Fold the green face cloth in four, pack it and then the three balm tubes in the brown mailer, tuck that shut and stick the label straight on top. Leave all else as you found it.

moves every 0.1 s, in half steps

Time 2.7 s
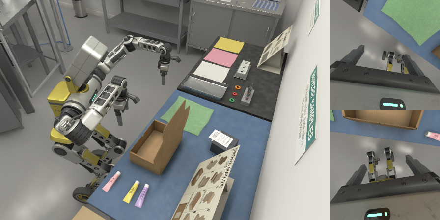C544 R450710451500600500488500401110e420667387 L502718548500600500488500401110e444676588

hold
R500494500 L500494500
R500480500e500482500 L500480500e500482500
R500464500e500464500 L500464500e500464500
R500454500e500456500 L500454500e500456500
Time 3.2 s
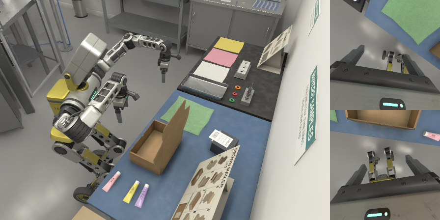C544 R450704451500600500488500401110e420663387 L502712548500600500488500401110e444672588

R500452500e500456502 L500452500e500456498
R500454500e500458502 L500454500e500458498
R500462500e500462500 L500464500e500462500
R500478500e502466498 L500478500e500468504
R500494500
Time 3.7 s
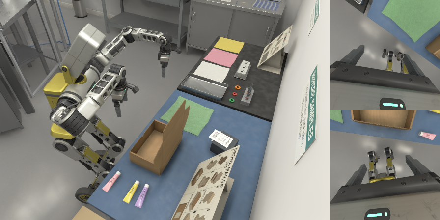C544 R450694451500600500488500401110e420652387 L502702548500600500488500401110e444661588

hold
hold
hold
hold
L500498498
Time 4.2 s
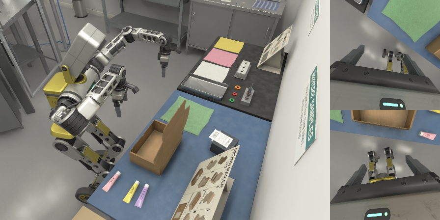C544 R450694451500600500488500401110e420652387 L502703548500600500488500401110e444661588

L501500492496500500500
L501502480490498499500
L502504466482494499500e500502502
L505502450474492496500e498500502
L504498436466490498500e498502504
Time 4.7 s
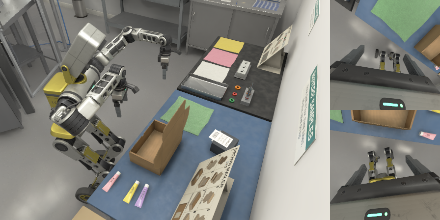C544 R450694451500600500488500401110e420652387 L503703539502599484493484402110e444661588

L505492424460486499500e500504504
L505484414452480501500e500506506
L504474406446476505500e496506508
L506460402439472508500e497508508
L510444402435468514500e497508508
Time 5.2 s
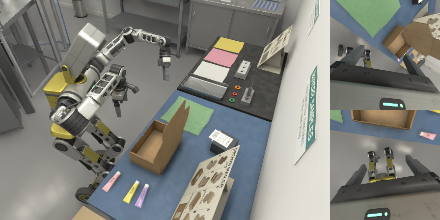C544 R450694451500600500488500401110e420652387 L505696514507579440515439422110e444662590

L514432407431462520500e497510508
L521420417426458525500e497510510
L530410434426454533500e497510510
L539406454425452539500e497512510
L550410475425450545500e497512510
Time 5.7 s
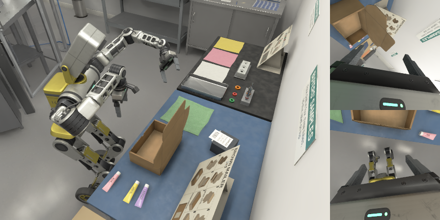C544 R450695451500600500488500401110e420652387 L513673495525529408558419490110e443664591

L560420498427448549500e497512510
L567434518428448554500e497512510
L570452535430450558500e497512510
L571474547436450560500
L567496556442452558500
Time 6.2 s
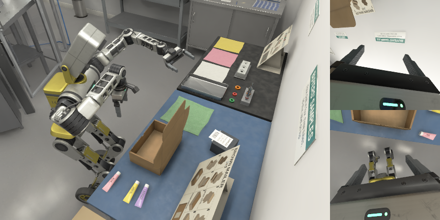C544 R450694451500600500488500401110e420652387 L531659503563496423574476562110e443667593

L558516562446454557500
L550532561452456555500
L540544559459460553500e500508504
L529550554463464548500e500512506
L519554549469468544500e498508506
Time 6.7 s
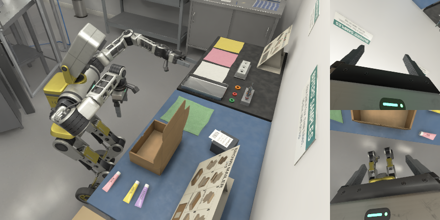C544 R450694451500600500488500401110e420652387 L543670519588508452542538583110e442669595

L509550541476472539500
L504544532482476531500
L502538524486482525500
L499528516491488517500
L497514510495492510500
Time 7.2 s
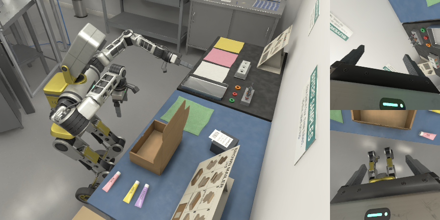C544 R450694451500600500488500401110e420652387 L543680527591524466515557581110e442670596

L500504504498496504500
hold
L500500500
hold
R500500502500502500495 L498502500500500502495
R505510514500514500500 L488512505499494510500
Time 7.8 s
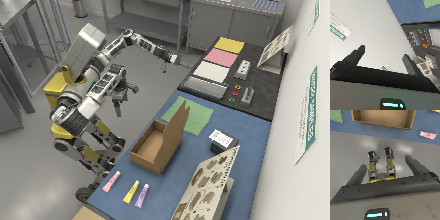C544 R450695452500600500486500401105e420652387 L543681527591526467512558580105e442670596

R512520529500530500488 L473528510499488520491
R517528543500546500500 L459542519496482532500
R519536553500556500492 L444554523495478542492
R520538557500560500500e525478552 L438558522497476546500
R522538558500560500491e525478556 L436560522497476546491
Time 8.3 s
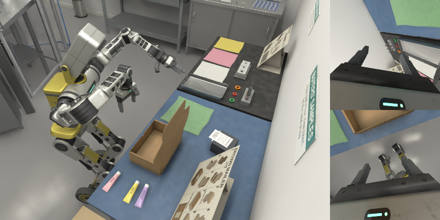C544 R455704465500600500442500419080e426648397 L529694532581555483476559577080e439667597

R522538558500560498500e524484558 L436558522497476546500
R522538558500562498492e524488560 L434558524497474546492
R522538560502562500500e524490562 L434558522497474548500
R522538560502560500491 L432558522497474548491
R520538557500560500500 L432556522495474546500
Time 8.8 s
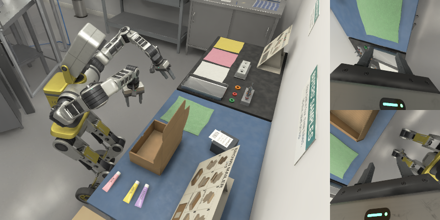C544 R461714481499600500407499464063e433645415 L511710539553585497436542564062e438666597

R520538557500560498492 L433556520495476546492
R522538558500560498500 L433554520497476548500
R522538558500560500492 L433552520497474548492e502504500
R521538555502560500500e510506571 L435548518497476544500e500506502
R519534553500556498500 L441542516498478538500e502512504
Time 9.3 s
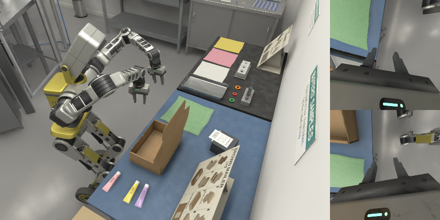C544 R467725497499600500402499521047e438646434 L492724544513599501412511545046e438668598

R515526541500542498500 L455532513498484530500e502512504
R510518527500528500500 L471522508497490520500e500508504
R505508512502514500500 L486510501499494510500
R500502504502504498497 L494502500500498504497
R500500500 L498500500
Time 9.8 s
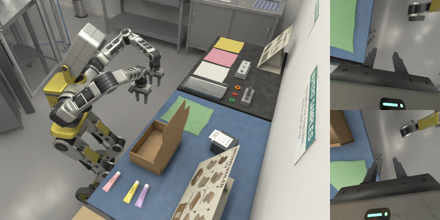C544 R468728502500600500408500539044e438648442 L486728545500600500408500538043e438669599

hold
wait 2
B501500502
B502500509
B505500519
B508500530
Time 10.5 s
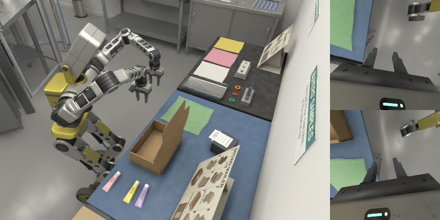C544 R469728505500600500407500536044e441648443 L486728548500600500407500536043e436670600

B510500539
L500500502 B513501548
R500500502 B515501557
B517501564
B518501569
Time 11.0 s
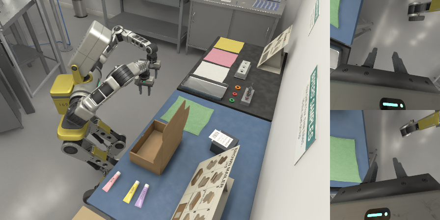C544 R472728523500600500401500517044e456648457 L480728569500600500401500517043e421670610

B519501573
L500500502 B519501576
B520502578
R498500500 B520502578
B520501576
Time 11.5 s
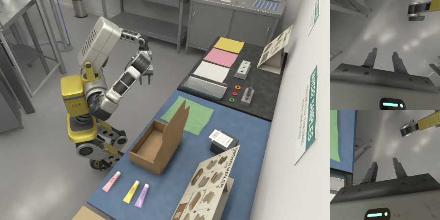C544 R469728551500600500401500488044e473648483 L463728597500600500401500488043e395670619

B519501573
B518501568
B516501563
B515501556
L500500498 B513501548
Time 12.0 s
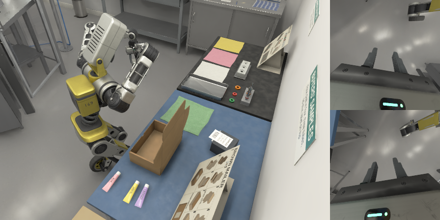C544 R461728573500600500407500463044e481648508 L443728616500600500407500463043e371670620

B510500539
B507500529
B505500519
R502500500 L502500500 B502500509
B501500498
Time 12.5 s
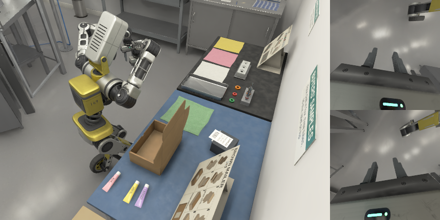C544 R456728581500600500411500454044e483648519 L435728622500600500411500454043e362670619

R502498498 L502500498 B501500488
B502500479
L502500500 B502500470
B503500461
R500500498 B504500453
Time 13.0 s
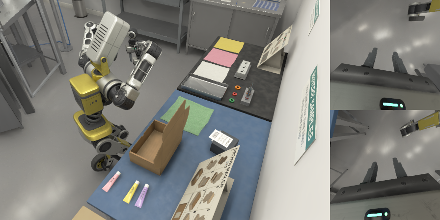C544 R464728576500600500407500462044e485648512 L447728619500600500407500463043e375670623

L502500500 B505500446
B505500439
R502500500 B505500433
L500500498 B506499429
B506499425
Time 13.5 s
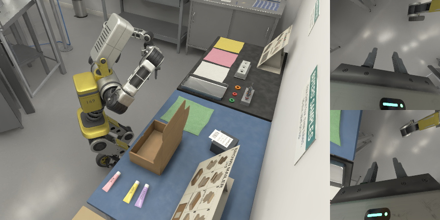C544 R483728561500600500401500486044e488648493 L476728607500600500401500486043e407669628

L502500498500502500500 B506500422
B507500421
R498500500498502500500 B507499421
B506499421
R500500498500500500500 B506500423
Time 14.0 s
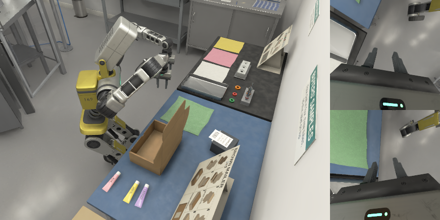C544 R500728536500600500401500517044e485648471 L508728582500600500401500517043e449669623

B506500427
B506500431
B505499436
L498500502 B505499442
B504500449
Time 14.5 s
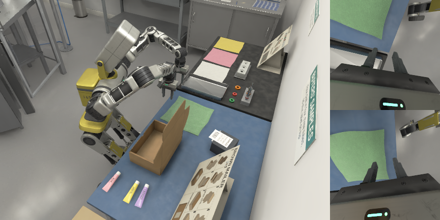C544 R509728512500600500409500541044e477648453 L528728555500600500409500542043e481670609

R500500502 B503500456
B503500465
B502500474
B502500483
R500500504 L500500504500498498500 B501500492
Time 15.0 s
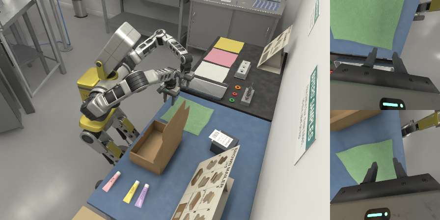C544 R510728500500600500415500552044e471648445 L535728540500600500415500553043e495670600

R500500502
L500500502500500500500
hold
hold
R515516491 L515516491
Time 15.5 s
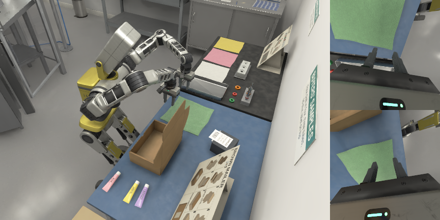C544 R510728500500600500415500552044e471648445 L535728540500600500415500552043e495670600

R531534482 L529534482
R546552473 L546552473
R554562467500498500500 L554562465500498500500
R560566464 L557566462
R558566466e533566486 L554566463e538522444
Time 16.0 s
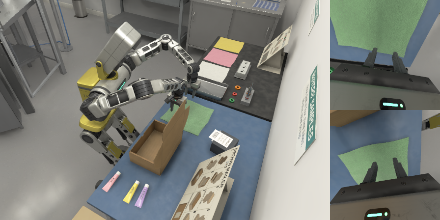C544 R523742493499600500414500552044e479659444 L547742532499600500414499552043e505674589

R546564473e527564488 L546564473e529522452
R531560480 L533560482
R521546487500498498500e514540495 L519546489
R512532493e511534491 L510532493
R504516496e505520490 L506516496
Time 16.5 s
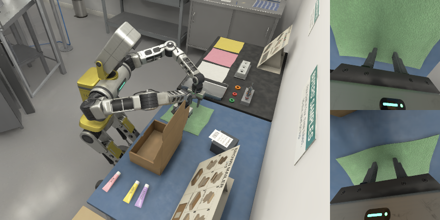C544 R531756488500600500414500551044e484673441 L555756528500600500414500552043e511680580

L502506498
R500500502 L500500500
hold
hold
R500508500 L500508500
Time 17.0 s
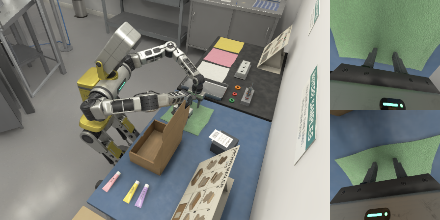C544 R531757488500600500414500551044e484674441 L555757527500600500414500552043e511680580

R500516500 L502514500
R502516498 L502514500
R500512498500500500490 L500510500500500500490
R500512498500500500490 L500512500500500500490
R500510498500500502490 L500512500500500500495
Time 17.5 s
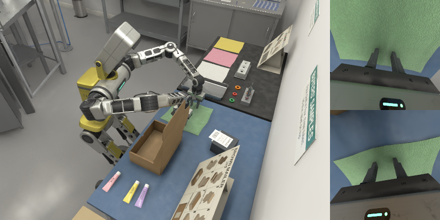C544 R531759488501600500414500551044e485675441 L555759527500600500414500552034e511681579

R500508498 L500510500
hold
hold
R500506500500500500496
hold
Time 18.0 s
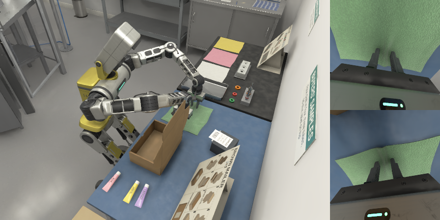C544 R532759488500600500414500551030e485675441 L555759527501600500414500552030e511681579

R500508500500500502490 L500508500500500502490
R500508500500500502490 L500508500500500502490
R498508500500500500496 L500510502500500500494
hold
R498506498500500502491 L500510502500500500491
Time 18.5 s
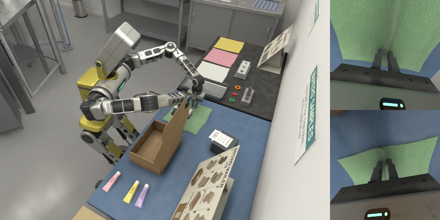C544 R532759488501600501414500551017e485675441 L555759527501600500414501552017e511681579

hold
R500508500498500502497 L500510502500500502497
hold
R500508500500500500500
hold
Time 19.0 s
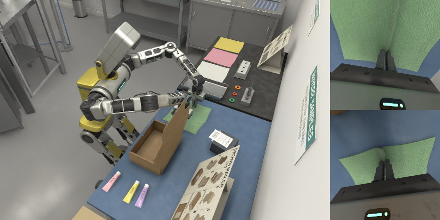C544 R532759488500600500414500552005e485675441 L555759527500600499414500552005e511681580

hold
R500508498500500502490 L502510500502500500490
hold
L500510502
hold
hold
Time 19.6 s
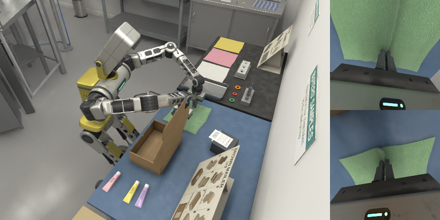C544 R532759488500600500414500552005e485676441 L555759527500600500414500552004e511681579

R502484498 L504486500
R506458494 L508460499500500502500
R515434491500498500500 L514436495
R525422486 L521422491500496500500
R537422480498496500500 L533418488500494500500e502468472
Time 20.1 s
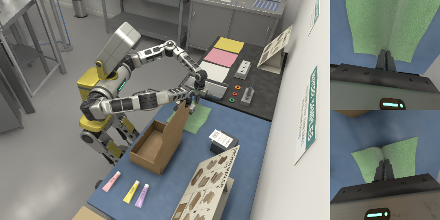C544 R535746486500600500414500551005e483671440 L558746526500600500414500551004e511677578

R548424475498494502500 L541420485500494500500e507470458
R550422475500492502500 L545420483500494500500e507476452
R544428477500492500500 L539426486500494498500e507478454
R508458495496496494500 L504458504498494494500
R469490514493498490500 L467492522497496490500
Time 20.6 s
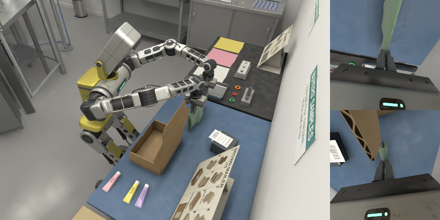C544 R545728481501600500411501546004e482668444 L566728523501600499411502546004e511670571

R446508527493498488500 L444512532495498488500
R440520528493500488500 L440522534495500488500
R438530528493500488500 L440530534493500486500e461506584
R436536528491500485500 L440536534491500485500e457512581
R438540526491500483500 L442540530491500483500e455518575
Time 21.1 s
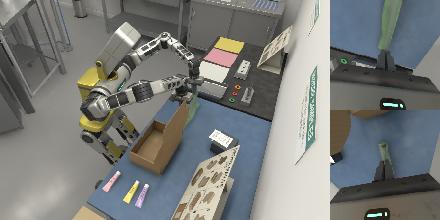C544 R530733489514599493412516545004e477657440 L551733531514599492412516545004e501671594

R444546525491500483500e482468533 L446546529491500481500
R449558521489502481500e487476547 L452556525491500479500
R451568519487502479500e501500544 L456564523489500479500
R455574515487500477500e516526535 L459572519487500477500e456562557
R461572514487500479500e524544530 L465570518487500477500
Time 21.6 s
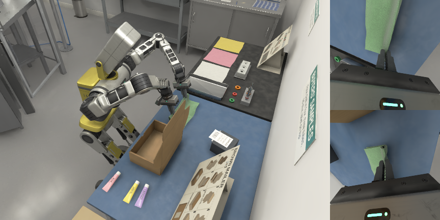C544 R517748495533593483417537542004e476655450 L538749537532593483417536542004e490682610

R471558512491500483500e523546523 L473554514491500481500
R478540507493500488511e517538515 L479536509493500488511
R486522501e512526503 L488518503
R492508501500500498521e508516493 L496504502498500498518
R496500500500500500500e507512488
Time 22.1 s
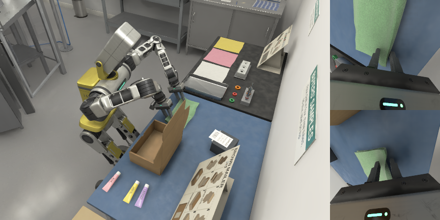C544 R513757497542588479421547540030e480664453 L534757540541588478421547540030e484688615

R496496500500500502500e507512486 L496496500
R492476505502500504500e504504476 L488476503502500504500e492502505
R482456507503498510500 L482456505503496510500
R472440492505484518500 L481456491503478516500
R470430474504468524500 L484462469501458518504
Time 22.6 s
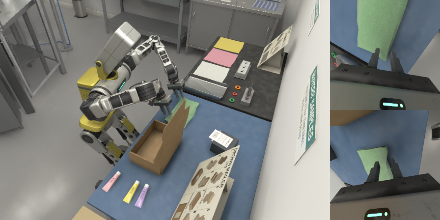C544 R509748497536592482416540537031e480662444 L531749540537591482415540535030e484686615

R473432454504454528500 L491476451497446520500
R473440444504448532500 L497490446495440518500
R476442442502446532500 L497496446495438518500e563470424
R476442440502444530500 L496496444495438518504e555472423
R472444434502442528500 L498494444493438518500e547482427
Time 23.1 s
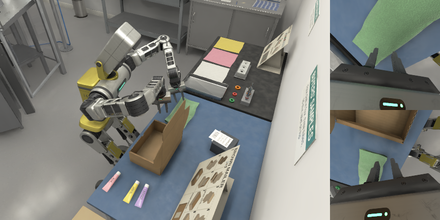C544 R502730483513599497401513492031e472660417 L530746525526597497405525482038e501678596

R471450424500442526503 L496496442493438518500e538484432
R472460412499440518500 L496496444495438518500
R472466402499438510505 L496494442495438518504
R471472394500436504500 L496494442493438518500
R471476390498436502500e427522423 L496498440493440518500
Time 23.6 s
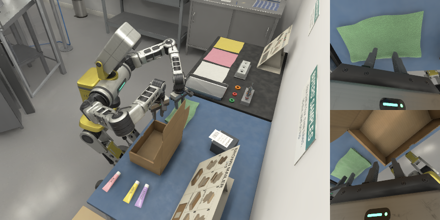C544 R494719458500600501421501439037e458665395 L528744509509600501430507429042e510676578

R473478396498442502500e426520435 L490512437495448516500
R476480408498448500503e431522448 L484530435495460512500
R482488433498460500500e450520465 L482544443498476506500
R491492457498476502500e469512480 L481550455
R497498480498488502500 L484542469
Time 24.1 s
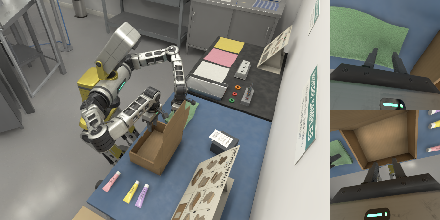C544 R488714437500600500453500412040e442670382 L524753493499600500455500411042e515680562

L489530479
R500500500500500500500 L495514490
hold
L500500500
R500500500
L502502500
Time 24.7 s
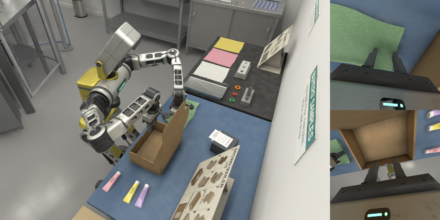C544 R488714436500600500455500411040e442670382 L523757490500600500454500411042e516682559

L506510500500498500500
L510516499
L508516501
L504514500500500500490
L502512502
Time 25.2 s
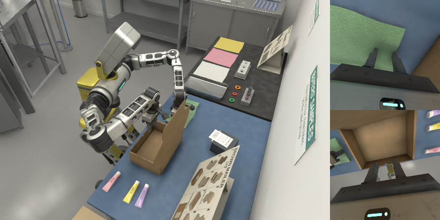C544 R488714436500600500455500411040e442670382 L524758490500600500455500411033e516683559

L500510502500500502497
hold
L500508502500500500490
L500508502502500500490
L498510502502500500495
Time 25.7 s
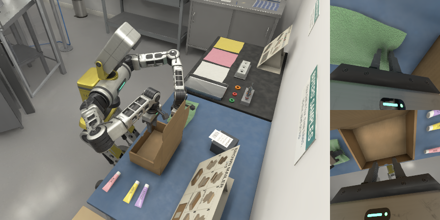C544 R488714436500600500455500411040e442670382 L524758490500600500455500410022e516683559

hold
L498508502500500502491
L498508502500500502491
L500510502500500502494
L498510502500500500494
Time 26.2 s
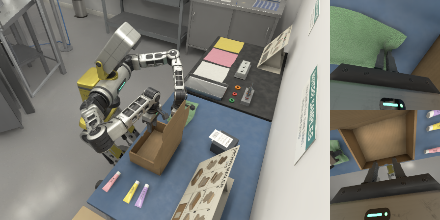C544 R488714436500600500455500411040e442670382 L524758490500600499456499410008e516683559

L498510502
hold
hold
hold
L501484508500502504500
L505460514496502506500
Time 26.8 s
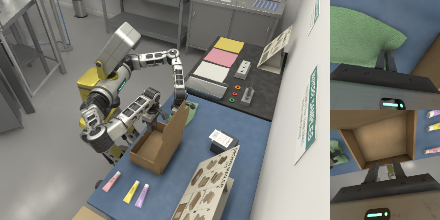C544 R488714436500600500455500411040e442670382 L525755491499600499455498411006e516683560

L512440527488502507500
L519432541483500509500
L528438558477500513500
L536450568473500514500e470504596
L536470570475500514500
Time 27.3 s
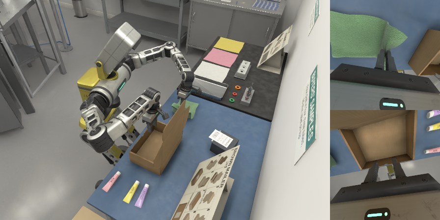C544 R488714436500600500455500411040e441670382 L532740506489597479456476413006e510681581

L534486566477500513500
L536508568475500512500
L537524573475500512500
L534538568477500513500
L530546560479500511490
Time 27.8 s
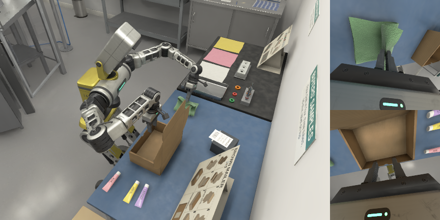C544 R488714436500600500455500411040e441670382 L541745524477588458460452422006e503690597

L527550552483500509500e489526517
R502502504 L523548548488500507500
R515506523502500498500 L518538535492500503500
R529510548506500496500 L513526523494500502510
R545516575510500495500 L507512512
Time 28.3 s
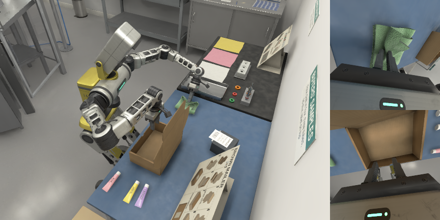C544 R492716443501600503455503411040e446670384 L546755534474582449463443427015e501696600

R556522594512500495500 L502502504500500502519
R562524604512502493500e575496557
R565524608515502491500e572500563 L500498502
R565522608515500491500e568504566 L505478510504498498500
R565524608514500493500 L511456519506498496500
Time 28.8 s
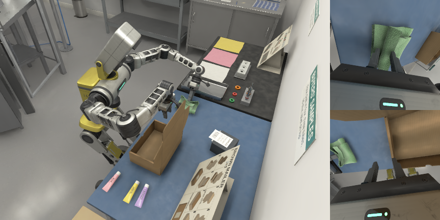C544 R510722472507599515455517412040e466670400 L547751536474583451463444426030e501696600

R562528602515500491500 L511432519510500495500
R560534596515500491500 L507416512512502493500
R557540588515500491500 L504402502515500489500e500454498
R553544584514500493500 L503402492515498485496e496448498
R549546575514500493500 L505420478514496471500e490460505
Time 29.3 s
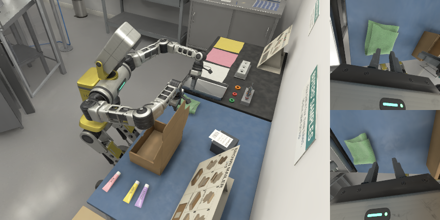C544 R525733497513595528456531415040e480678419 L549727537485591461458459419026e500685600

R548550569512498493500 L512440469511492455496e483470513
R546550567513498491500 L516458465508490444500e479478519
R542548563510500493500 L516470465506490440496e481490519
R533536546508500495500 L518476463506490440500
R522524529506500496500 L516476465506492442500
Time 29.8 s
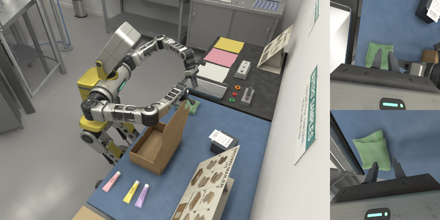C544 R535745513518591537459541418040e485688432 L553717527538588470452490413018e495680604

R513512513 L510480471503494456500
L507484482500496472500
R500500500500500498500 L504492492501498486500
R500500500
hold
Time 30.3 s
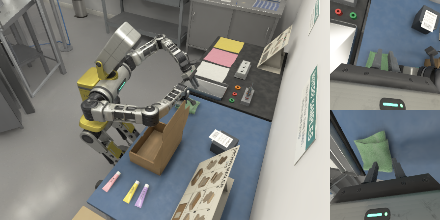C544 R536746514519591537459542419040e486689434 L555714524554579472454500411018e495679604

hold
hold
hold
R504516502
R508532504
R510542507500502500500
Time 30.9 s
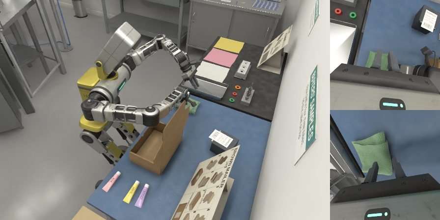C544 R537750515519591537459542419040e486691435 L555715524554579472454500411018e495679604

R510544507
R507536508
R505526510
R504514506
hold
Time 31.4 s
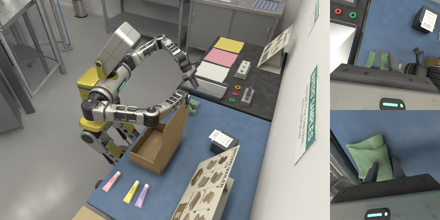C544 R539757517519591537459542419040e486696439 L554714524554579472454500411018e495679604

R500506502500500500480
hold
hold
hold
R500502500502500500490
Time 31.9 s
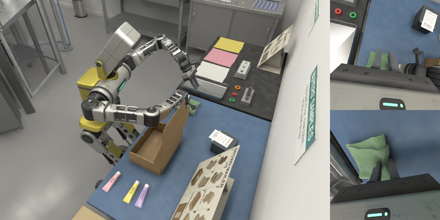C544 R539757517519591537459542419013e487696439 L555715524554579472454500411018e495679604

R500502500502500500490
R500504500500500500493
R500504500498500500493
R500504500498500500495
R500506500500500500495
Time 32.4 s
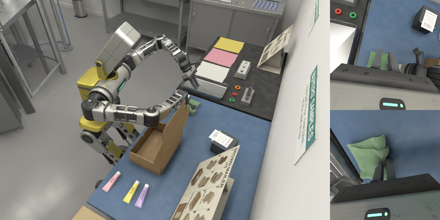C544 R539757517520591538459542419010e486696438 L555714524554579472454500411018e495679604

R500506500500500502495
hold
hold
R500482498
R500454498
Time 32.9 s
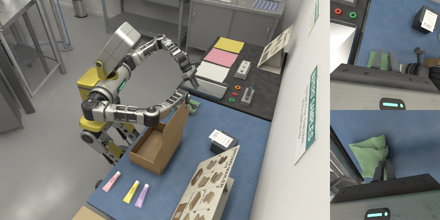C544 R539754517519591538458542419009e486695438 L555715524554579472454500411018e495679604

R493430490496500502500
R483416479494500502500
R476412464492500503500
R467414452490500507500
R458422435490498507500e479442449
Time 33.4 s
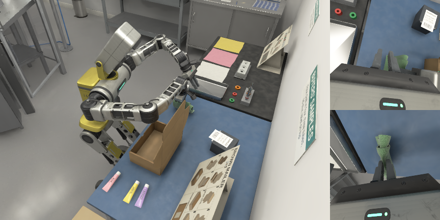C544 R532731508516594531457535416009e485682432 L555715524554579472454500411018e495679604

R453434423490498505500
R450458411492500505500
R446480400494500506500
R445492394496500504500
R445498394496500504500
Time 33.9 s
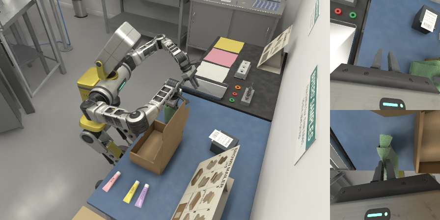C544 R518723482513596526457529415009e474674409 L555715524554579472454500411018e495679604

R446502396496500504500
R448508399496500502500e431504421
R452518407496500502500e430510429
R457530415e436520440
R463540425
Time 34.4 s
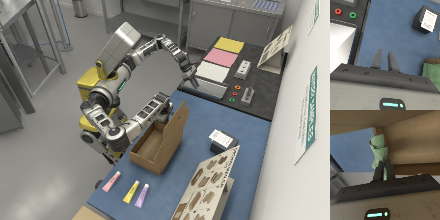C544 R505728456512596523456526414009e456677388 L555714524554579472454500411018e495680604

R466546434
R468548438
R468548438498500502500
R468548440
R470546442496500502500
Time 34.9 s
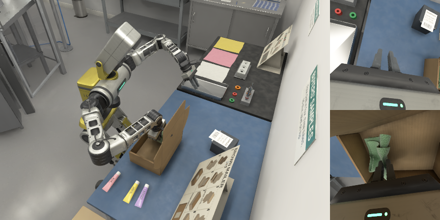C544 R496741439511597522456525414009e440686377 L555715524554579472454500411018e495679604

R471544444494500504500
R473544446494500504500
R473544448494500504500
R475542450492500503500
R479534459494500504500
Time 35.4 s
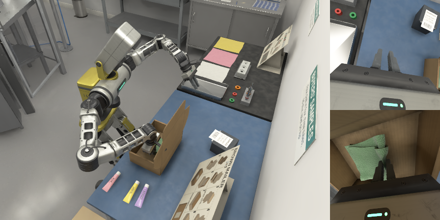C544 R489753425508598517456519412009e427691373 L555715524554579472454500411018e495679604

R484526469496500504524e480502497
R493512484e488496497
R498500496498500500500
hold
hold
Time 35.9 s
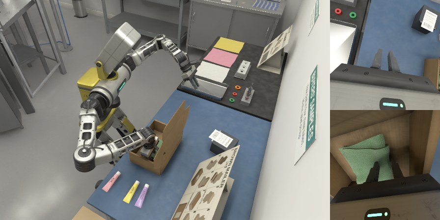C544 R488755422508599515455517412033e424691373 L555714524554579472454500411018e495680604

hold
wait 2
R498474496496500504500
R495446492490504505500
R489432489488524507500
R483430489489544509500
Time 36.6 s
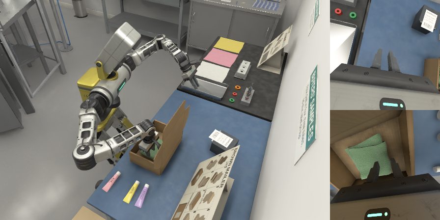C544 R486743420505600508444509418033e425688373 L555715524554579472454500411018e495680604

R479434489491556509500
R475442486492562507503
R473454476494566506500
R470466462496566502503e462492498
R466482442498566498500
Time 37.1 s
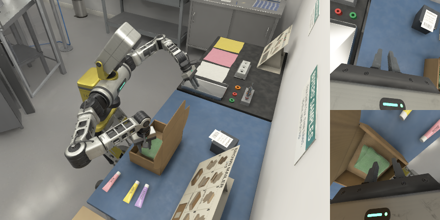C544 R479730413503600500407503464038e420684373 L555715524554579472454500411018e495680604

R465494428499564492504
R463500419499564490500
R463500417499564490504
R465502416499562490500
R475508416499558490500
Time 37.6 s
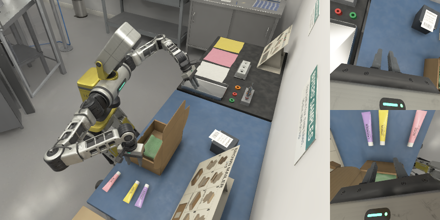C544 R469730390511599495404512524046e397692374 L555715524554579472454500411018e495680604

R503528426498538494500
R534548436500518498500
R550556443500506500500
R551554449
R540542462
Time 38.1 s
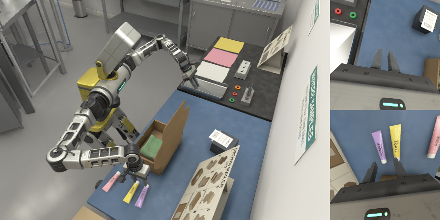C544 R478742374512599494408513537046e399693373 L555715524554579472454500411018e495680604

R527528478
R515514491
hold
R502500500
hold
R502502500
R500518498500498500500
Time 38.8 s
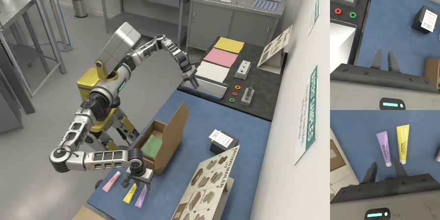C544 R481745371512599494408514537046e402692373 L555715524554579472454500411018e495680604

R500538498500496502500
R500548498500496502500
R500550498500496500500
R500542498
R500530500
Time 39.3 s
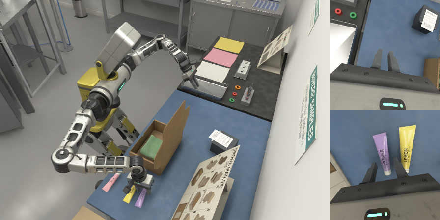C544 R481757371512599494407513534046e403694373 L555715524554579472454500411018e495680604

R500514500
hold
R500502500498500500492
hold
R500502500500500500500
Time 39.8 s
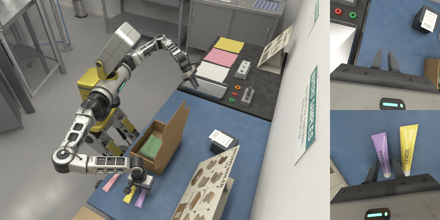C544 R481759371512599493407513533038e403694373 L555715524554579472454500411018e495680604

hold
hold
R500502500500500500481
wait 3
R500500500500500500490
R500500500500500500490
R500500500500500500490
hold
hold
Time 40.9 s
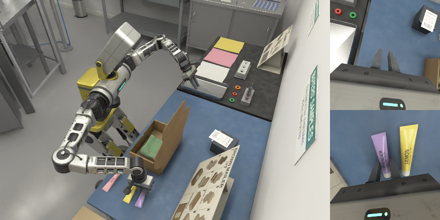C544 R481759371512599494407513534025e403694373 L555715524554579472454500411018e495680604

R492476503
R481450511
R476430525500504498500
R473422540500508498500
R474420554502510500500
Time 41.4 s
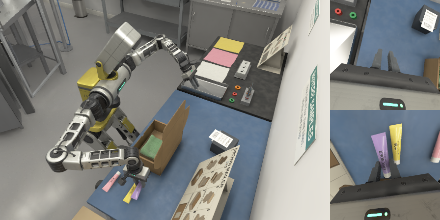C544 R476745376513599493408514536025e397693374 L555715524554579472454500411018e495680604

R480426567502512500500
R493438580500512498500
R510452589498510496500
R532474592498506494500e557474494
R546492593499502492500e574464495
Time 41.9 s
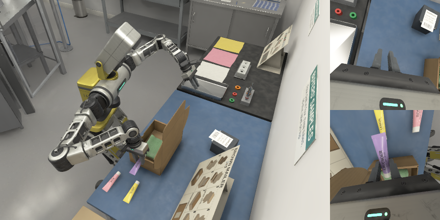C544 R477730398515598491412518545024e404690372 L555714524554579472454500411018e495679604

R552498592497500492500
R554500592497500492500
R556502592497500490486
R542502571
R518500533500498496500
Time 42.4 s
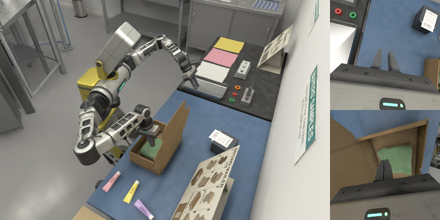C544 R490730422522597487414526544000e430681375 L555715524554579472454500411018e495679604

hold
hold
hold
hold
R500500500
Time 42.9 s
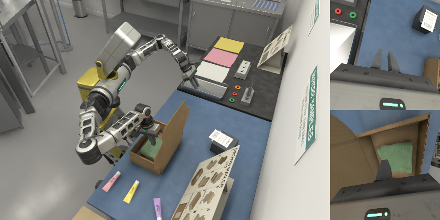C544 R491730423524596488414526543000e430681375 L555715524554579472454500411018e495679604

R496500494500500500510
R484500473502500504508
R467498448503500508510
R451498421507500512500
R438498400509500517523
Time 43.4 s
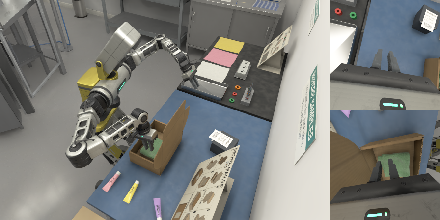C544 R484730412518598491413520544020e418685373 L555715524554579472454500411018e495679604

R431498391509500519500
R433496390509500519510
R441498384507496516500
R454502379505488514500
R474506374503480510500
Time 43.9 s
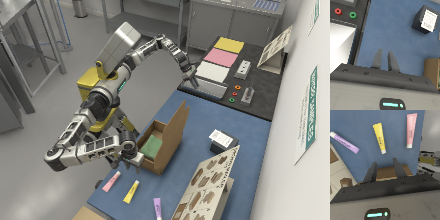C544 R467729380503600499409503541044e396692374 L555715524554579472454500411018e495679604

R496510373500472506500
R524518381498466504500
R547526397498464502503
R569532426498466500500e577480493
R583534453498468500500e588478496
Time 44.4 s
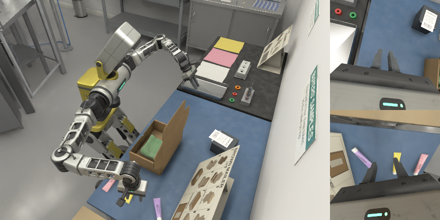C544 R475735351500600501401500513047e407690372 L555714524554579472454500411018e495679604

R590534468496470500500
R588534476496474500500
R567528484498482500500
R545518493498488498500
R524508498
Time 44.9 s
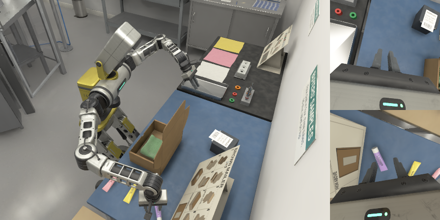C544 R493743345500600501400500492047e427688374 L555715524554579472454500411018e495679604

hold
hold
hold
R512522503500498500500
R522546505
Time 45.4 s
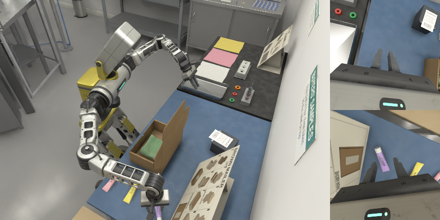C544 R496745346500600500400500491047e429689374 L555714524554579472454500411018e495679604

R522558507500498500500
R516558507500498500500
R510548507500498500500
R506536506
R502518502
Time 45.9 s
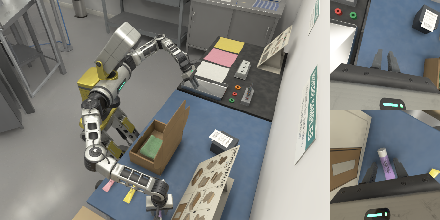C544 R499758347500600500401500489047e434693375 L555715524554579472454500411018e495679604

hold
R500500500
R500500500500500500491
hold
hold
hold
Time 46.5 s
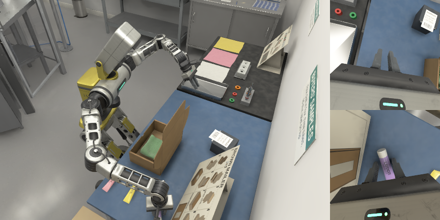C544 R500759347500600500401500489038e434694375 L555715524554579472454500411018e495679604

R500500500500500500482
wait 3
R500500500500500500490
R500500500500500500490
R500500500500500500490
hold
hold
R490474497
R480448495
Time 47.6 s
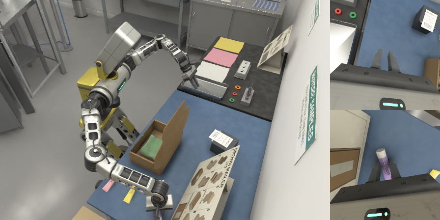C544 R499757347500600500401500489025e433693375 L555715524554579472454500411018e495679604

R462434496500506500500
R446430503500512500500
R425438511500520500500
R411448520500526500500
R408454532500530500500
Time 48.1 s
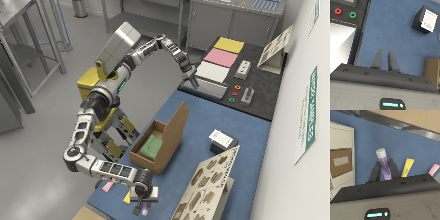C544 R482740349501600499400501504025e413690372 L555715524554579472454500411018e495679604

R417458547502532498500
R438466568500532494500
R460472588499532492500
R482480601497530490500
R497486606497528488500
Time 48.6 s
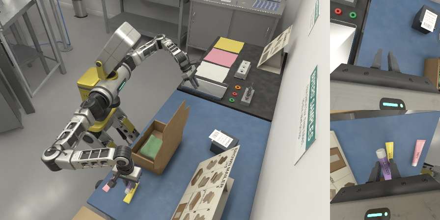C544 R467731369507600496406508532025e393693374 L555715524554579472454500411018e495679604

R513490607499522488500
R525492606499516488500
R540496603499510490500
R552498599497504490500
R558500598497500492500e585468491
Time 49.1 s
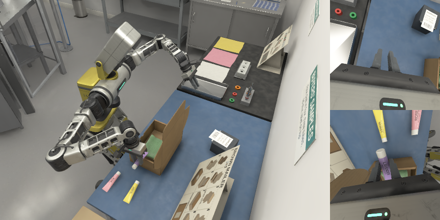C544 R475729397517598491413520544025e402691373 L555715524554579472454500411018e495679604

R558500594497500492500
R558500592497500490500
R556506592499500492500
R555520582499500492500
R554538568498500494500
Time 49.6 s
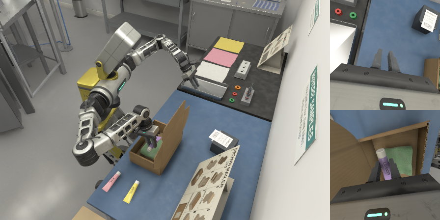C544 R491731422524596487414527544025e429682375 L555714524554579472454500411018e495679604

R545558547498498496500e571502521
R536570528
R527570512
R522566501
R516552495
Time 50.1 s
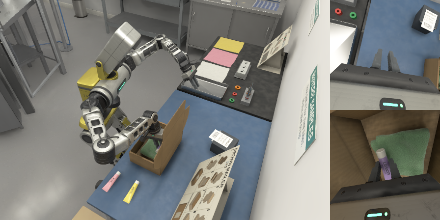C544 R500749429526596487415529543025e443687379 L555715524554579472454500411018e495679604

R510538495500500500504
R506520496
R502506498500500500513
hold
hold
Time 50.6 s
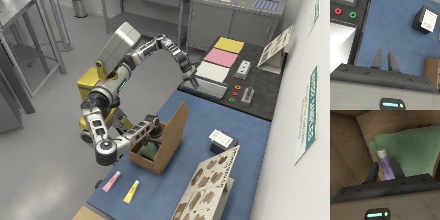C544 R502754428526596487415529543037e444689379 L555715524554579472454500411018e495679604

hold
hold
R492478501
R486452505
R478434503
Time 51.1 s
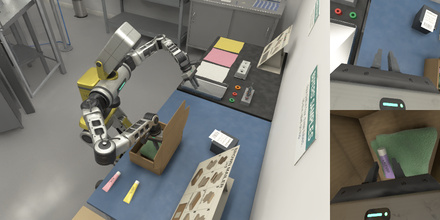C544 R500748429526596487415529543038e443687379 L555715524554579472454500411018e495679604

R470424492e467466490
R462424470e441468482
R453434449502500502503e419488477
R444454428503502508500
R437474414507502514505
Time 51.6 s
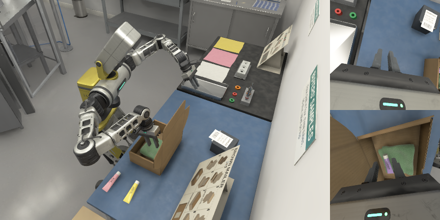C544 R489730418524596488414527544038e425683374 L555714524554579472454500411018e495679604

R434490404509502519500
R434498402509502521507
R434500400511502521500
R434502402511502521500
R448520408507502518500
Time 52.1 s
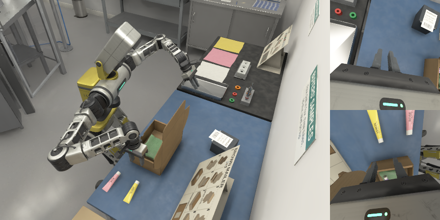C544 R471729392506600498412507547045e400691373 L555715524554579472454500411018e495679604

R467540420505502514500
R488560439
R503568458
R508556472
R507536482
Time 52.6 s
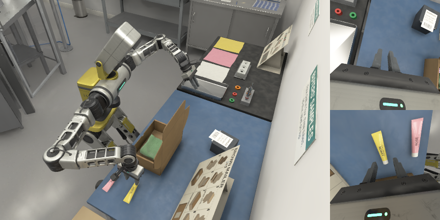C544 R467743377500600500412500548045e395693374 L555715524554579472454500411018e495679604

R504516492
hold
hold
R502520498500494500500
R504540496500492500500
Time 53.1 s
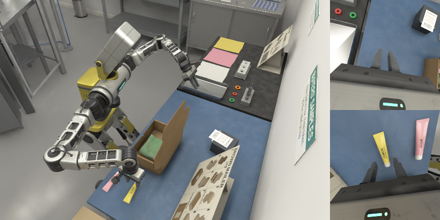C544 R468747376500600500411500546045e396693374 L555715524554579472454500411018e495679604

R504548496500494500500
R502548498500496500500
R500540498
R500530500
R500516500
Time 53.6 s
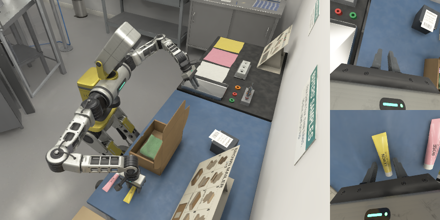C544 R469759375500600500410500543045e397694374 L555715524554579472454500411018e495679604

hold
R500500500
R500500500500498500493
hold
R500500500500500500500
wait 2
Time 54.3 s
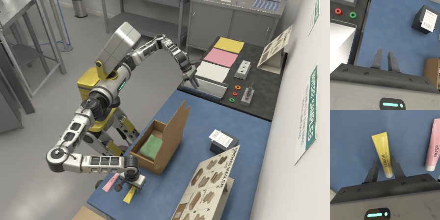C544 R469759375500600500409500542038e397694374 L555715524554579472454500411018e495679604

R500500500500500500481
hold
hold
hold
R500500500500500500490
R500500500500500500490
R500500500500500500490
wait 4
R498474502
R496448506
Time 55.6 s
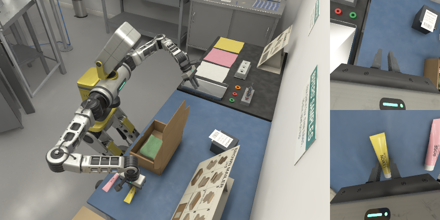C544 R468757375500600500409500542025e397694374 L555715524554579472454500411018e495679604

R499428516500502500500
R502416528
R509412543500502500500
R514418557500504500500
R525436572
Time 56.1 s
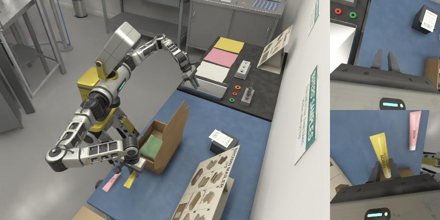C544 R470735385501600500410501545025e399692373 L555715524554579472454500411018e495679604

R535458582e561472494 Le500502500
R540478589e568468496
R544492591e576468501
R546502593
R548502595
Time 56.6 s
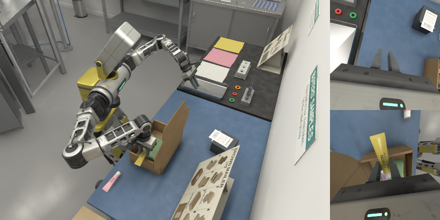C544 R481729409500600499411500545025e420684373 L555714524554579472454500411018e495679604

R548500593
R546504591
R541520583e582482531
R535540572
R527558552
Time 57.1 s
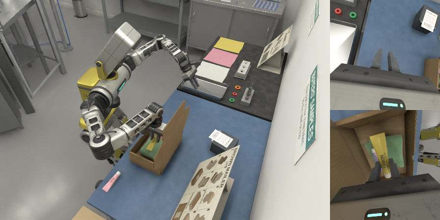C544 R493734433500600499411500545025e444679380 L555715524554579472454500411018e495680604

R518572535
R511572519
R505562508
R502550502
R500536500500500500504
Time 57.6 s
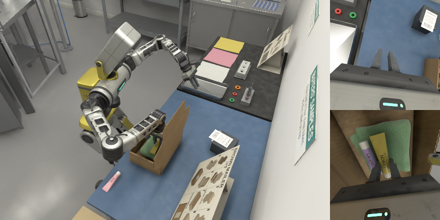C544 R496751438500600500411500545025e451686383 L555715524554579472454500411018e495680604

R500520500
R500506500500500500513
hold
hold
hold
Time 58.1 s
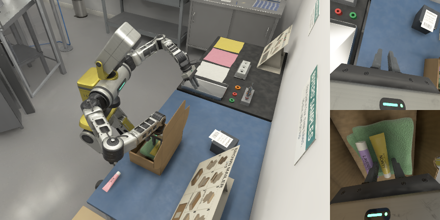C544 R496754438500600500411500545038e451688383 L555715524554579472454500411018e495680604

R500496500
R500474500
R498448498e492470499
R495426488
R486416475
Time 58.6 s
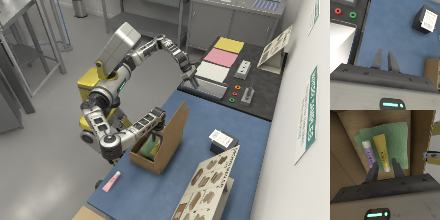C544 R495743437500600500411500545038e449682382 L555715524554579472454500411018e495680604

R469422452500502500500
R452436433500502500503
R429460425500504500500
R407484424500504502504
R397496421500506502500
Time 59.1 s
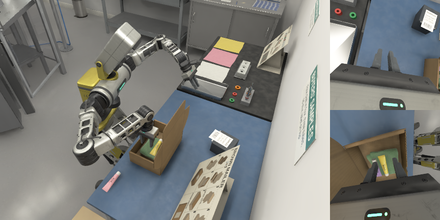C544 R479729420501600500412500547043e424683374 L555715524554579472453500411018e495680604

R397500421500506502500
R397500423498506502500
R397502423498506502503
R403514426500506502500
R414530430500504502500
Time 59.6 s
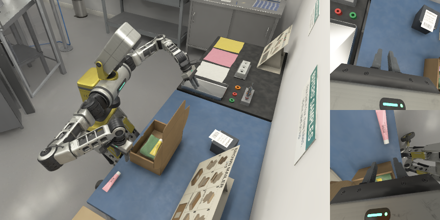C544 R451730399501600500415500552046e386697377 L555715524554579472453500411018e495680604

R439554444
R466572460498502502500
R486564475
R493542486
R497520492
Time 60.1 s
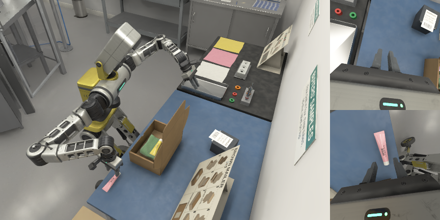C544 R442745389500600500416500554046e371701385 L555715524554579472454500411018e495680604

hold
hold
hold
R500518498
R500540496500498500500
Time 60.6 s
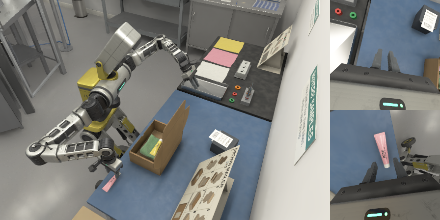C544 R442748388500600500415500553046e371701385 L555715524554579472454500411018e495680604

R500550496
R500548498e494504504
R500540498
R500528498
R500516500
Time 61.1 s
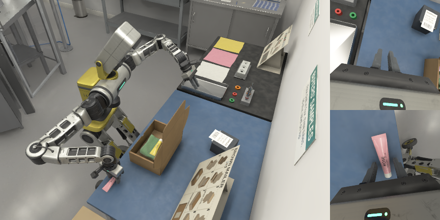C544 R442759388500600500415500553046e370700386 L555715524554579472454500411018e495679604

hold
hold
R500500500500498500492
hold
hold
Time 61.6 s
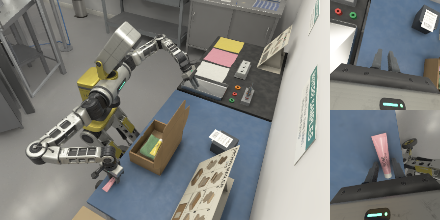C544 R442759388500600500415500552038e370700386 L555715524554579472454500411018e495679604

R500498500500500500481
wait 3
R500500500500500500490
R500500500500500500490
R500500500500500500490
hold
hold
R500474500
R502446502
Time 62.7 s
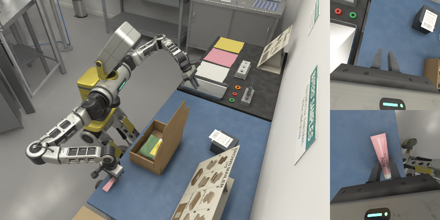C544 R442757388500600500415500552025e370700386 L555715524554579472454500411018e495679604

R507426514500498500500
R514416527500496500500e523502483
R522412539500492500500e544498473
R529416550500490500500
R544438565502492502500
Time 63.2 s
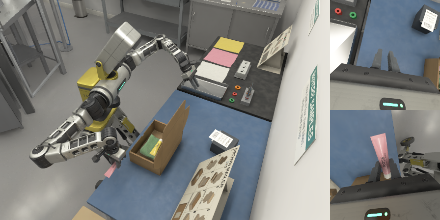C544 R447734396501600499412501548025e379699380 L555715524554580472454500411018e495680604

R559462574502494502500
R569482579
R573494579
R573500579
R575502579e622458500
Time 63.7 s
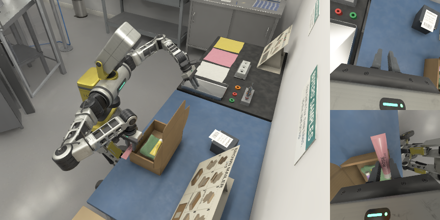C544 R465729417499600499411500545025e410687372 L555715524554579472454500411018e495680604

R575502579
R573504577
R568520572
R558538566
R541558551
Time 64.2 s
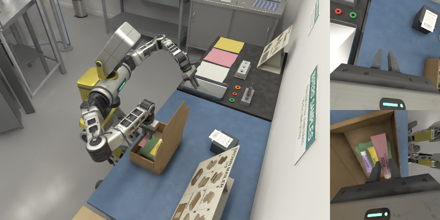C544 R483733437499600500411499545025e441681379 L555715524554579472454500411018e495680604

R524574536e545516519
R513574521e527520512
R507566510
R502552504
R500538500500500498504
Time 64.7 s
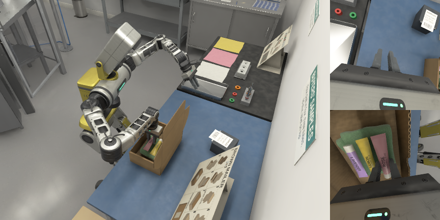C544 R487751443500600500411500545025e449687382 L555715524554579472454500411018e495680604

R500520500
R500506500500500500513
hold
hold
hold
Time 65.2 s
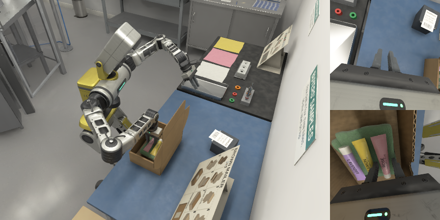C544 R487754443500600500411500545038e449688382 L555715524554579472454500411018e495680604

R500474500
R500446498
R495426490
R488418475
R477420452502502498500
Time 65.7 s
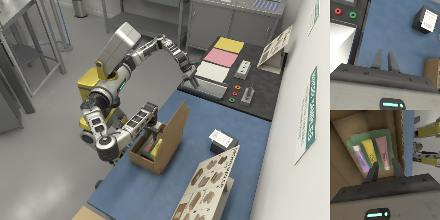C544 R485739440500600500411500545038e445682380 L555715524554579472454500411018e495680604

R466428432506506494495
R461442415517512487500
R460452403525520480494
R458458397532524476500
R458458397532526474495 L498498496500502500500
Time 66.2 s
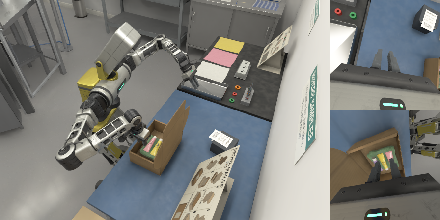C544 R475723417516597518418503558027e406689372 L555715524554579472453500411018e495680604

R460458397532526474500 L494494472494512494500
R463456395534526472496 L490488441487524489500
R475456394534528468500e415544537 L482484411479538483500e508504495
R492456399534532464500e446538531 L475478390473548478500
R531462418533534460500e471524518 L473476382471552478500
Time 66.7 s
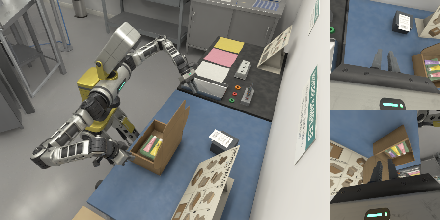C544 R467710388551577538438503578018e377701381 L551711505552567447431495428018e497681602

R568470434529536458500e490516507 L471476382469554476500
R592474448527536456500 L471476388469552476500
R597476460523534457500 L472474398473546480500
R576484473516526467500 L479482423481534485500
R549490483511518479500 L487488451487522489500
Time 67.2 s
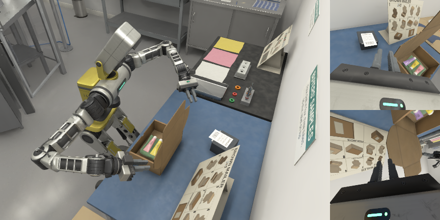C544 R488703374585542531465501594018e377703381 L544705477531542415406498465018e505686593

R525494492505510488500 L493494480492512496500
hold
R502500502500500500500 L500500500
hold
R504502502 L500502496
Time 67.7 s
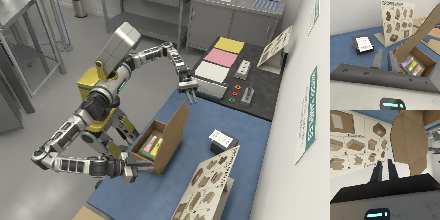C544 R491703373588537529469500595018e378702381 L543704474527538412405499470018e506687592

R523510510 L505510478
R541518517 L511518459
R541522521 L507522454
R524518526 L494518464e514500471
R498510530 L477510485e505498488
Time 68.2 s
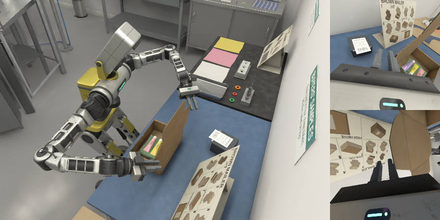C544 R499707378588538529469500595018e382700379 L544708465527538412405499470018e510688584

R478504531 L464504502e495500512
R468504538 L450502505
R469506546500500502500 L442504498500500500500
R477506553502508502500e465512522 L441506490502492500500
R485508553500514502500e469508520 L449506483502486502500
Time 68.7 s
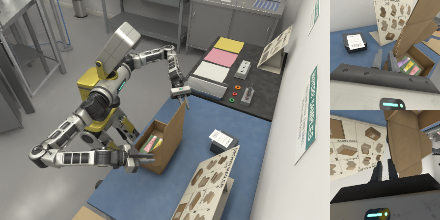C544 R491707387589537526472500596017e373703384 L531708466530539413406500467017e509690586

R497508552500498500500 L458506473500502502500
R507508551500478502520 L464504468498522500519
R514506533500470502500 L480504471500528500500e503464486
R513504515500472500500 L493504480500526500500e501452488
R512502505500474500500 L503502486500524500500e501462488
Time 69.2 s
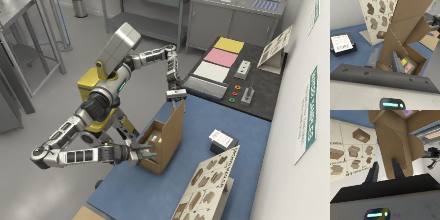C544 R492708397584537538459500591036e376704382 L524709460517538409402499481036e511686582

R514502503500476500500 L507502488500524500500e503486490
R516502503500474500518 L511502487500524500519e509532485
R518504503500468502500 L511504483502530500500e516578475
R522502503500464502500 L509502481500538500500e514580463
R522502505498460500503 L507504480500542500500e513564449
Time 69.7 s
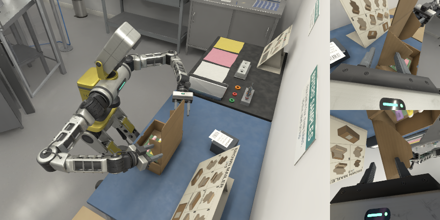C544 R497708397570537561435499576055e388698376 L527710456492538408400499508055e513696576

R517502509498452498500 L501502480500548498500
R513502515498446498500 L493504482498554498500
R509504517496446496500 L489506483498556496500
R495508520493452490485 L478506495495550488488
R471516522485466477500 L461514512490534473500
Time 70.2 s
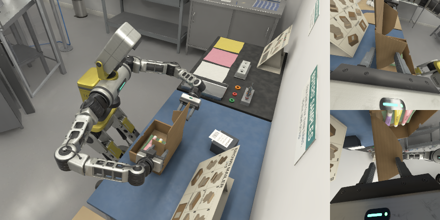C544 R499710401536538585407505537050e409688372 L525711452451538421416504554053e516705557

R454522525478482465492 L452522523484518463488e493516540
R454526523477492458500 L454530523481508459500e490518558
R463530520479498459500 L461534520479502457500
R469534516479500459500 L467534518479500457500
R471534516479500459500 L469532516479500459500
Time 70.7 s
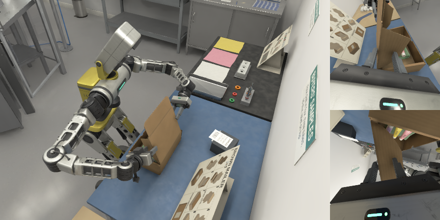C544 R488717407544541580414546524042e393695375 L514718458461541418430545556042e513711570

R473534514479500459500e442536522 L471534514479500459500
R477530513476496464500e457530519 L475532512484506461500
R482518507473484480500e490510505 L483522511500516466500
R486508501472476494500 L491512509514524475500
R492502497478478505500 L498504506517522483500
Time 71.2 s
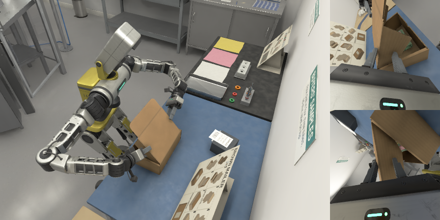C544 R482723409547547575428569502042e385700378 L508724461466546418456569558042e511713575

R496498498486486507500 L500500504515516491500
R500498500494492504500 L500498502508508497500
R500498500498498502500
hold
hold
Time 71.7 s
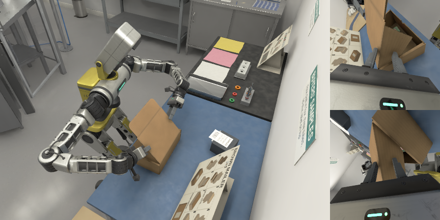C544 R481723409540554574426567492042e388698376 L508724462462553424463566565042e512710572

L488504505496492502516e492502524
R498500498502502500500 L473508512492486505534e485508541
R485490483502510496500 L467510516488484507500e481514547
R470476462502518494504 L469508516488482507515
R459456445500528498500 L473506514490486505500
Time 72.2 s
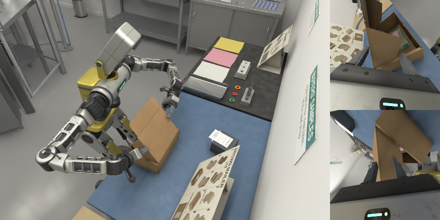C544 R478720404547551572427569498046e382701379 L502725465470545416453569554087e509713582

R462442441496536504517 L479506511492488503500
R483426453483538521500 L486504501490488505500
R504414466472538538514 L492502494488488507500
R521414483469538546500 L497502490486486507500
R528422500469538546503 L495502488486484507500
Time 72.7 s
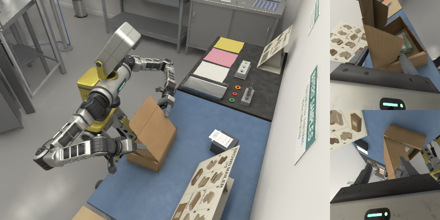C544 R475700393552574542415551515077e385697377 L499726465479533408443572539087e505716587

R542446537469536544500 L495500490488486507500
R554472572469536542500e631416482 L496500494492490505481
R560490592471534540500 L498500496
R558498600474530536500
R549504605478526531500
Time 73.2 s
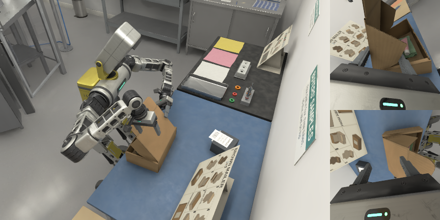C544 R489692412525597505408522533080e422674375 L498726463485526405437572529077e504717587

R537506609483520523500e619430554
R521512610491512513500e587446552
R507516609498506506500
R497518604
R494522596502500502500
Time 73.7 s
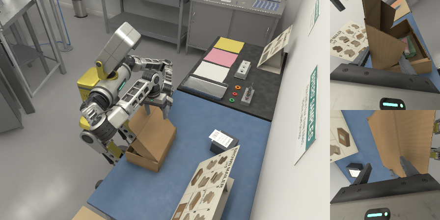C544 R493695442513599493410515542080e446661389 L498726463485526405437572529077e504717587

R486532565504500506500
R476542535507500512500
R475552516509500517500
R479558509511498519500e505526488
R490560503511500519500
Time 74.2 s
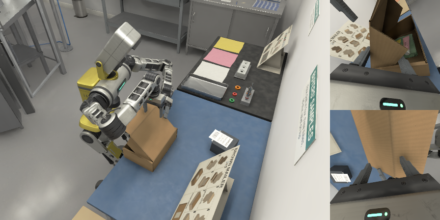C544 R488705452500600500409500542080e452663391 L498727463485527405439573530075e504718587

R498564498509500519500
R511564491507500518500
R519562487507500516500 L502490500500498506490
R525554486505500512500
R525534486504500506500
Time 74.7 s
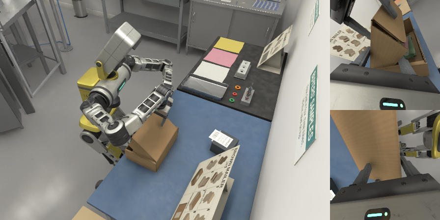C544 R491718451480598508411479541081e457672391 L498726463486526405437572529075e504717587

R506506494498500494500
R486484503495500486500 L492498499498504498500
R479474509493500484500
R484474507495500486500 L496506502500502498512
R494484502497500490500
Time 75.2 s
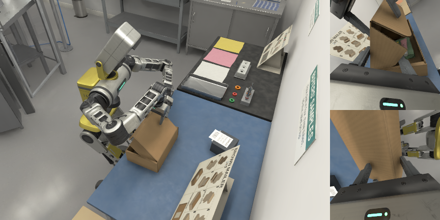C544 R488715452488599505410487542081e455669390 L498725463485525404437572529087e504717587

hold
R502500498 L502504500502500500500
hold
L500502500
L500500504
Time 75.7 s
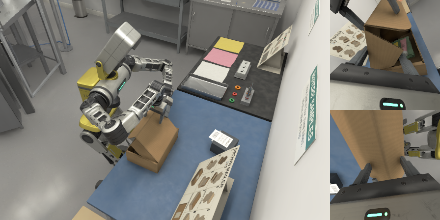C544 R488714452490599504410489542081e454669390 L498726463485526405437572529087e504717587

L503494522
L509490545500500500490
L526490560504500506500
L544498557511502515472
L571512521518506527500
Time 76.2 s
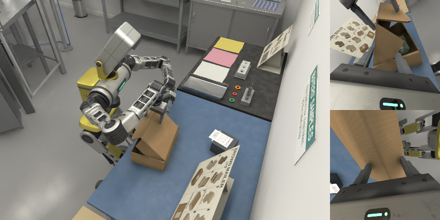C544 R488714452490599504410489542080e454669390 L503724474483529406434568532049e499716597

L591528482526508540472e540502438
L599534462529508544500
L597536460529506544478
L581540453526504538500
L568542446522504531500
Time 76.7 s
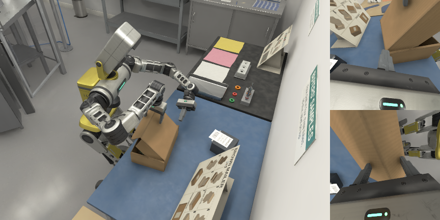C544 R488714452490599504410489542080e454669390 L528733466463540416418528550000e510716573

L540546432517502521500e521498391
L507550416507502508500e508504404
L479548415502502502500
L465536424502504498500
L459524447502508498500
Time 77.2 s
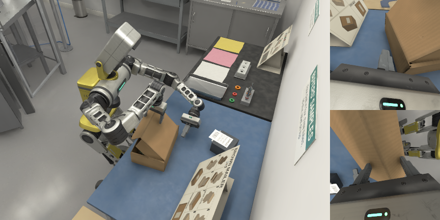C544 R488714452490599504410489542081e454669390 L529744445455542421418516555000e512719548

L462516474500512498500
R500502500500500500497 L472510492500510500500
R500502500500500500490 L488504499500504500500
hold
R500500500500500500509
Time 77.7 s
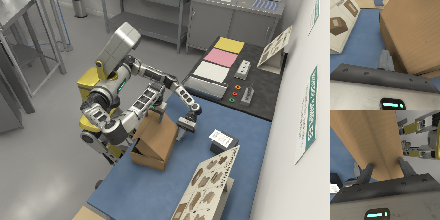C544 R488714452490599504410489542071e454669390 L523746442450542425422516561000e511720544

hold
hold
R500504500500498500500 L500500502
R499514508502486504500 L499500514500492500500
R501524514503476510500e521506513 L498500528500484500500
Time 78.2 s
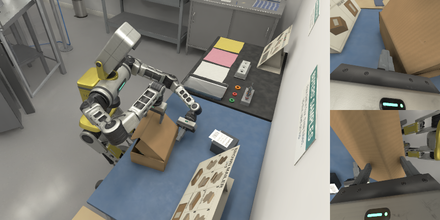C544 R488715453489599505408488537081e455669390 L522746443452543423421516559000e511720547

R511530511503482510500e521512511 L500500534500484500500
R518534501502494506500 L498500530500486500500
R512540495499500492500 L497500516
R504542496493500478500 L496502506
R496540500490500469500
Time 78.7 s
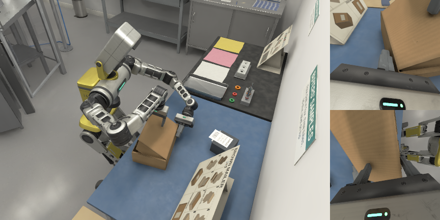C544 R490724454490600503405490530081e457672391 L522746449460542419415516550000e511721558

R492538501488500467500
R492538501490500467500
R492534501492500471511
R490522503497502490500
R486512505503500508516
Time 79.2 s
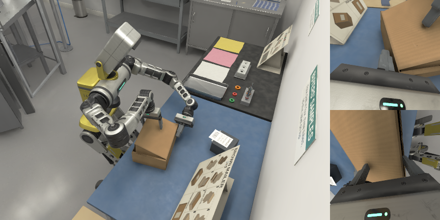C544 R487732455514599495406515530094e456673389 L522746449460542419415516550000e511721558

R484506505509500521500 L498502500500500500500
R482506505508500525504 L502500500
R484516505505500518500e504506500 L510496505500496500500e504490506
R488526503 L517494509500494500500
R490528503 L517492511500494500500
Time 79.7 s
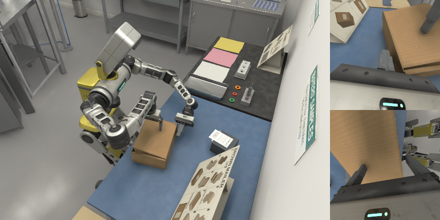C544 R484736456501600500405501530110e456675389 L524746450462542418414516548000e511720559

R494526502 L513494509500494500500
R496518500 L508496504
hold
hold
hold
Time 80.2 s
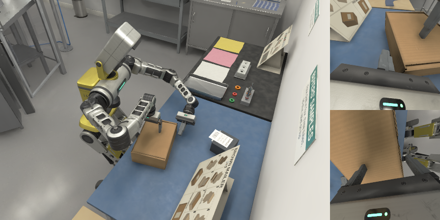C544 R483739456501600500405501530110e457677389 L526745451464542417413516546000e512720561

R498482500 L507486520500498500510
R498460496500500502483 L513468545500498500519
R503446478 L521448574500496500500
R507448454500502502460 L526440588500494498510e493466578
R508464432500500502471 L543440583495492482500e489464573
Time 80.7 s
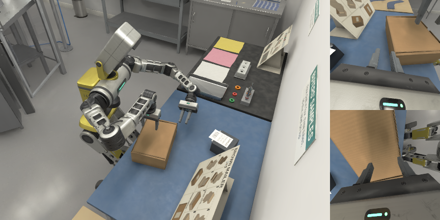C544 R484728449500600500405500530064e452674386 L531733468469543415411519542029e511715574

R511480419500500500467 L560452568490492465500e486474559
R512488413 L570474537487490451500
R512490413500500500474 L572496507488490441500
R511490415 L573504493486490437500
R511490423498500500490 L573504491486490435500
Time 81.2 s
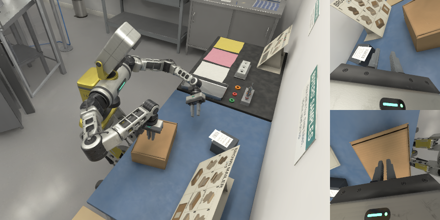C544 R487724425500600500405500530000e435678377 L550729474499540408430566529029e508714582

R508494444 L571506490486490435500
R504496464 L569504490484490437500e493534488
R503498482 L569502490484490439500e493536482
L565500492486490441500
R500500500500500500500 L548502495491490455500
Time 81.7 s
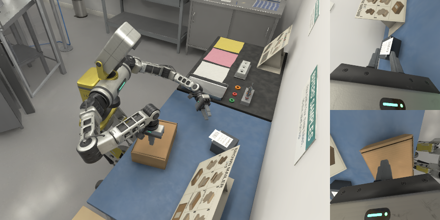C544 R488723418500600500405500530000e431680376 L569729472526520405476596514029e506724577

L530502496494494472500
L514500497497498484500
L504502500498498496500
hold
L500498500500500500500
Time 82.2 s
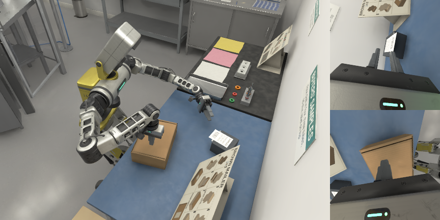C544 R488723419500600500405500530000e431680376 L572729471530515406485598511029e505728575

hold
L500502498
L503516486
L508532472500498500500
L511546459
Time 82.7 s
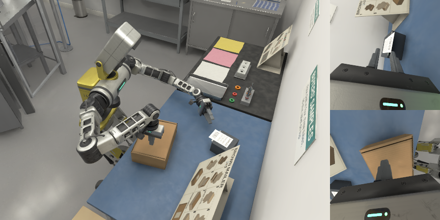C544 R488723419500600500405500530000e431680376 L573734467530516406486598512029e505730571

L513554451500496500500
L515542449
L515522453
L510510463
L508506476
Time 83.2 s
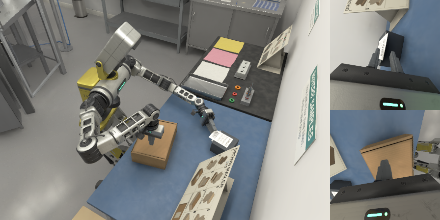C544 R488723418500600500405500530000e431680376 L576742455531515406486598511029e505733555

L505502490
hold
hold
L500500500500500500471
hold
hold
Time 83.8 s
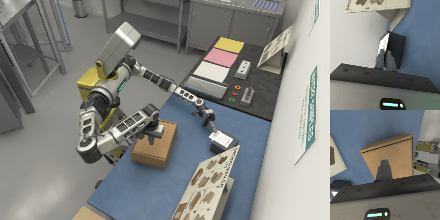C544 R488723419500600500405500530000e431680376 L577740454532514406487599510001e505733554

R502502500
L498518500
hold
hold
L483508513e504492534
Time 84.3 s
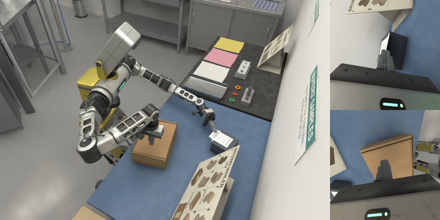C544 R488724419500600500405500530000e431680376 L577740454532513406487599509000e505733553

L468494524
L462466532
L468440528
L463438516502498500500
L455446507502496500500
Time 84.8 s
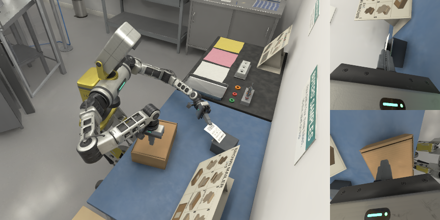C544 R488724419500600500405500530000e431680376 L568730460533516407486598512000e508725570

L456454503500496502500
L462472500500496502500
L464488494
L466496494498496502500
L470498494
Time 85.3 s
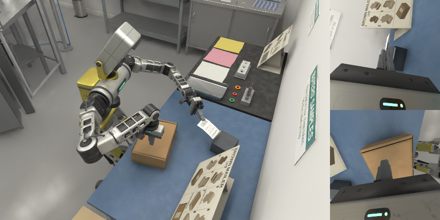C544 R488724419500600500405500530000e431680376 L557723460536516408485598511000e508719577

L472496494500496500500
L472494494500494500500
L470496496500494500500
L458496491500494500500
L427494483500490500500
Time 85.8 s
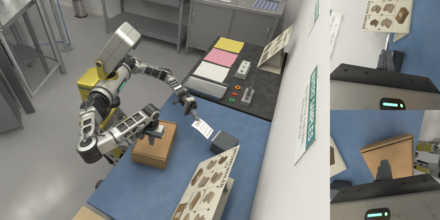C544 R488724419500600500405500530000e431680376 L548722458541516410484598510000e503730574

L399492480500484498500
L391492481500482498500
L391494481500482500500
L391498479500482500500
L393502479500482500500
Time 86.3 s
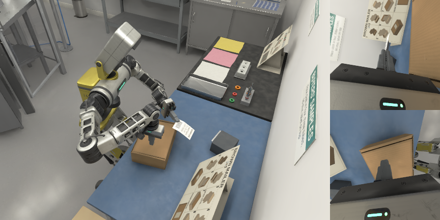C544 R488724419500600500405500530000e431680376 L519720453554516418483598508000e489751559

L395504479500484500500
L397506481500486500500
L401508482500486498500
L407512478500486498500
L421524475
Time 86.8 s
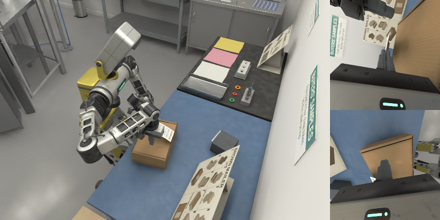C544 R488724419500600500405500530000e431680376 L491723448566516426482598505000e471761541

L439538476500496500500
L459546483
L475544490e493504514
L486540495e507502518
R500500500 L494532500
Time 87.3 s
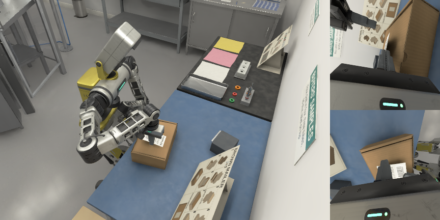C544 R488724419500600500405500530000e431680376 L481733444567515428482598505000e464763541

hold
L500504500
hold
hold
R511512515e514492505
R524524534500498500500
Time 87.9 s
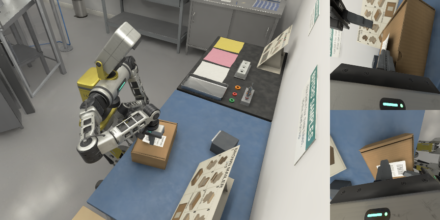C544 R489725420500600500405500530000e432679376 L480735444567516428482598505000e464764542

R535534548500496500500
R539542555500494500500
R539544555500494500500
R535544550500496500500
R522538529
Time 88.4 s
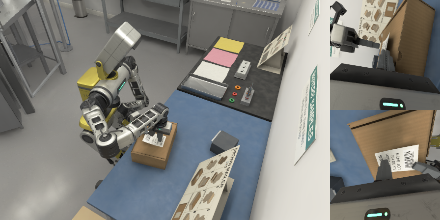C544 R499736434499600499403500526000e449680383 L481735444567516428482598505000e464764542

R507530510 L500500500500500500510
R502516502
hold
hold
L500504502502502502500
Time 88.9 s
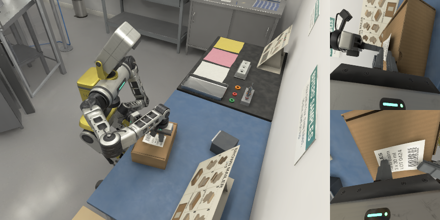C544 R500738435500600499403500526000e450681383 L481735444567515428483598505010e464764542

L501500520508504506500
L501498542515506513500
L503496554519506517500
L507490553519506517507
L532474536515502513500
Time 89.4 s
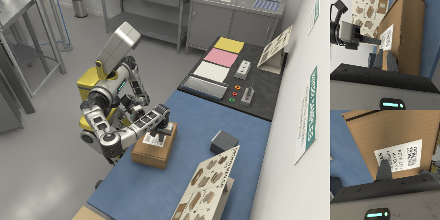C544 R500738435500600499403500526000e450681383 L481734454561532427472594518018e466764546

L553462517508498506500
L540472505504496502500
hold
L502498498
hold
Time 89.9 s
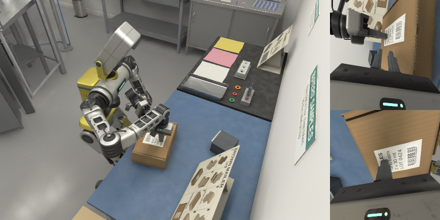C544 R500738435500600499403500526000e450681383 L488729456561537429469593522017e470761542

R498508502 L508496501498500500509
R490496503 L540478501496498498500
R478486507 L574462503496498498509
R461486510 L583466523496504498500
R451498513e477492488 L579478549494512496508
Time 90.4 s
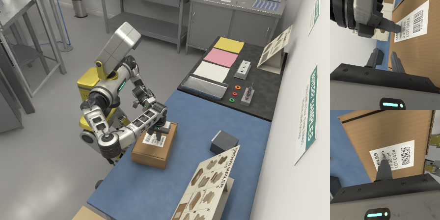C544 R495736436500600500403500526000e448681382 L501723458561534428470593520035e477759544

R467514510 L574484563494516496500
R488520503 L570488567496518498507
R498514500 L570492567496520498500
R498504500 L568492566494520498507
R488494501 L566492564494518498500
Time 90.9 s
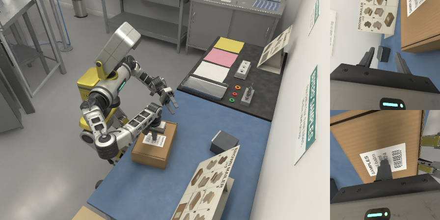C544 R491739438500600500403500526000e446681381 L521719477548529417477595520057e485750576

R474484506 L560492560496516498503e498452592
R461486510 L545492547496512498500e496464564
R455502511 L528496530498508498500
R469516508 L513500513500504500500
R488520503 L504500502
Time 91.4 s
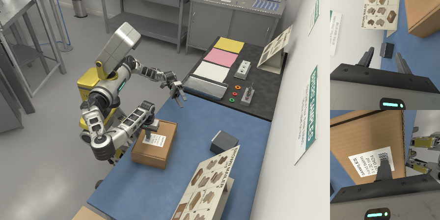C544 R482738440500600500403500526000e443680380 L531718488540526412481596520060e485741592

R498514500
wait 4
L500502498
hold
hold
hold
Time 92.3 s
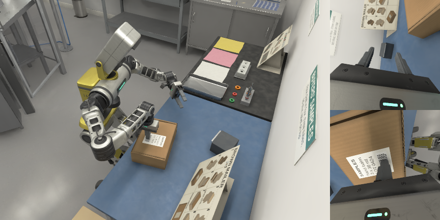C544 R482739440500600500403500526000e443681380 L531718487540526412480596520060e485742592

R498484494
R497458484500500500514
R495438458
R492436429500500500536
R490446405
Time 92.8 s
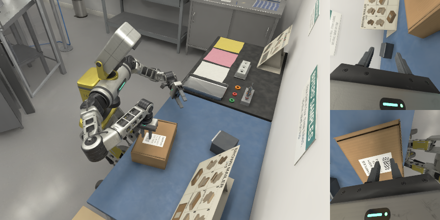C544 R480727431500600500403501526036e433679376 L531718487540526412480596520060e485742592

R489458391500498502518e419508481
R489464391
R490470403500500500506
R494478430
R497488458
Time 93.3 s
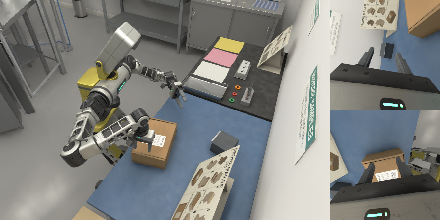C544 R478718405500600501403500525060e416683373 L531718487540526412480596520060e484741592

R499494480
hold
hold
hold
hold
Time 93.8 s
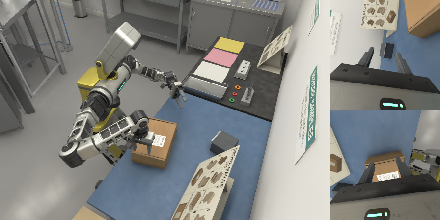C544 R477717402500600500403500525060e415683373 L531718487540526412480596520060e484741592

hold
hold
hold
hold
hold
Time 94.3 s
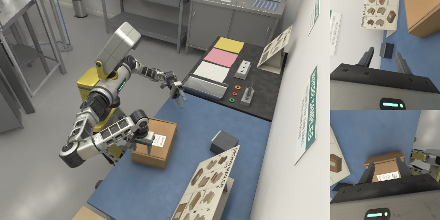C544 R477717402500600500403500525060e415683373 L531718487540526412480596520060e484741592

done
